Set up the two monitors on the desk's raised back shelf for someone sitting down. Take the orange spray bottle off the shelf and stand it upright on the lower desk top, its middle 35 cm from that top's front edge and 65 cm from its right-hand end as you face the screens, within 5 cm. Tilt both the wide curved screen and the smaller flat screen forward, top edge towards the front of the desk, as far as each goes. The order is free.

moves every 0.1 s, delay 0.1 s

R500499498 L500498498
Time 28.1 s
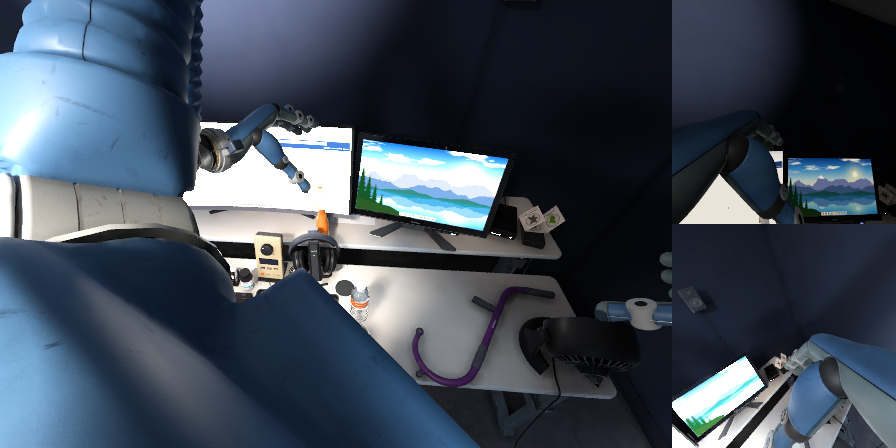C544 R617593309462563568589505546153t526483696i537667699m507668700r478668694e648490166 L483600416568568529495543410154t526517696i537333699m507332700r478331694e458473368

R500501498 L500501498
R500508498e501510504 L500507498e502510501
R500518498e502520504 L499517498e501520502
R500527498e503529505 L499526498e500528503
R500529498e503531505 L499528498e499531504
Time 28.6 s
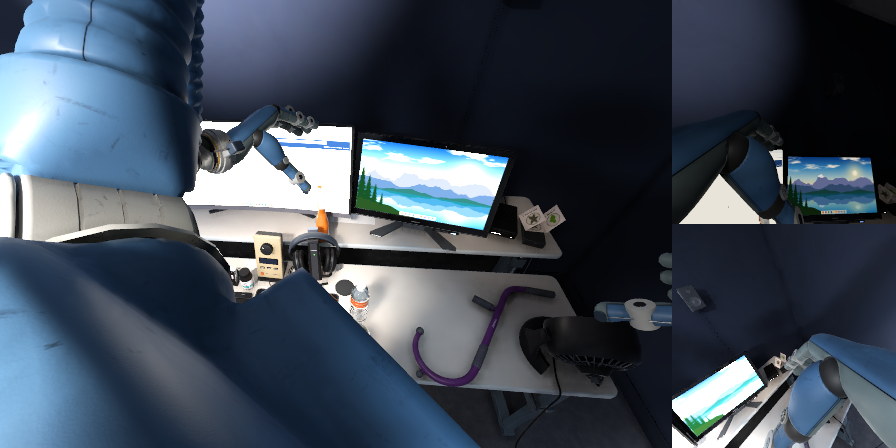C544 R617595309462563568589505546153t526483696i537667699m507668700r478668694e648491167 L483601416568568528495543410154t526517696i537333698m507332700r478331694e458474369

R500526498e502529504 L500526498e500528502
R500524498e501527503 L500524498e502527501
R500521497e500524503 L500521498e503524499
R500516497e497519502 L499516497e506519496
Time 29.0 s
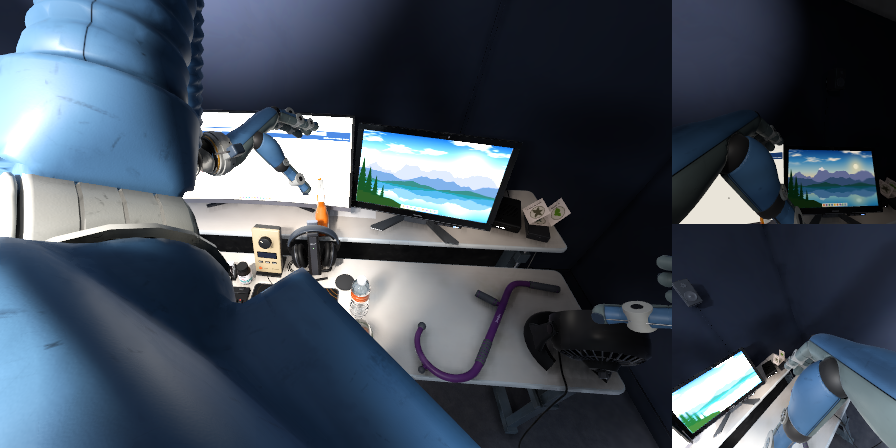C544 R617595309462563568589505546153t526483696i537667699m507668700r478668694e649493167 L483602416568568529495543410154t526517696i537333698m507332700r478331694e458476370

Le506511495
hold
hold
R499499498
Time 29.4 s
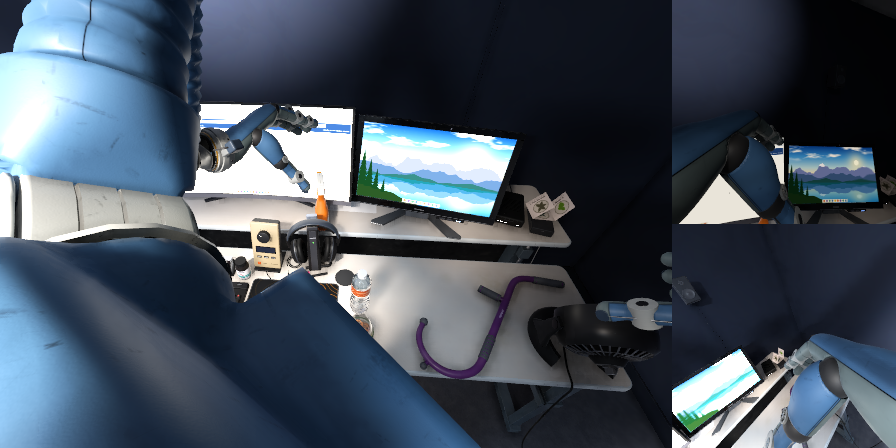C544 R617593309462562568589505546153t526483696i537667699m507668700r478668694e648489166 L482600416568567529495543410154t526517696i537333698m507332700r478331694e458473368

hold
hold
L501501500500498499500t500495501i500505501m500506500r500506500
R500499498 L501503501499495499500t500489502i500512501m500512500r500512500
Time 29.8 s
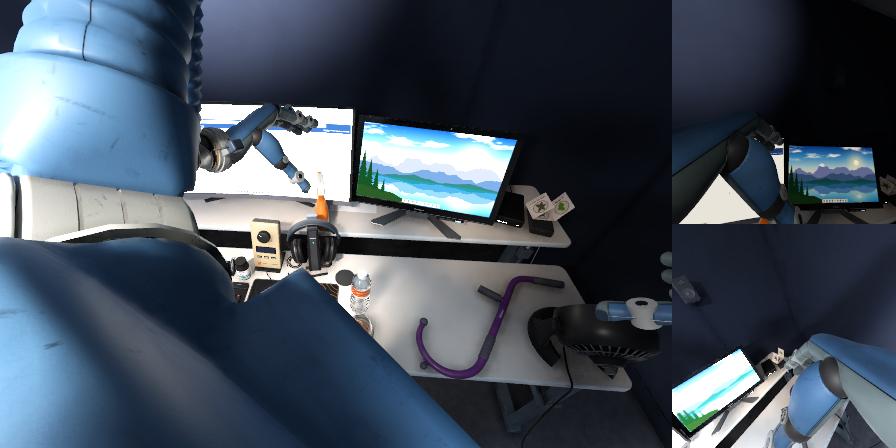C544 R617593309462563568589505546153t526483696i537667699m507668700r478668694e648490166 L483600416568568529495543410154t526517696i537333699m507332700r478332694e458473369

L501507503499491498500t500489501i500513501m500512500r500512500
L501510505498487497500t500486500i500512500m500512500r500512500
L503513508498484496500t500489500i500511500m500512500r500512500
L504515510497482495500t500488500i500511500m500512500r500512500
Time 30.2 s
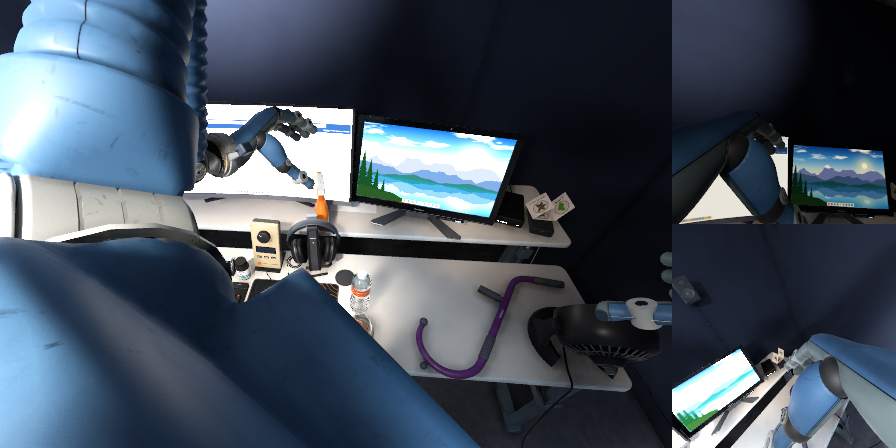C544 R617593309462563568589505546153t526483696i537667699m507668700r478668694e648490167 L483603419566566535507541409127t527502698i537350700m507348699r478347694e456476371

L504517510497481495500t500487500i500511500m500512500r500512500
L504518510497480495500t500488500i500511500m500512500r500512500
L504518510497480495500t500489500i500511500m500512500r500512500
L505518511497480495500t500490500i500511500m500512500r500512500
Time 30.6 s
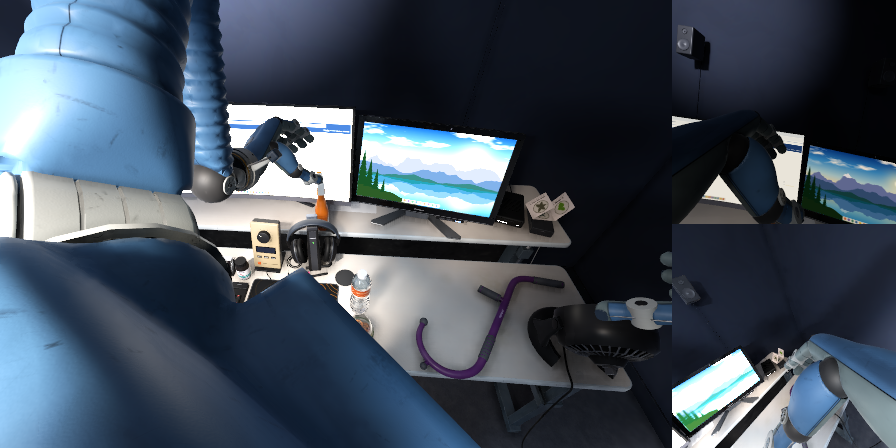C544 R617593309462563568589505545153t526483696i537667699m507668700r478668694e648489166 L484611424559563550534536413094t527485698i537366700m507365700r478365694e452482375

L505518511497480495500t500490500i500512500m500512500r500512500
L505518511497480495500t500491500i500512500m500512500r500512500
L505517511496480495500t500491500i500512500m500512500r500512500
L505518512496480495500t500491500i500512500m500512500r500512500
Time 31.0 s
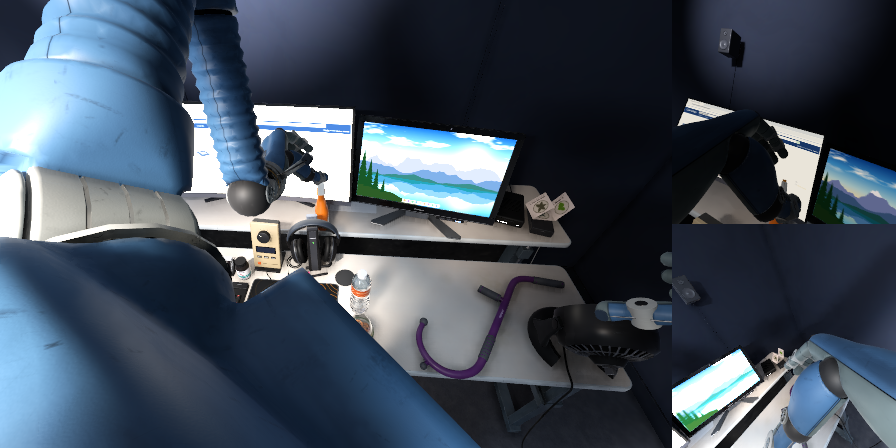C544 R617593309462563568589505545153t526483696i537667699m507668700r478668694e647489166 L485617429550562561555531423071t527475698i537379700m507378700r478378694e449490380

L505517512496481495500t500491500i500506500m500505500r500505500
L505518512497481495500t500490500i500505500m500505500r500504500
L505517512497481494500t500496499i500504499r500502500
L505518512496481494500t500499500i500502500
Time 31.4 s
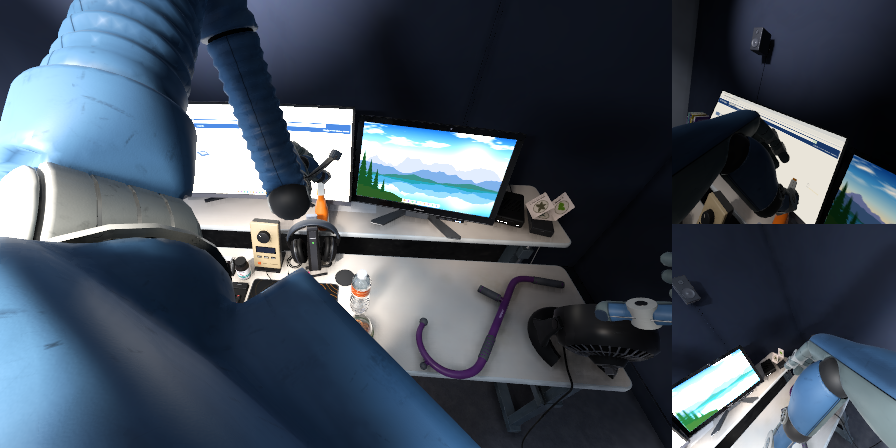C544 R617593309462563568589505545153t526483696i537667699m507668700r478668694e647489166 L486624434537562569575524438050t527464698i537388700m507387700r478386694e450500384

L505517513496481494500t500497499i500503499
L505517513496481494500t500488498i500506499m500503499
L506517513496481494500t500499500i500501500m500501500
L506517513496481495500t500495500i500502500m500502500
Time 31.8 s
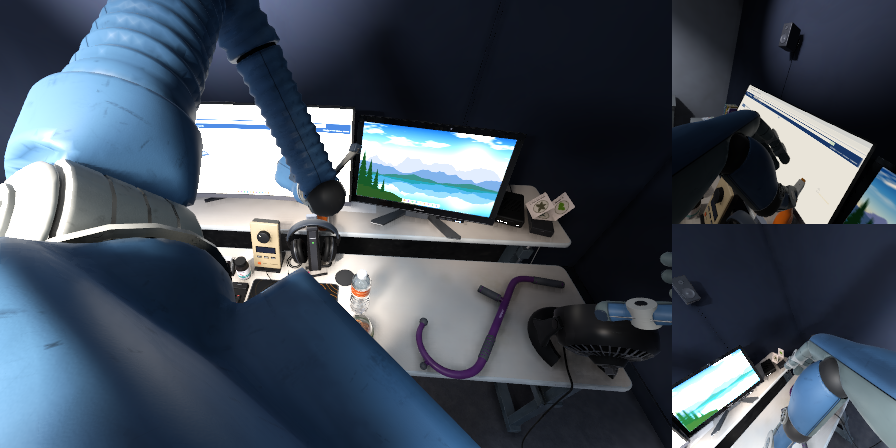C544 R617593309462563568589505545153t526483696i537667699m507668700r478668694e647489166 L487631440521562575591515462038t527456696i537394699m507391699r478388694e454508387

L506517513496481495500t500505502i500495501m500498501
L506516514496481495500
L506516514497481494500
L506516514497481494500
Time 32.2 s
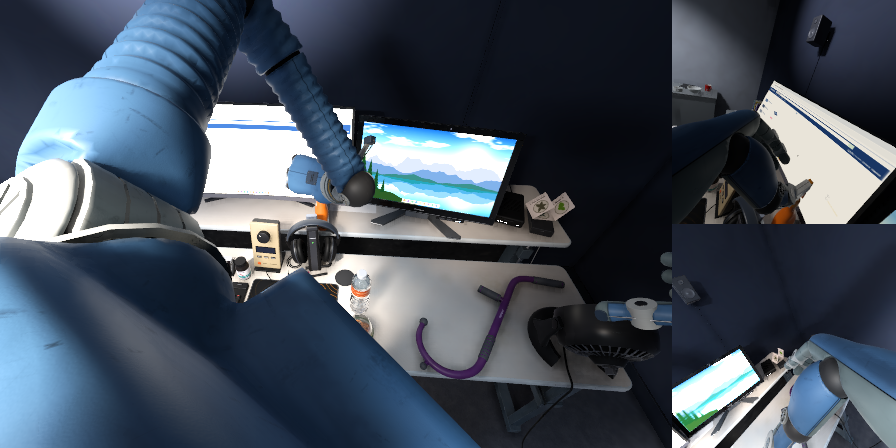C544 R616593309462563568589505545153t526483696i537667699m507668700r478668694e647489166 L489638446506565576599508486046t527461698i537389700m507389700r478388694e460514389

L505515512497483494500
L505513511497485495500
L503510509497488496500
L502507506498491496500
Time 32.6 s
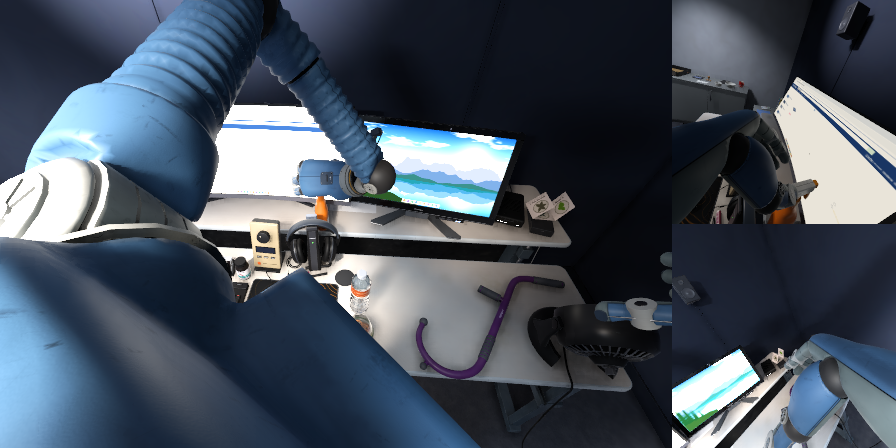C544 R616593309462563568589505545153t526483696i537667699m507668700r478668694e647489166 L489643450494567574600503505046t527461698i537389700m507389700r478388694e465520390

L501503503
hold
hold
hold
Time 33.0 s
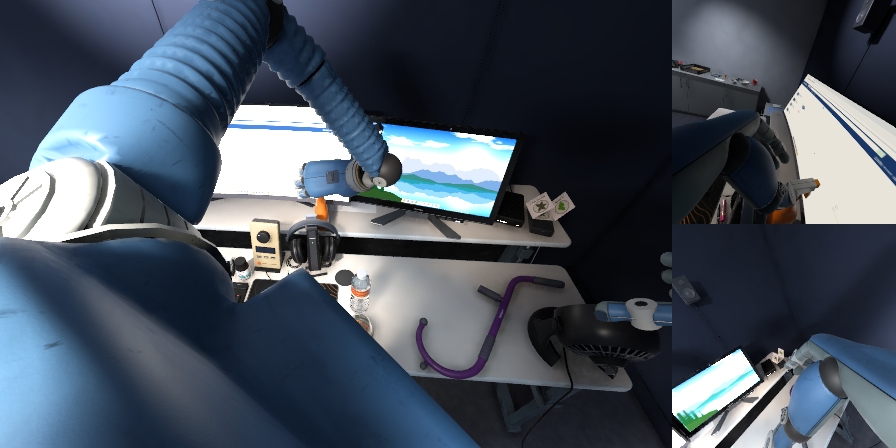C544 R616593309462563568589505546153t526483696i537667699m507668700r478668694e647489166 L490645451492568573599500511046t527461698i537389700m507389700r478388694e465521390

L500498498500500500500
hold
L500498499
L499499500
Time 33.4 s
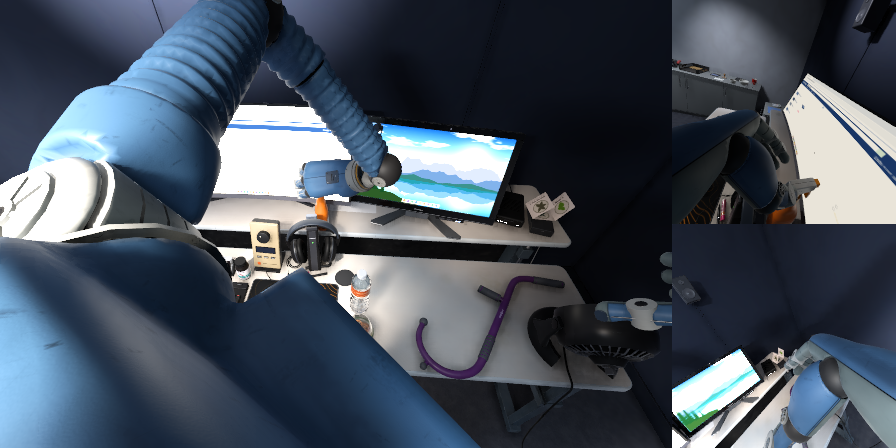C544 R616593309462563568589505546153t526483696i537667699m507668700r478668694e647490166 L490645451492568573599500511046t527461698i537389700m507389700r478388694e466521391

L498504505
L497510511
L496518519500499500500
L495523524
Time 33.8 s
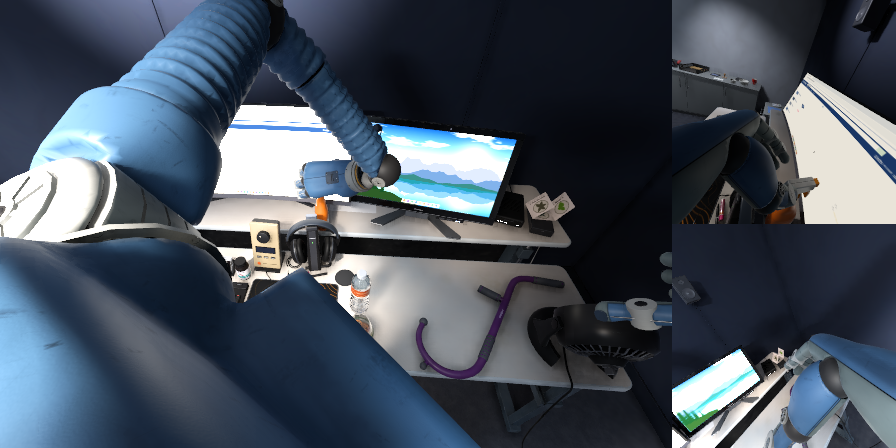C544 R616593309462563568589505546153t526483696i537667699m507668700r478668694e647489166 L489648454492568573599500511046t527461698i537389700m507389700r478388694e467524391

L495526526500499500500
L495524525
L496519519
L497513514500500499500
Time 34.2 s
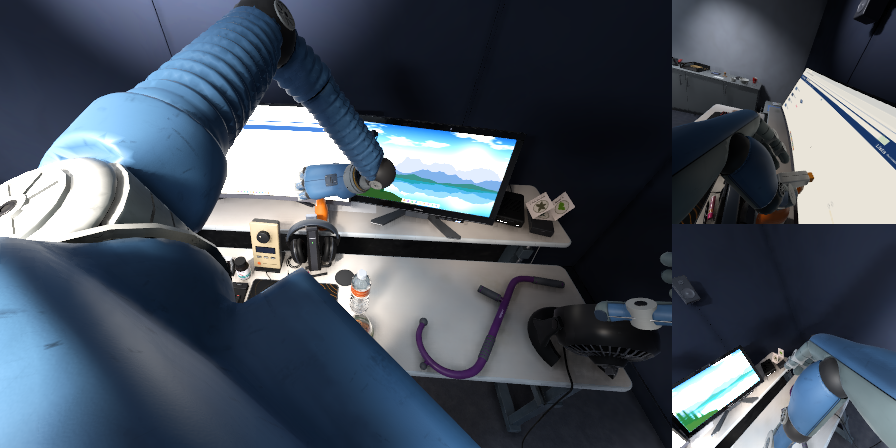C544 R616593309462563568589505545153t526483696i537667699m507668700r478668694e647489166 L488658464490568572599501514046t527461698i537389700m507389700r478388694e471532391

hold
L499501502
L500498499
hold
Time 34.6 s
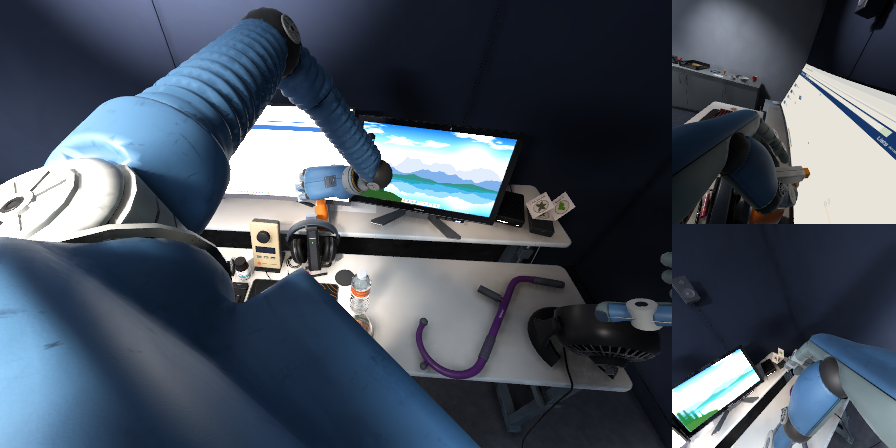C544 R616593309462563568589505546153t526483696i537667699m507668700r478668694e647489166 L487661467490568572599500514046t527461698i537389700m507389700r478388694e471534392

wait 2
L500497498
L500496497
L500495497
hold
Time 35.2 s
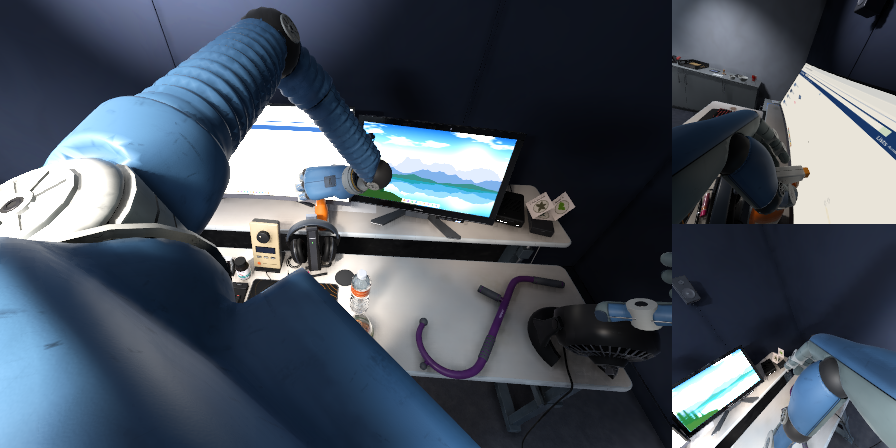C544 R616593309462563568589505546153t526483696i537667699m507668700r478668694e647489166 L487660466490568572599500514046t527461698i537389700m507389700r478388694e471534392

hold
hold
Lt500493500i500505500m500506500r500505500
L499498499
L499498499t500493500i500505500m500506500r500505500
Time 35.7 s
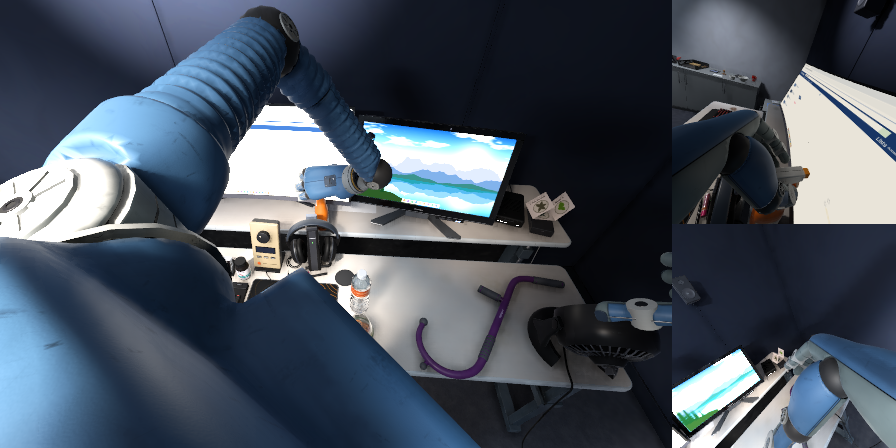C544 R616593309462563568589505546153t526483696i537667699m507668700r478668694e647489166 L487660466490568572599500514041t527458698i537391700m507392700r478391694e471533392

L499499499t500494500i500505500m500506500r500505500
L499499499i500505500m500506500r500505500
L500499500t499495500i500505500m500506500r500505500
Lt499495500i500505500m500506500r500505500
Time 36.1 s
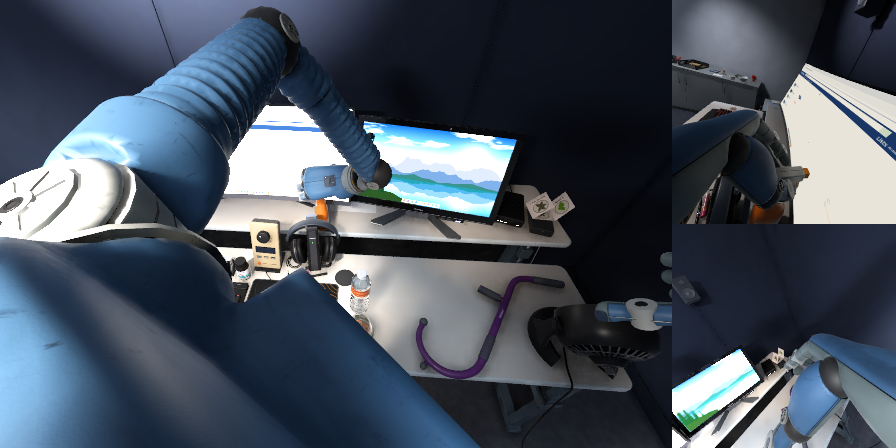C544 R616593309462563568589505546153t526483696i537667699m507668700r478668694e647489166 L487661467490568572599500514027t527451699i537398700m507399700r478397694e471534392

Lt500500499i500505500m500506500r500505500
L499499499i500505500m500501499r500505500
Li500506500r500505500
L499498500i500506500r500505500
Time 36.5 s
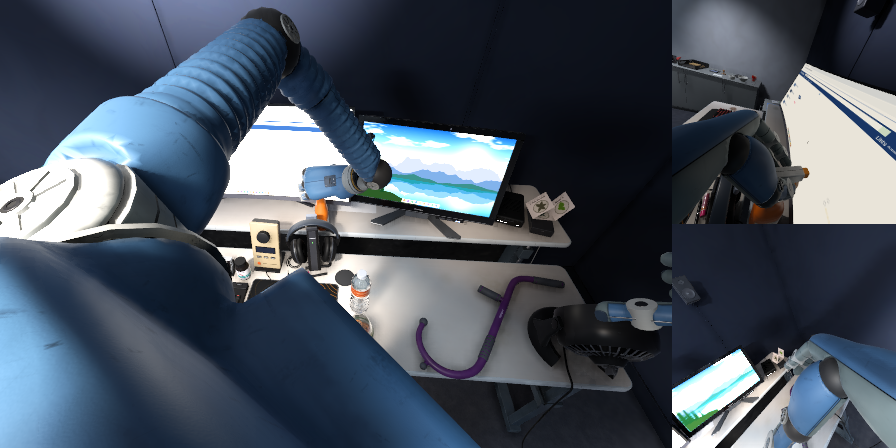C544 R616593309462563568589505546153t526483696i537667699m507668700r478668694e647489166 L487661467490568572599500514022t527451698i537403700m507403700r478403694e471534392

L500497499t500495499i500503499m500503499r500506500
L500496499t501484496i500506497m500505499r500502499
L500495498t502474492i500511495m500508497r500503499
L500491498t502472492i500514495r500503499
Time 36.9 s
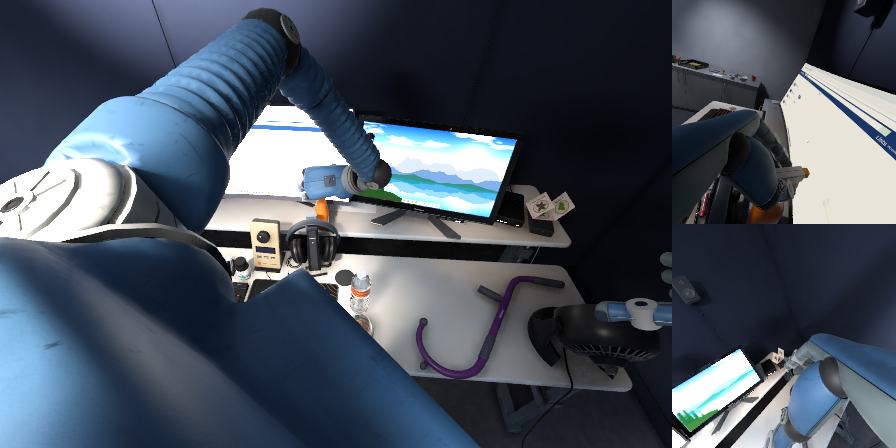C544 R616593309462563568589505546153t526483696i537667699m507668700r478668694e647490166 L487661467490568572599500513019t527450698i537405700m507405699r478407694e471534392

L500485498t502474492m500507497r500503499
L500475498r501504499
L499469498i499515495
L499465497
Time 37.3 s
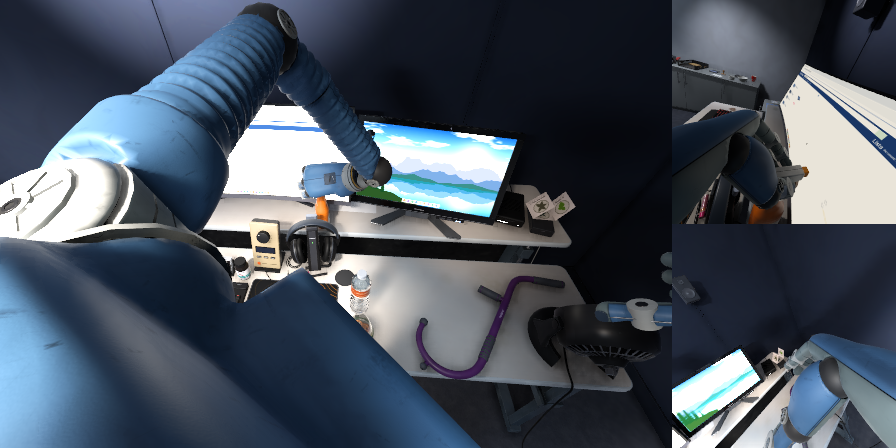C544 R616593309462563568589505546153t526483696i537667699m507668700r478668694e647489165 L487656467490568572599500513018t527449697i537405700m507405699r478407694e468530391

L499467498
L500477498e498496500
hold
hold
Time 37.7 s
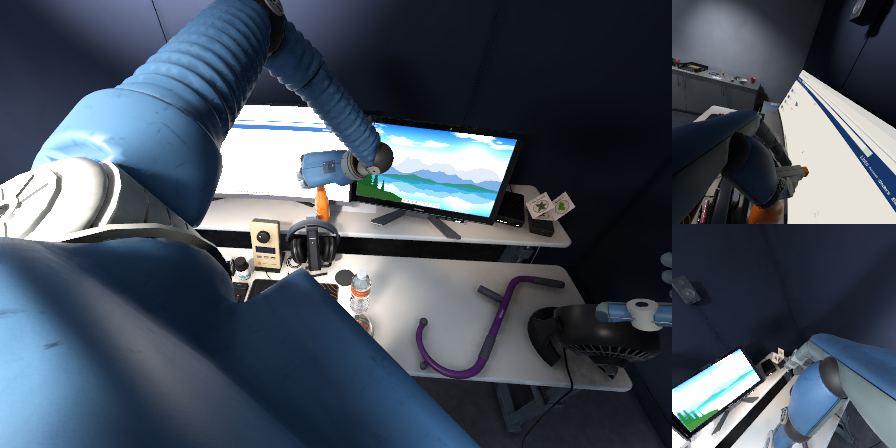C544 R616593309462563568589505546153t526483696i537667699m507668700r478668694e647490166 L487647467491569572599500513018t527449697i537405700m507405699r478407694e465525391

hold
hold
L499485497
L499474497
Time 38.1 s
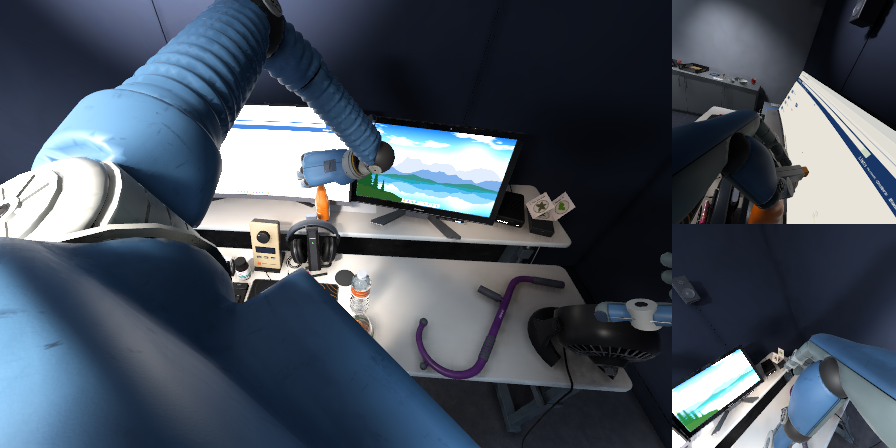C544 R616593309462563568589505546153t526483696i537667699m507668700r478668694e647490165 L487648467490568572599500514018t527449697i537405700m507405699r478407694e465525391

L502460496501501500500
L506454493500503500500
L517454487500508500500
L528458480500513500500
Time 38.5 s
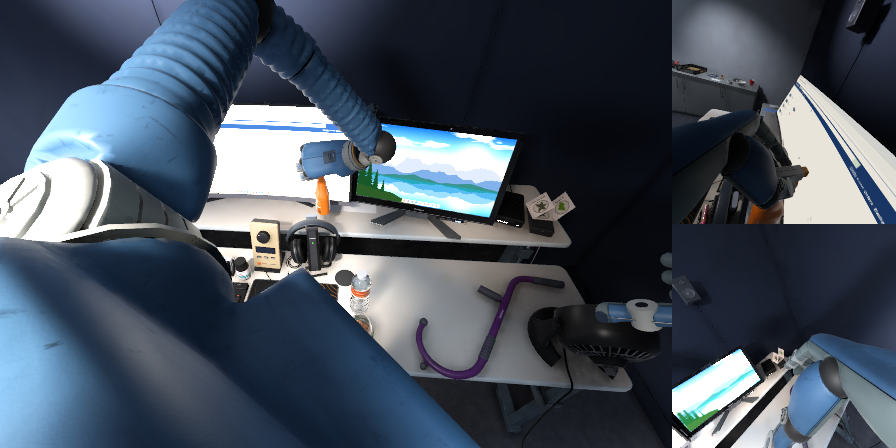C544 R616593309462563568589505546153t526483696i537667699m507668700r478668694e647490165 L488635466492568573599500511018t527449697i537405700m507405699r478407694e459516389

L539473473501517501500
L544487469501519501500
L547499468501521501500
L548504468500522500500
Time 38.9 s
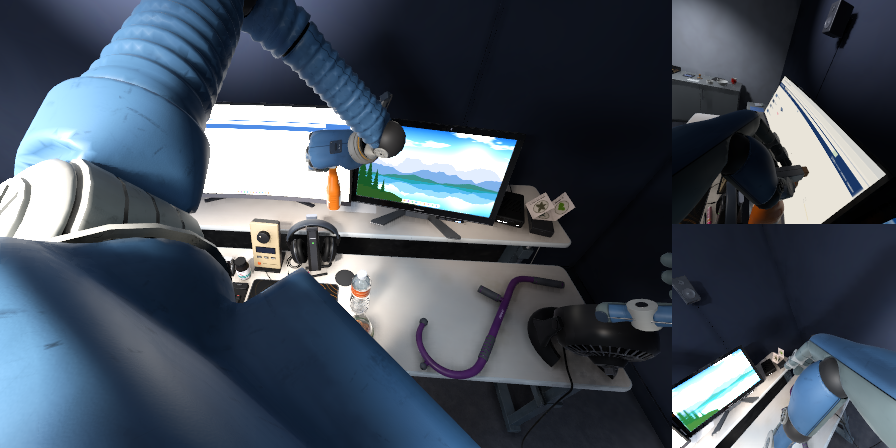C544 R616593309462563568589505546153t526483696i537667699m507668700r478668694e647490166 L503627458507568573599500490018t527449697i537405700m507405699r478407694e461509388

L547506468500522500500
L547506467499522499500e517502499
L547506467499522499500
L548506468499522499500t501476492m501507497r500504498
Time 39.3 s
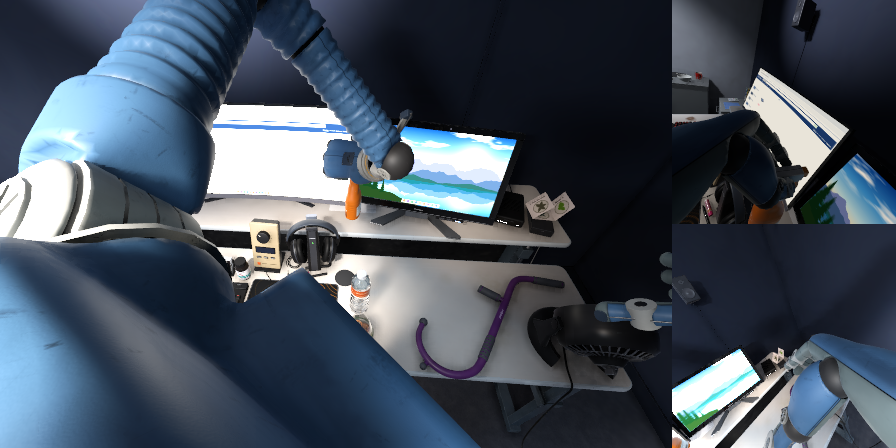C544 R616593309462563568589505546153t526483696i537667699m507668700r478668694e647490166 L520630447526568569593501464018t527449697i537405700m507405699r478407694e466508387

L548506469499523500500
L548505469500523500500
L548506469499523500500
L547506469499523499500
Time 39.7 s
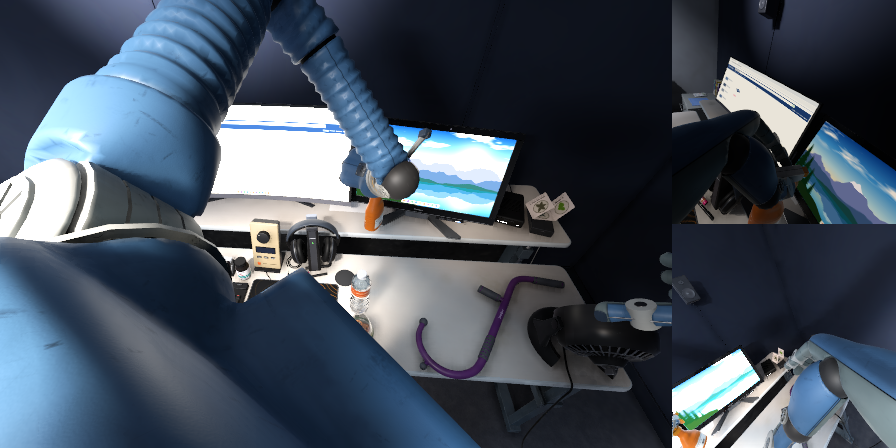C544 R616594309462563568589505546153t526483696i537667699m507668700r478668694e647490166 L540634435545568558578501437018t527449697i537405700m507405699r478408693e473508386

L547509470499522499500
L547514470499522499500
L544525472499521500500
L539537475499518500500
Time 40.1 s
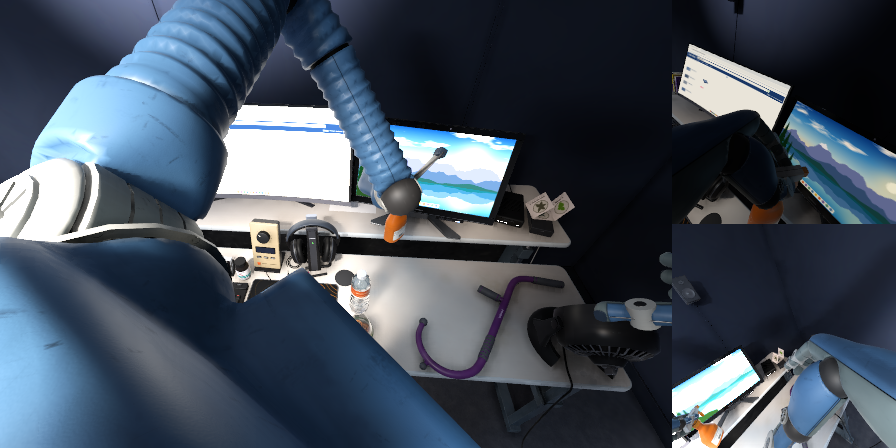C544 R616593309462563568589505546153t526483696i537667699m507668700r478668694e647489166 L556638426557568546562501421018t527449697i537405700m507405699r478408693e480510385

L528549482500514499500
L517557488500509499500
L507561494e524556503
L501561496
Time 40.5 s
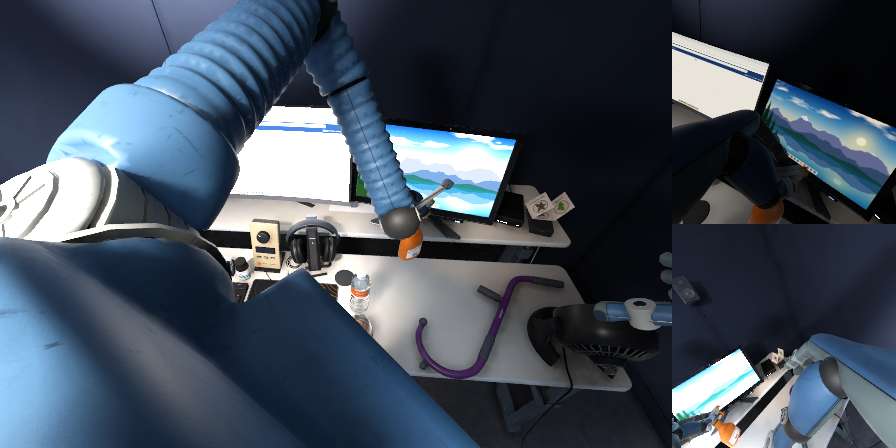C544 R616594309462563568589505545153t526483696i537667699m507668700r478668694e646489166 L566659419564568536548501412018t527449697i537405700m507405699r478408693e490526386

L498556498
L497549498
L498539499
L498530499
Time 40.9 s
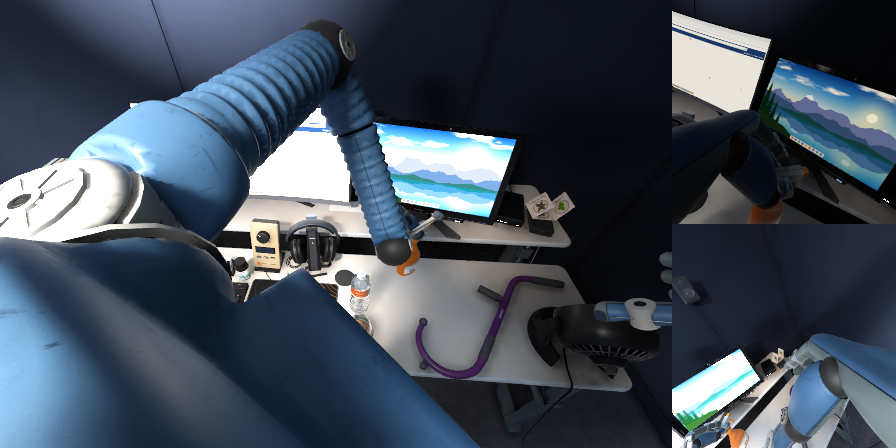C544 R616593309462563568589505545153t526483696i537667699m507668700r478668694e647489166 L566676419565568536548501412018t527449697i537405700m507405699r478408693e496542385

L498522499
L498515499t500476493
L498508499
hold
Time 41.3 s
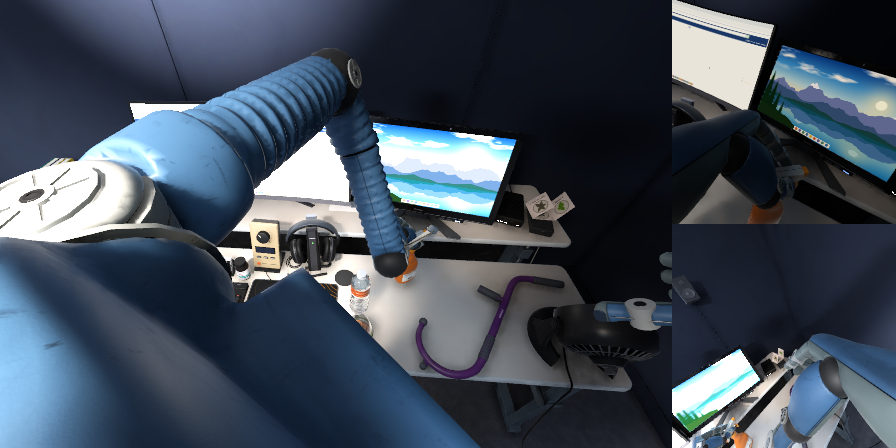C544 R616593309462563568589505546153t526483696i537667699m507668700r478668694e646489166 L566685419565568536548500412018t527449697i537405700m507405699r478408693e498548385

hold
hold
L499497499t500481494i500511496m500505498r500502499
Lt500494499i500504499m500502500r500501500
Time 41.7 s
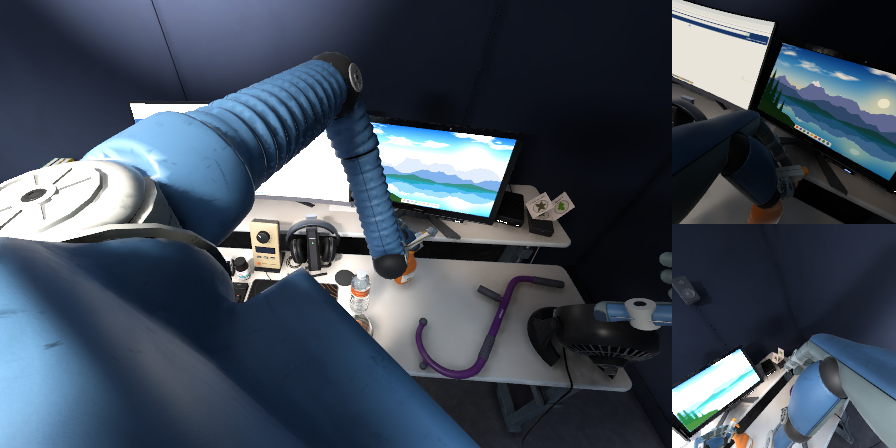C544 R616593309462563568589505546153t526483696i537667699m507668700r478668694e647489166 L566685419564568535548500412018t527449698i537405700m507405699r478408693e498548385

L499497498t500501500i500499500m500499500r500499500
L498496498t500502500i500498500m500498500r500498500
L498496497t500502500i500496500m500496500r500497500
L497496497t501503500i500496500m500496500r500496500
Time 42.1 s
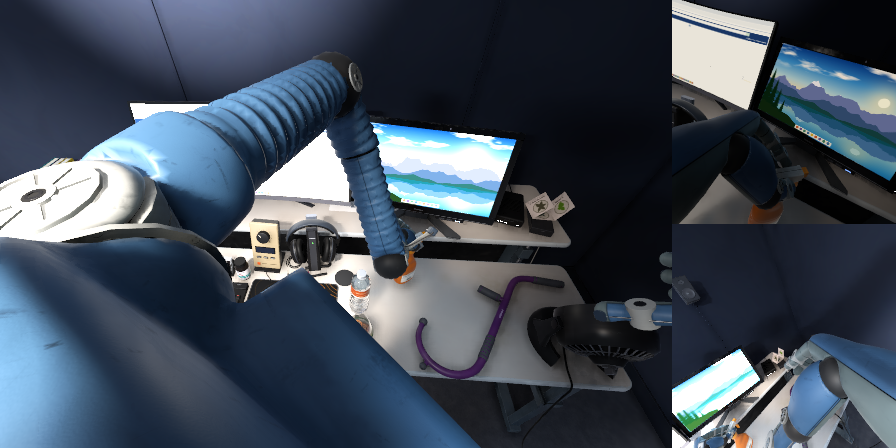C544 R616593309462563568589505546153t526483696i537667699m507668700r478668694e647489166 L566685419564568536548500412023t526452698i537403700m507403699r478406694e497548385

L495494496t500511500i500486500m500487500r501486500
L493490495t500509500i500488500m500488500
L489482493r500487500
L486475491
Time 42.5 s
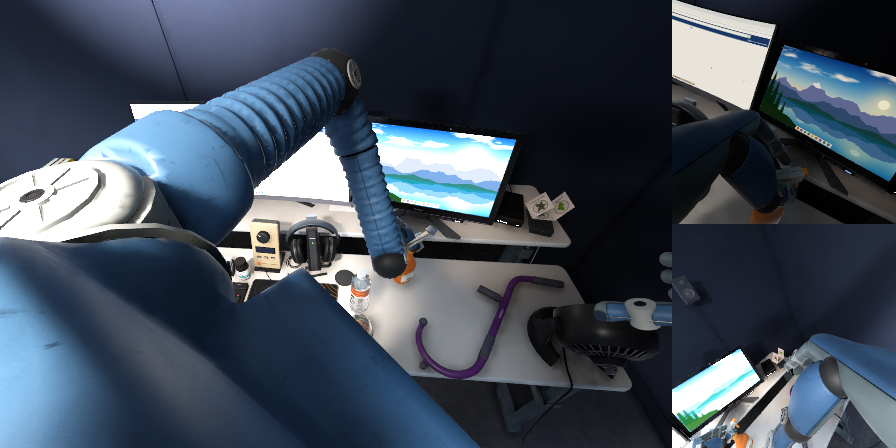C544 R616593309462563568589505546153t526483696i537667699m507668700r478668694e647490166 L564683418564568535548500412045t526461698i537390700m507391699r479392694e496546386

L484467491
L485462491
L490462494
L494468495
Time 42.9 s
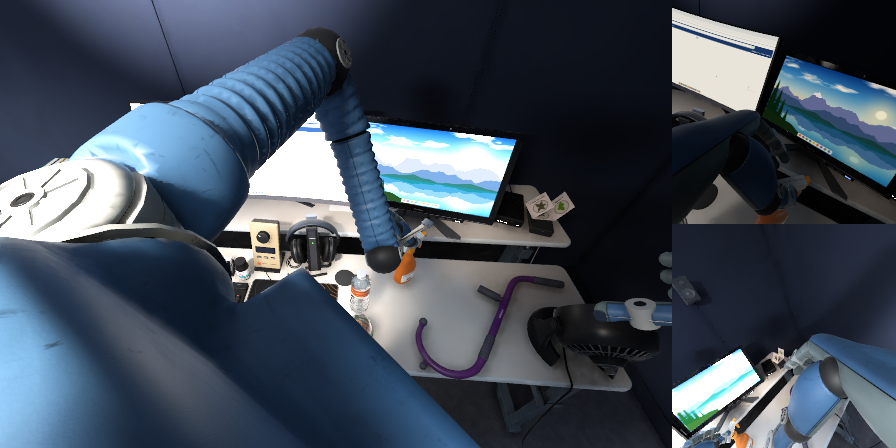C544 R616593309462563568589505546153t526483696i537667699m507668700r478668694e647490166 L559670415564568535548500412046t526461698i537389700m507389699r478388694e490535387

L497480498
L499490498
hold
hold
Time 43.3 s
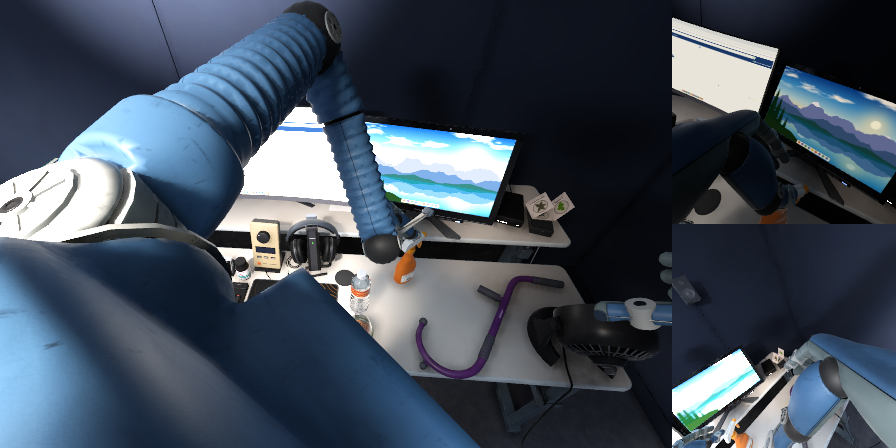C544 R616593309462563568589505546153t526483696i537667699m507668700r478668694e647490167 L558666415564568535548500412047t526461698i537389700m507389699r478388694e488531388

hold
L505500506500498500500
L512503515499496501500
L520506526498493502500
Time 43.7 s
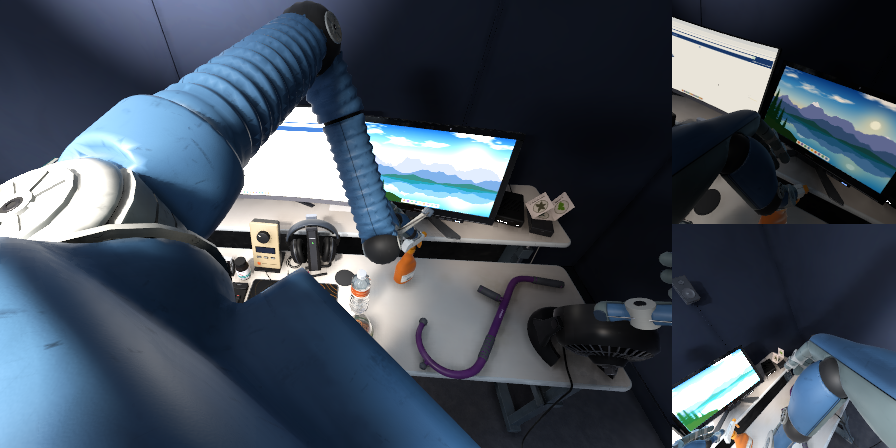C544 R616593309462563568589505546153t526483696i537667699m507668700r478668694e647489167 L559666416564568536549500413047t526461698i537389700m507389699r478388694e490532387

L526509533498490503500
L529510538498488504500
L532511541498488504500
L533511543497487504500
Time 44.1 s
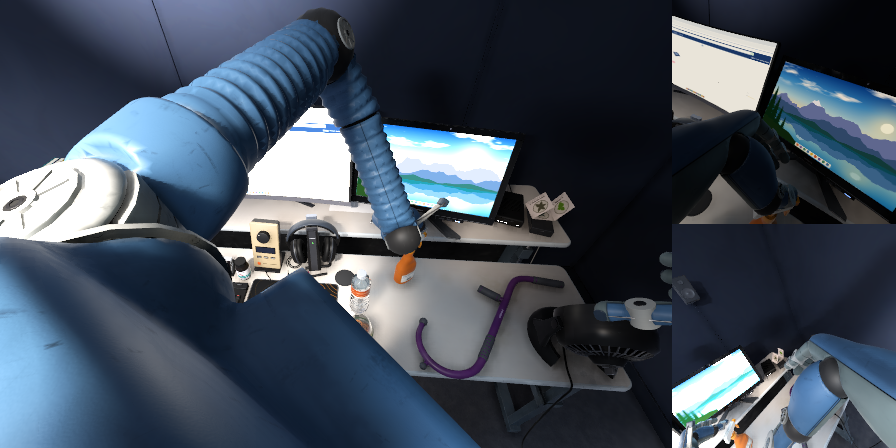C544 R616593309462563568589505545153t526483696i537667699m507668700r478668694e647489167 L567671429557571541559500419047t526461698i537389700m507389699r478388694e498535385

Re501501503 L532513543497488504500e531527487
L528517540498489503500
L522521537499492502500
L516526530500496501500
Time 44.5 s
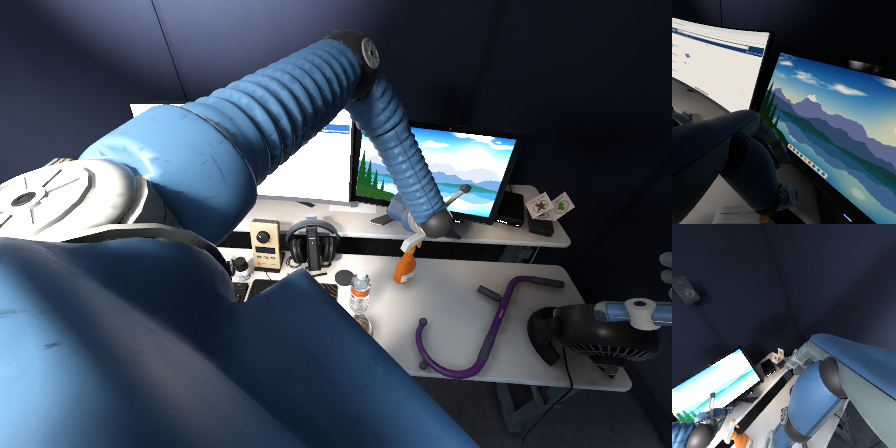C544 R616593309462563568589505545153t526483696i537667699m507668700r478668694e646489167 L579678446547575546571499430047t526461698i537389700m507389699r478388694e507544380

L510529526
L506530521501500500500
L504528520
L503523518
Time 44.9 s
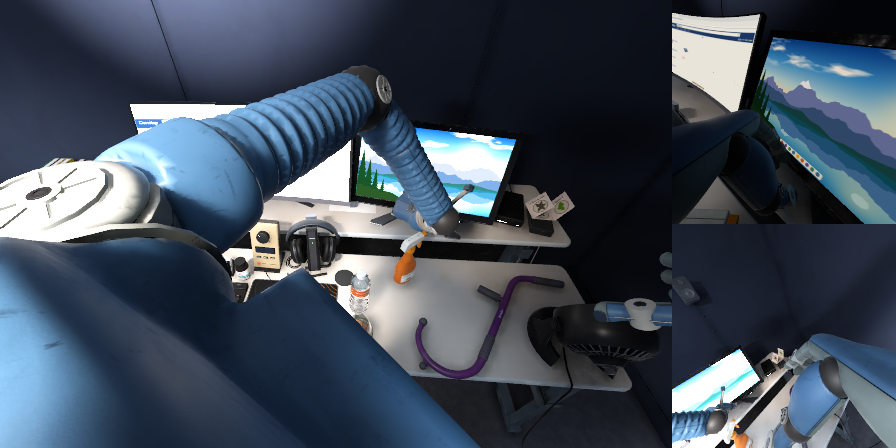C544 R616593309462563568589505545153t526483696i537667699m507668700r478668694e646489166 L582688454545576547572500431047t526461698i537389700m507389699r478388694e511557377

L503517517
L503512516
L504509515
L504508516
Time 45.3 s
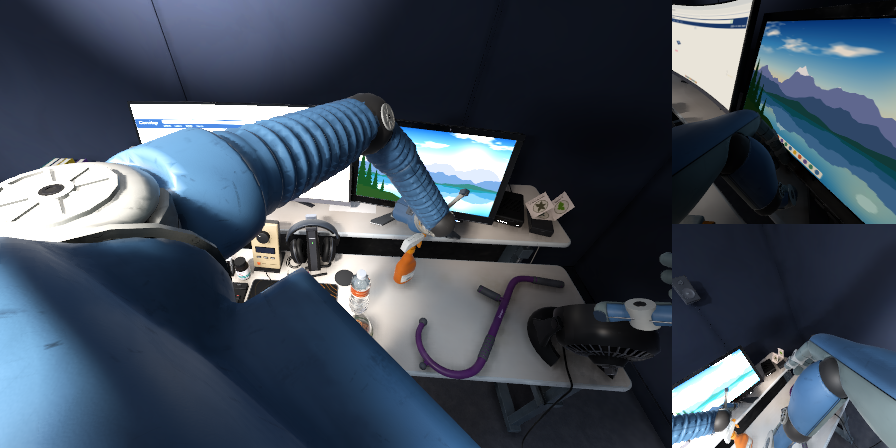C544 R616593309462563568589505546153t526483696i537667699m507668700r478668694e646489167 L584694460545576547572500431045t526461698i536391699m507389699r478388694e513565375

L503507516i501497501
L503505516i501496501
L502504514i501495501
Li501494501
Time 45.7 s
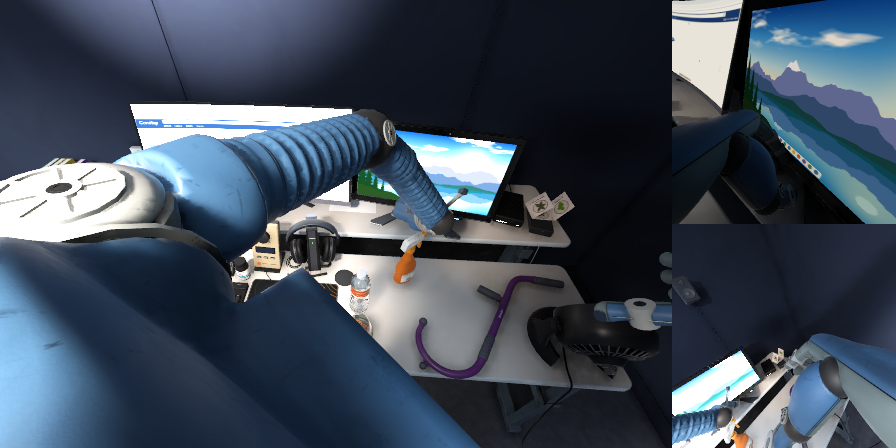C544 R616593309462563568589505546153t526483696i537667699m507668700r478668694e646489167 L585697466545576547572500431045t526462698i537392699m507389699r478388694e514570373

L500499504
L500498503i501491502
Li501490502
Li501489502
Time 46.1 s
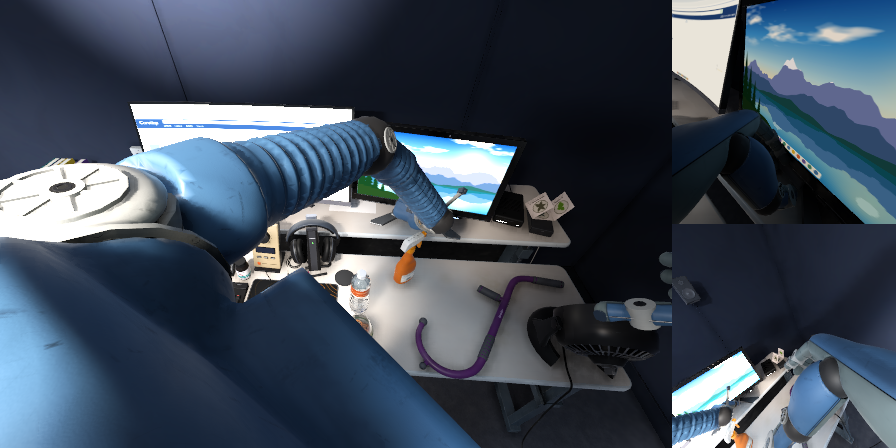C544 R616593309462563568589505546153t526483696i537667699m507668700r478668694e646489167 L586698467545576547572500431044t526462698i537394698m507389699r478388694e514572373

L499497502i501488502
L497493495i501487503
L494487486i502487503
L490478475
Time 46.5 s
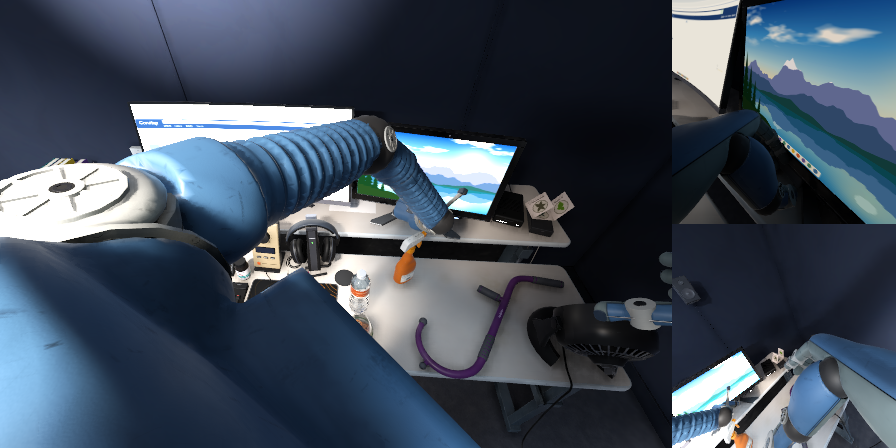C544 R616594309462563568589505546153t526483696i537667699m507668700r478668694e646489167 L585697465545575548572500431048t526462698i537385701m507389699r478388694e513569373

L489469467
L489459463i499505499
L489449464i499508498
L488443467i499508498
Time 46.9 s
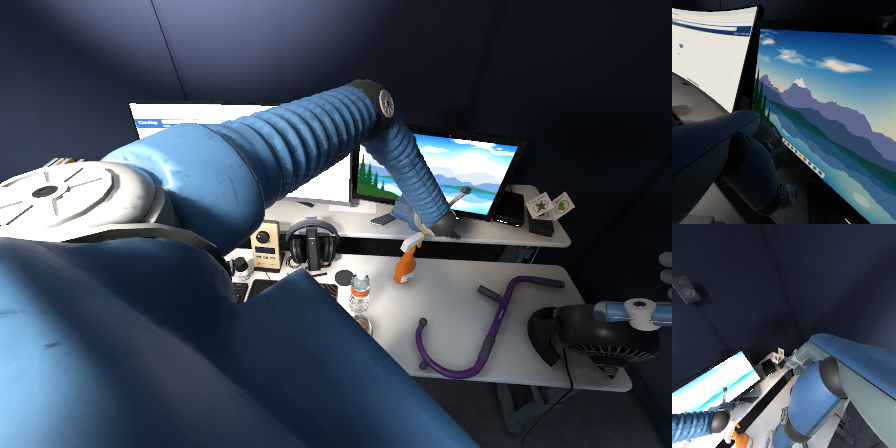C544 R616593309462563568589505546153t526483696i537667699m507668700r478668694e646489166 L582684453546575548572500431049t526462698i538385701m507389699r478388694e510552378

L483442471499499501500
L471448477499498501500
L458457483499497501500e468462513
L444472492499496500500e461473515
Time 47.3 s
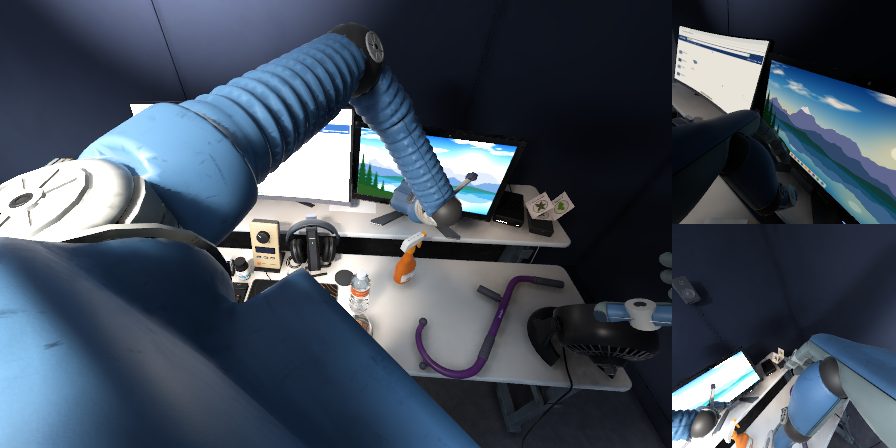C544 R616594309462563568589505546153t526483696i537667699m507668700r478668694e646489166 L573666445545575549573501432047t526462698i537389699m507389699r478388694e502534382

L436484500499496500500
L432494506499496500500
L432497508500496500500
L432499508500495500500
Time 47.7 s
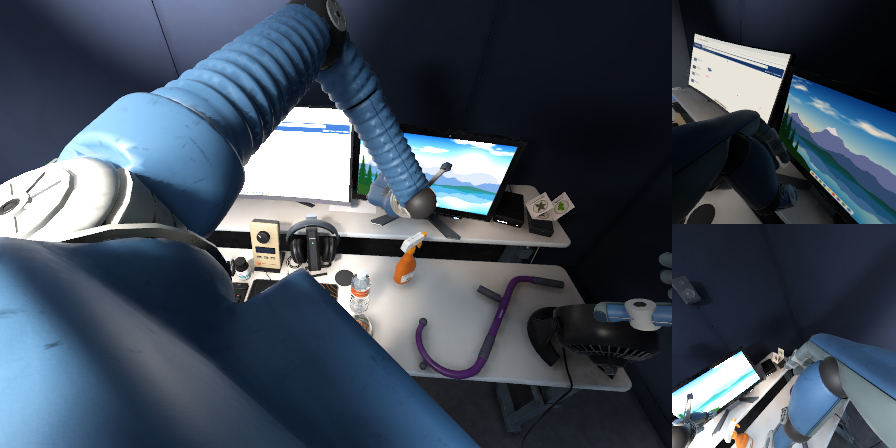C544 R616593309462563568589505546153t526483696i537667699m507668700r478668694e647490166 L551662446543575550576500435047t526462698i537389699m507389699r478388694e487527387

L432499507500494501500
L432498507500494501500
L432498507500494501500
L432498507500495501500
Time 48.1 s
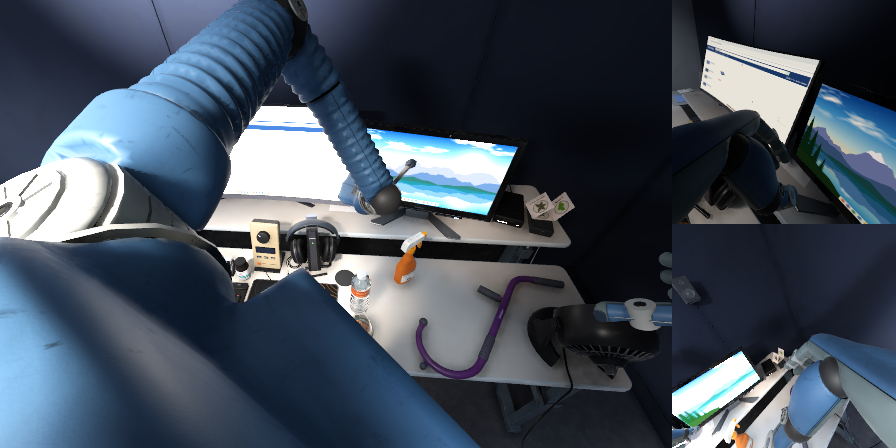C544 R616594309462563568589505546153t526483696i537667699m507668700r478668694e647490166 L528663449540575552580500439047t526462698i537389699m507389699r478388694e471525391

L433498507500495500500
L433498507501495500500e456500502
L433498507501494501500e454502501
L434498507501494501500e455503499
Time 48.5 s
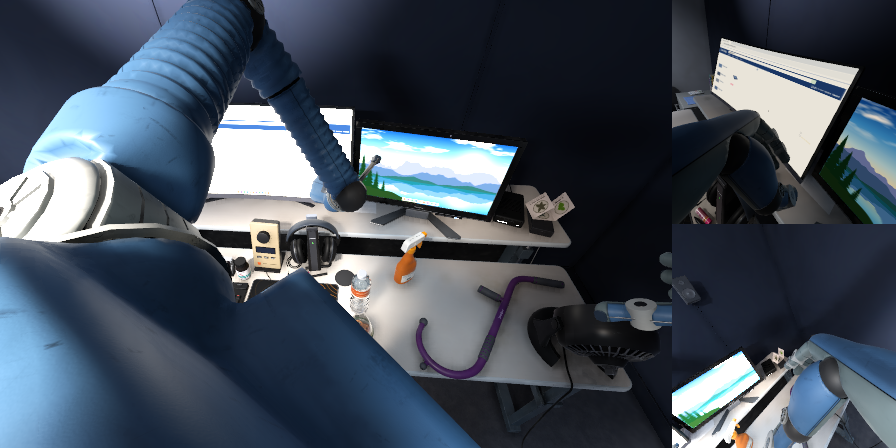C544 R616593309462563568589505546153t526483696i537667699m507668700r478668694e647489166 L505662452538575554582499443047t526462698i537389699m507389699r478388694e453523391

L434497507500494501500
L434498508500495501500
L433498508501495500500
L433498507501495500500
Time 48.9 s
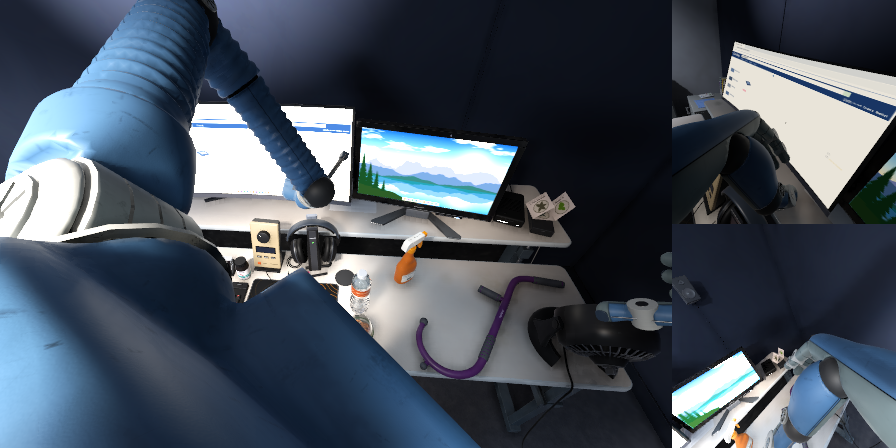C544 R617593309462563568589505546153t526483696i537667699m507668700r478668694e647489166 L479662456534576556586499448047t526462698i537389699m507389699r478388694e434523389

L433498507501494501500
L433497507501494501500
L434497508501494501500
L433497508501494501500
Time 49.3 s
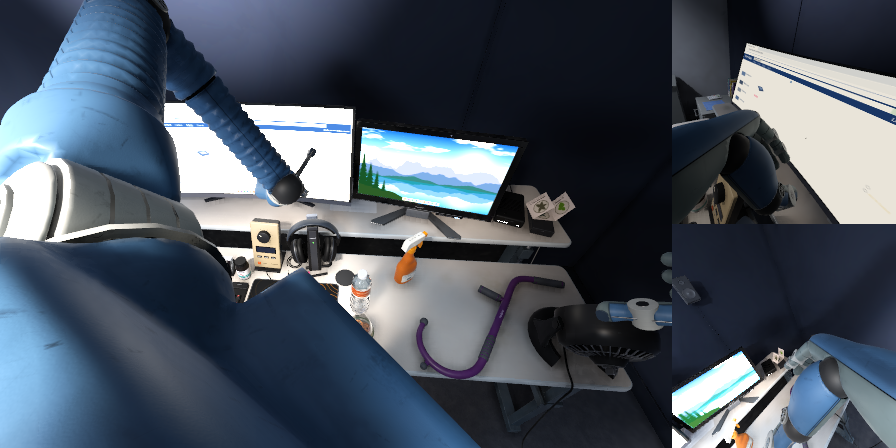C544 R617593309462563568589505546153t526483696i537667699m507668700r478668694e648490166 L459663459532576557588499452047t526462698i537389699m507389699r478388694e417522384

L433496508501494501500
L433496507501494501500
L433497507501494502500
L435501509501494502500
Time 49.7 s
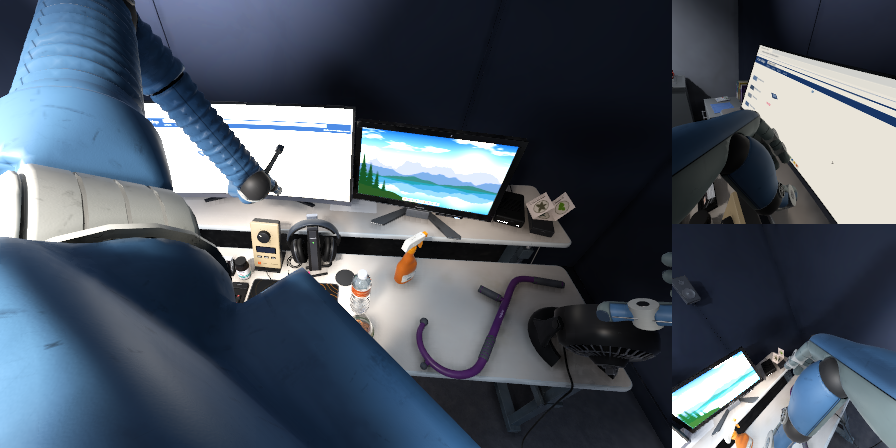C544 R617593309462563568589505546153t526483696i537667699m507668700r478668694e648490166 L433663462529576559591498458047t526462698i537389699m507389699r478388694e410517380

L436508510501494502500
L443520514501494501500
L451532516
L467541517501496501500e467558493
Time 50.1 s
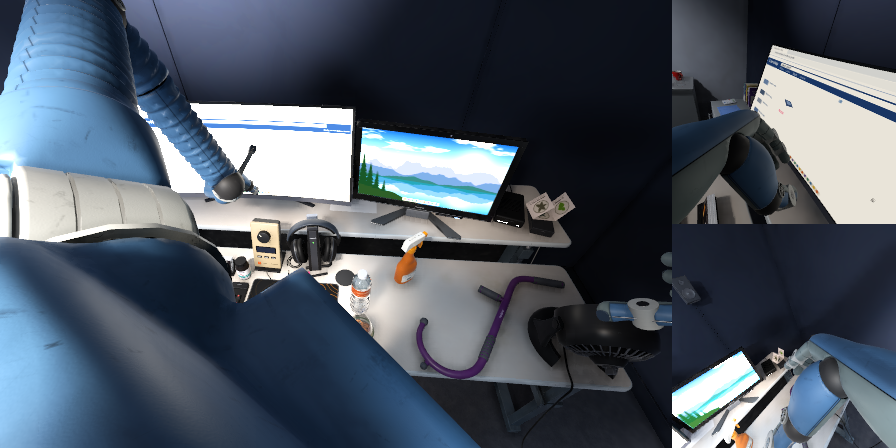C544 R617593309462563568589505546153t526483696i537667699m507668700r478668694e648490166 L414671468526575560592498462047t526461698i537389699m507389699r478388694e406522379

L480542515e459568486
L490535510e455568480
L494525507e454566471
L497514504501499501500e460555471
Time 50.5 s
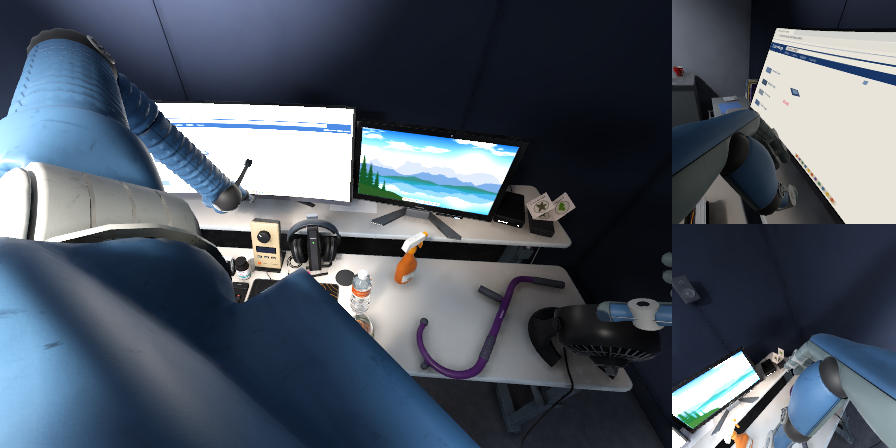C544 R617593309462563568589505546153t526483696i537667699m507668700r478668694e648489165 L410684472524576561593499464047t526461698i537389699m507389699r478388694e393542373

L499505501
L500500499
hold
hold
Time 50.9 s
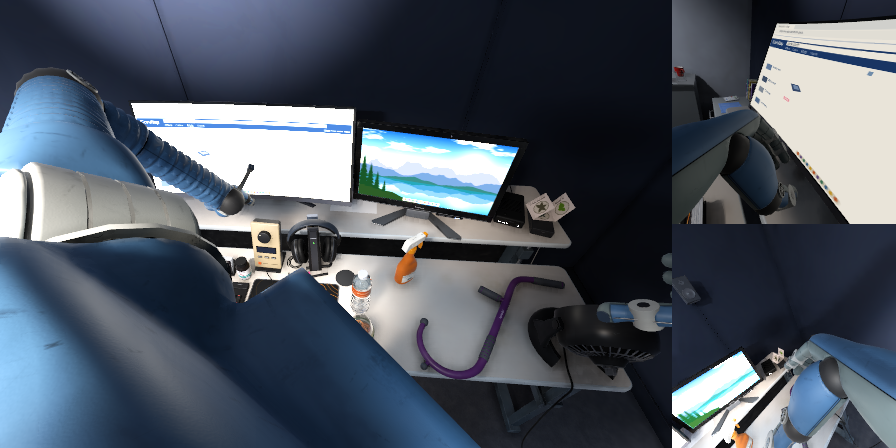C544 R618593309462563568589505546153t526483696i537667699m507668700r478668694e649490166 L410686473523576561593500464047t526461698i537389699m507389699r478388694e387551369

hold
L499502505
L499509511
L500517518e476575463
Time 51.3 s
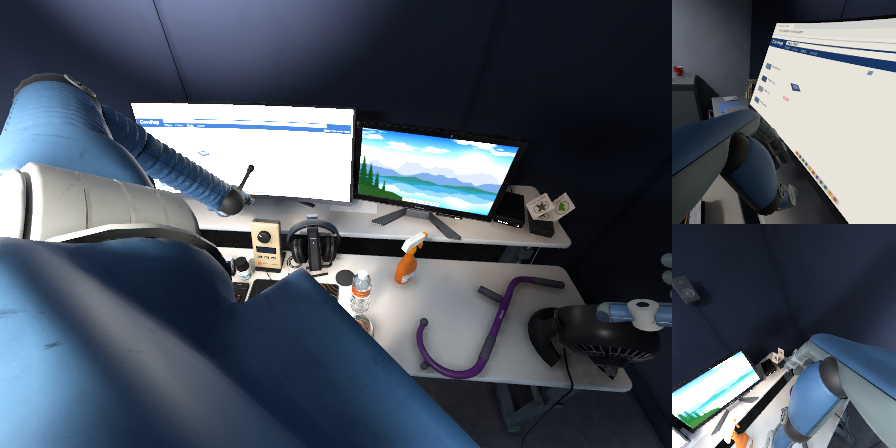C544 R617594309462563568589505546153t526483696i537667699m507668700r478668694e648490166 L410688475523576561593500464047t526461698i537389699m507389699r478388694e384556366

L500521521e485581463
L501519522e497573472
L502515521e507556483
L503509519502501500500e512539493
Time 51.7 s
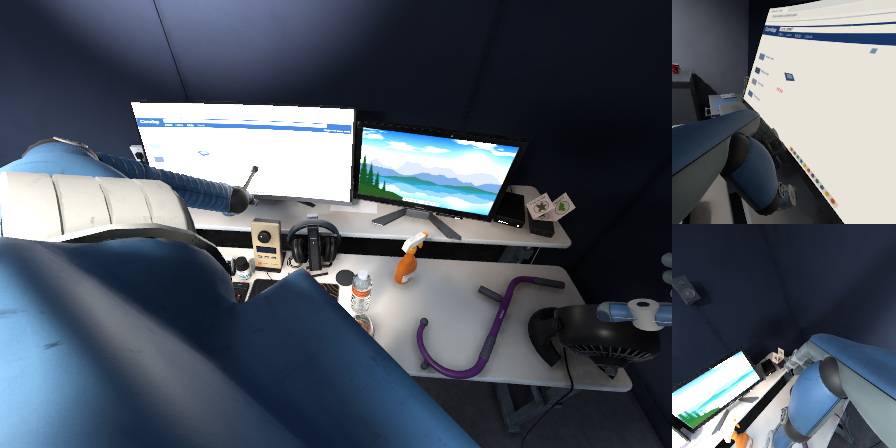C544 R618593309462563568589505545153t526483696i537667699m507668700r478668694e649490166 L410696484523576560593500464045t526461698i537392699m507389699r478388694e381579357

L503505518e513530496
L503503519
L503503521501501499500i501495502
R499499500 L502503521
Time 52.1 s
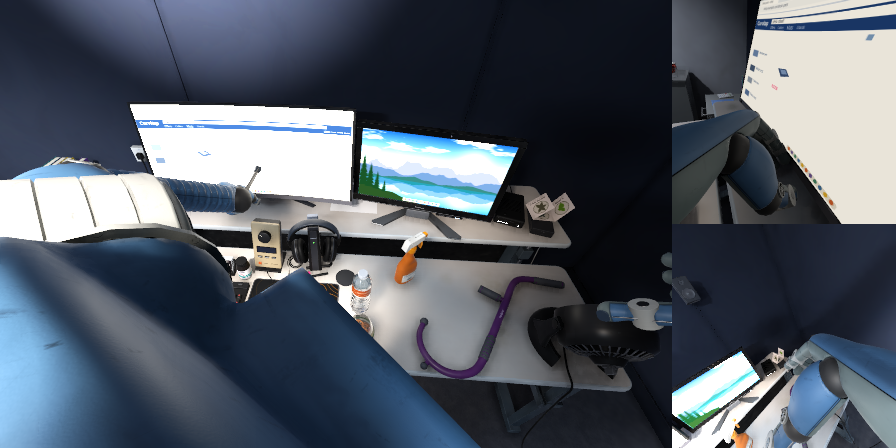C544 R618593310462563568589505545153t526483696i537667699m507668700r478668694e648490167 L411697490523576561593500464045t526461698i536393698m507389699r478388694e385586357

L502502520501502499500i501494502
L503500519i501493502e515520501
L502499517i501492502e514522499
L502498512i501491502e512520498
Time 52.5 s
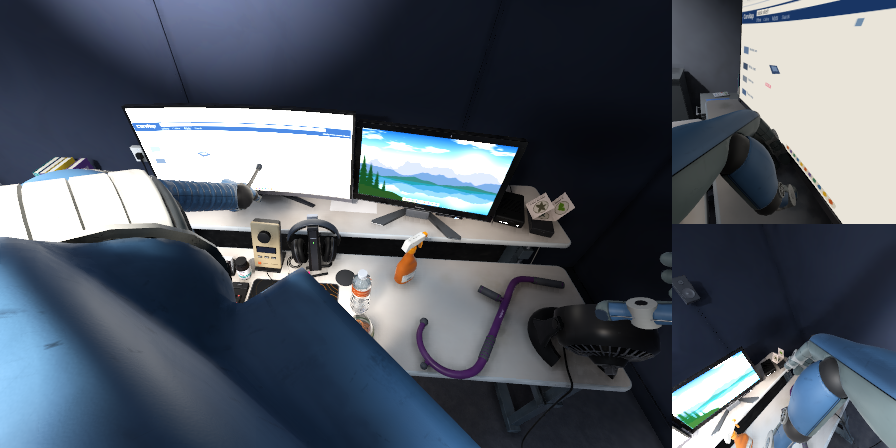C544 R617593310462563568589505546153t526483696i537667699m507668700r478668694e648490167 L411699495525576561593500463045t526461698i536392699m507389699r478388694e388591357

L501498507i501491502e509514499
Li502488502e508509501
Li502487503
hold
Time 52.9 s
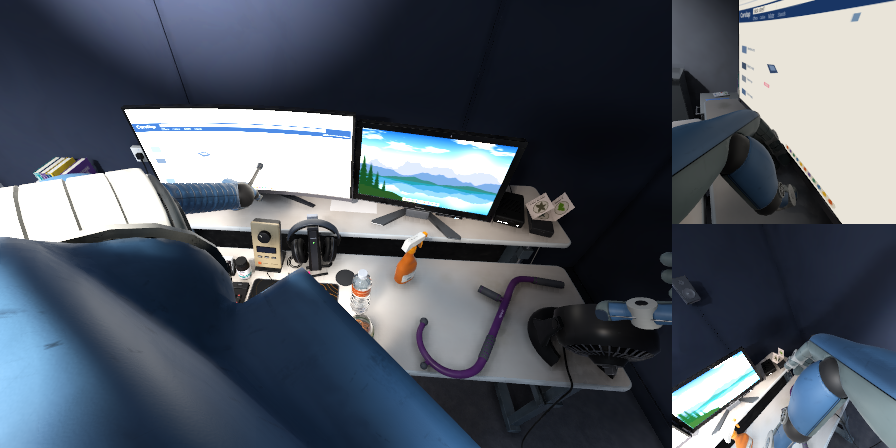C544 R617593310462563568589505546153t526483696i537667699m507668700r478668694e648490167 L411699496524576561593500464044t526461698i536394699m507389699r478388694e389594357

L501496505t500502500i503483503m500497500r500498500
L500493499t500511500i503473502m500489500r500490500
L499488491t500519500i504467501m500481500r500484500
L497479481t500518500i504463500m500483500r500484500e482467504
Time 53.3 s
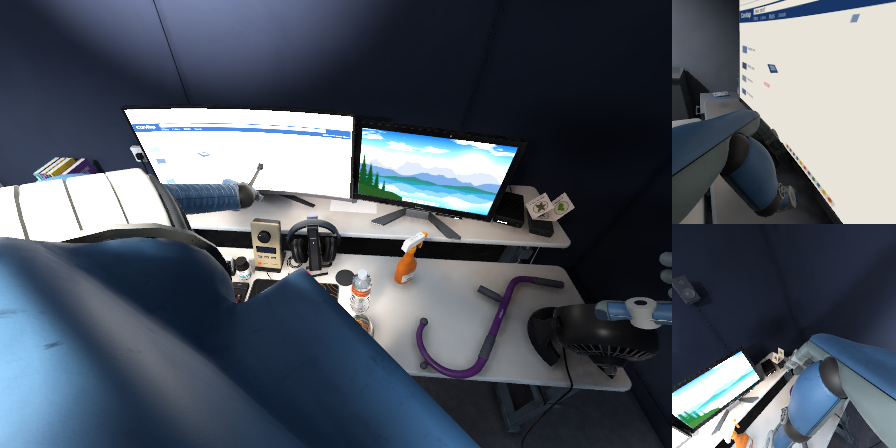C544 R617594310462563568589505546153t526483696i537667699m507668700r478668694e648490167 L411698493524575561593500464074t526475698i537375700m507375699r478375694e387592356

R500498497 L496471473i504463498r500489500e480444512
L497468470500502500500i502475497m500496500e487428522
L498469470i498502499e499422529
L498468474i497518501e511421533
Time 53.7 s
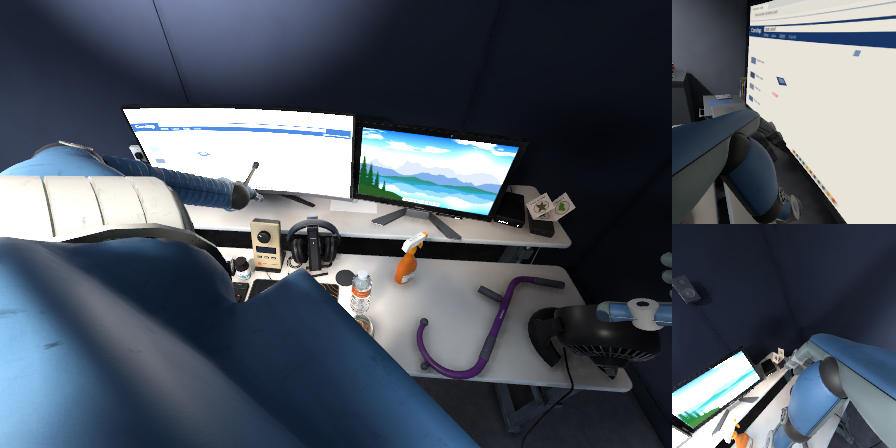C544 R618593309462563568589505546153t526483696i537667699m507668700r478668694e649490165 L411689485525574563593501463099t526482698i540347698m507368699r478368694e382570361

R501499498 L499468477i497520502e523421535
L499468478i499512501e532425534
Re500498508 L499466479e531434525
L498464479i500502500e527441517
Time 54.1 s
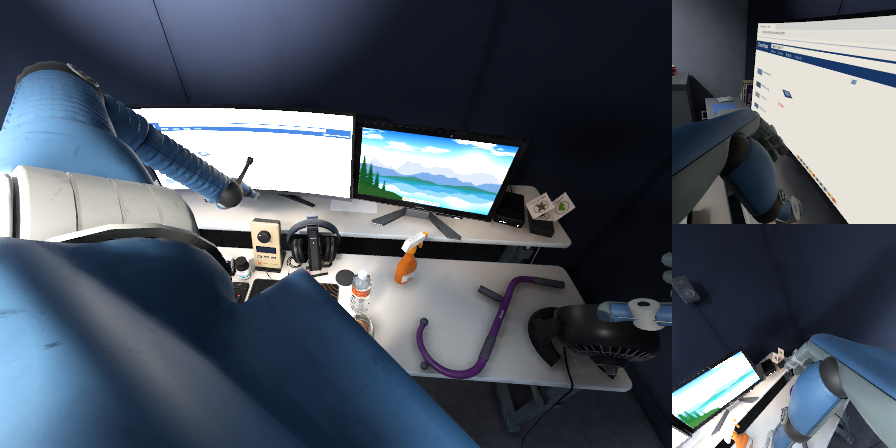C544 R618594309462563568589505546153t526483696i537667699m507668700r478668694e648490166 L410679478526574562592500462089t526482698i537367700m507368699r478368694e391542373

R499499497 L497459476e527441512
L496454473e528438508
L496454472e530441506
L497459475e533448505
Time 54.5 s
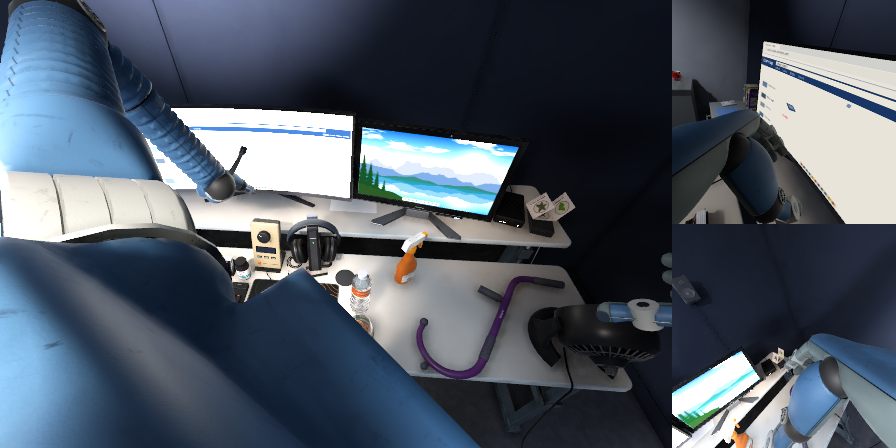C544 R617594309462563568589505546153t526483696i537667699m507668700r478668694e648490166 L409663468525575562593500462088t526482698i537368700m507368699r478368694e401520376

L498468480e529461504
L499476486
L499485491
hold
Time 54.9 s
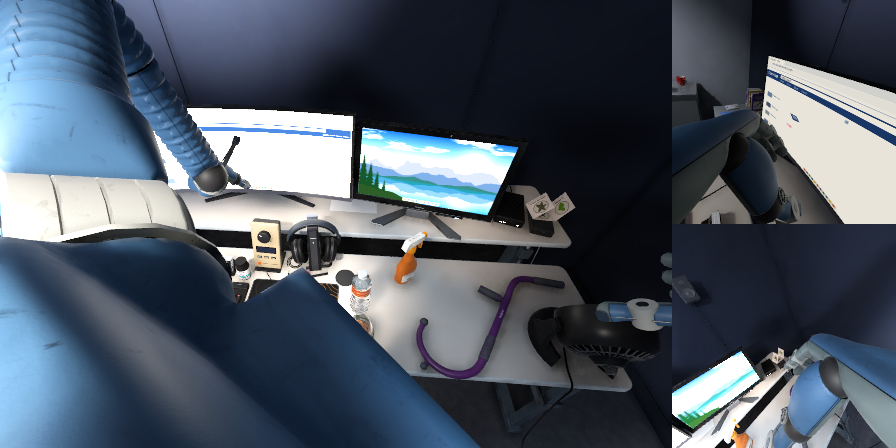C544 R617594309462563568589505546153t526483696i537667699m507668700r478668694e648490166 L409656464525575561593500462088t526482698i537368700m507368699r478368694e408508377

hold
L499498498
hold
L500497498
hold
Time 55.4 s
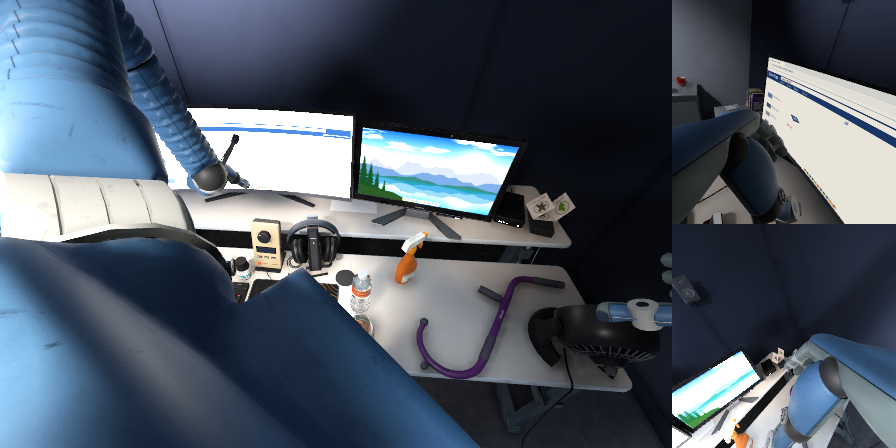C544 R617593309462563568589505546153t526483696i537667699m507668700r478668694e648490166 L409656464525575561592500462088t526482698i537368700m507368699r478368694e409508376

hold
hold
hold
hold
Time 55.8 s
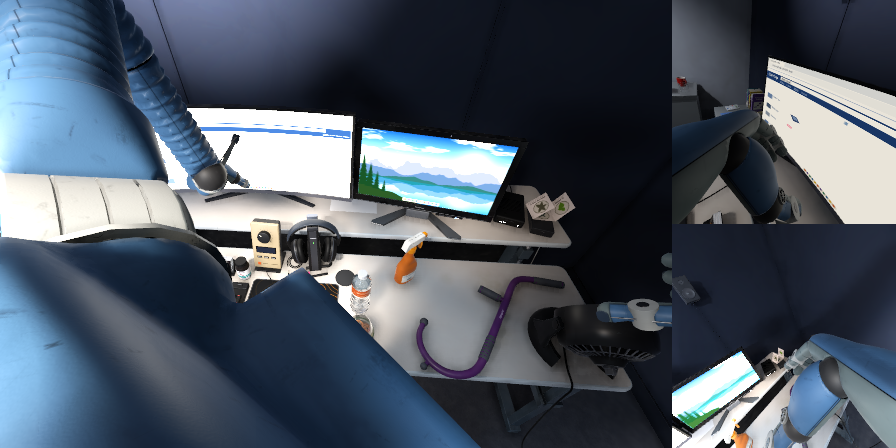C544 R617593309462563568589505546153t526483696i537667699m507668700r478668694e648490166 L409656464525575561592500462088t526482698i537368700m507368699r478368694e409508376

hold
hold
hold
hold
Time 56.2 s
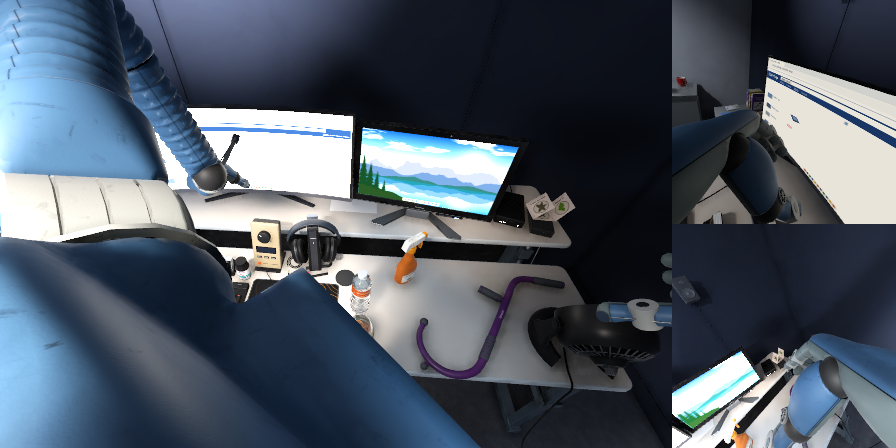C544 R617593309462563568589505546153t526483696i537667699m507668700r478668694e648490166 L409656464525575561592500462088t526482698i537368700m507368699r478368694e409508376

done
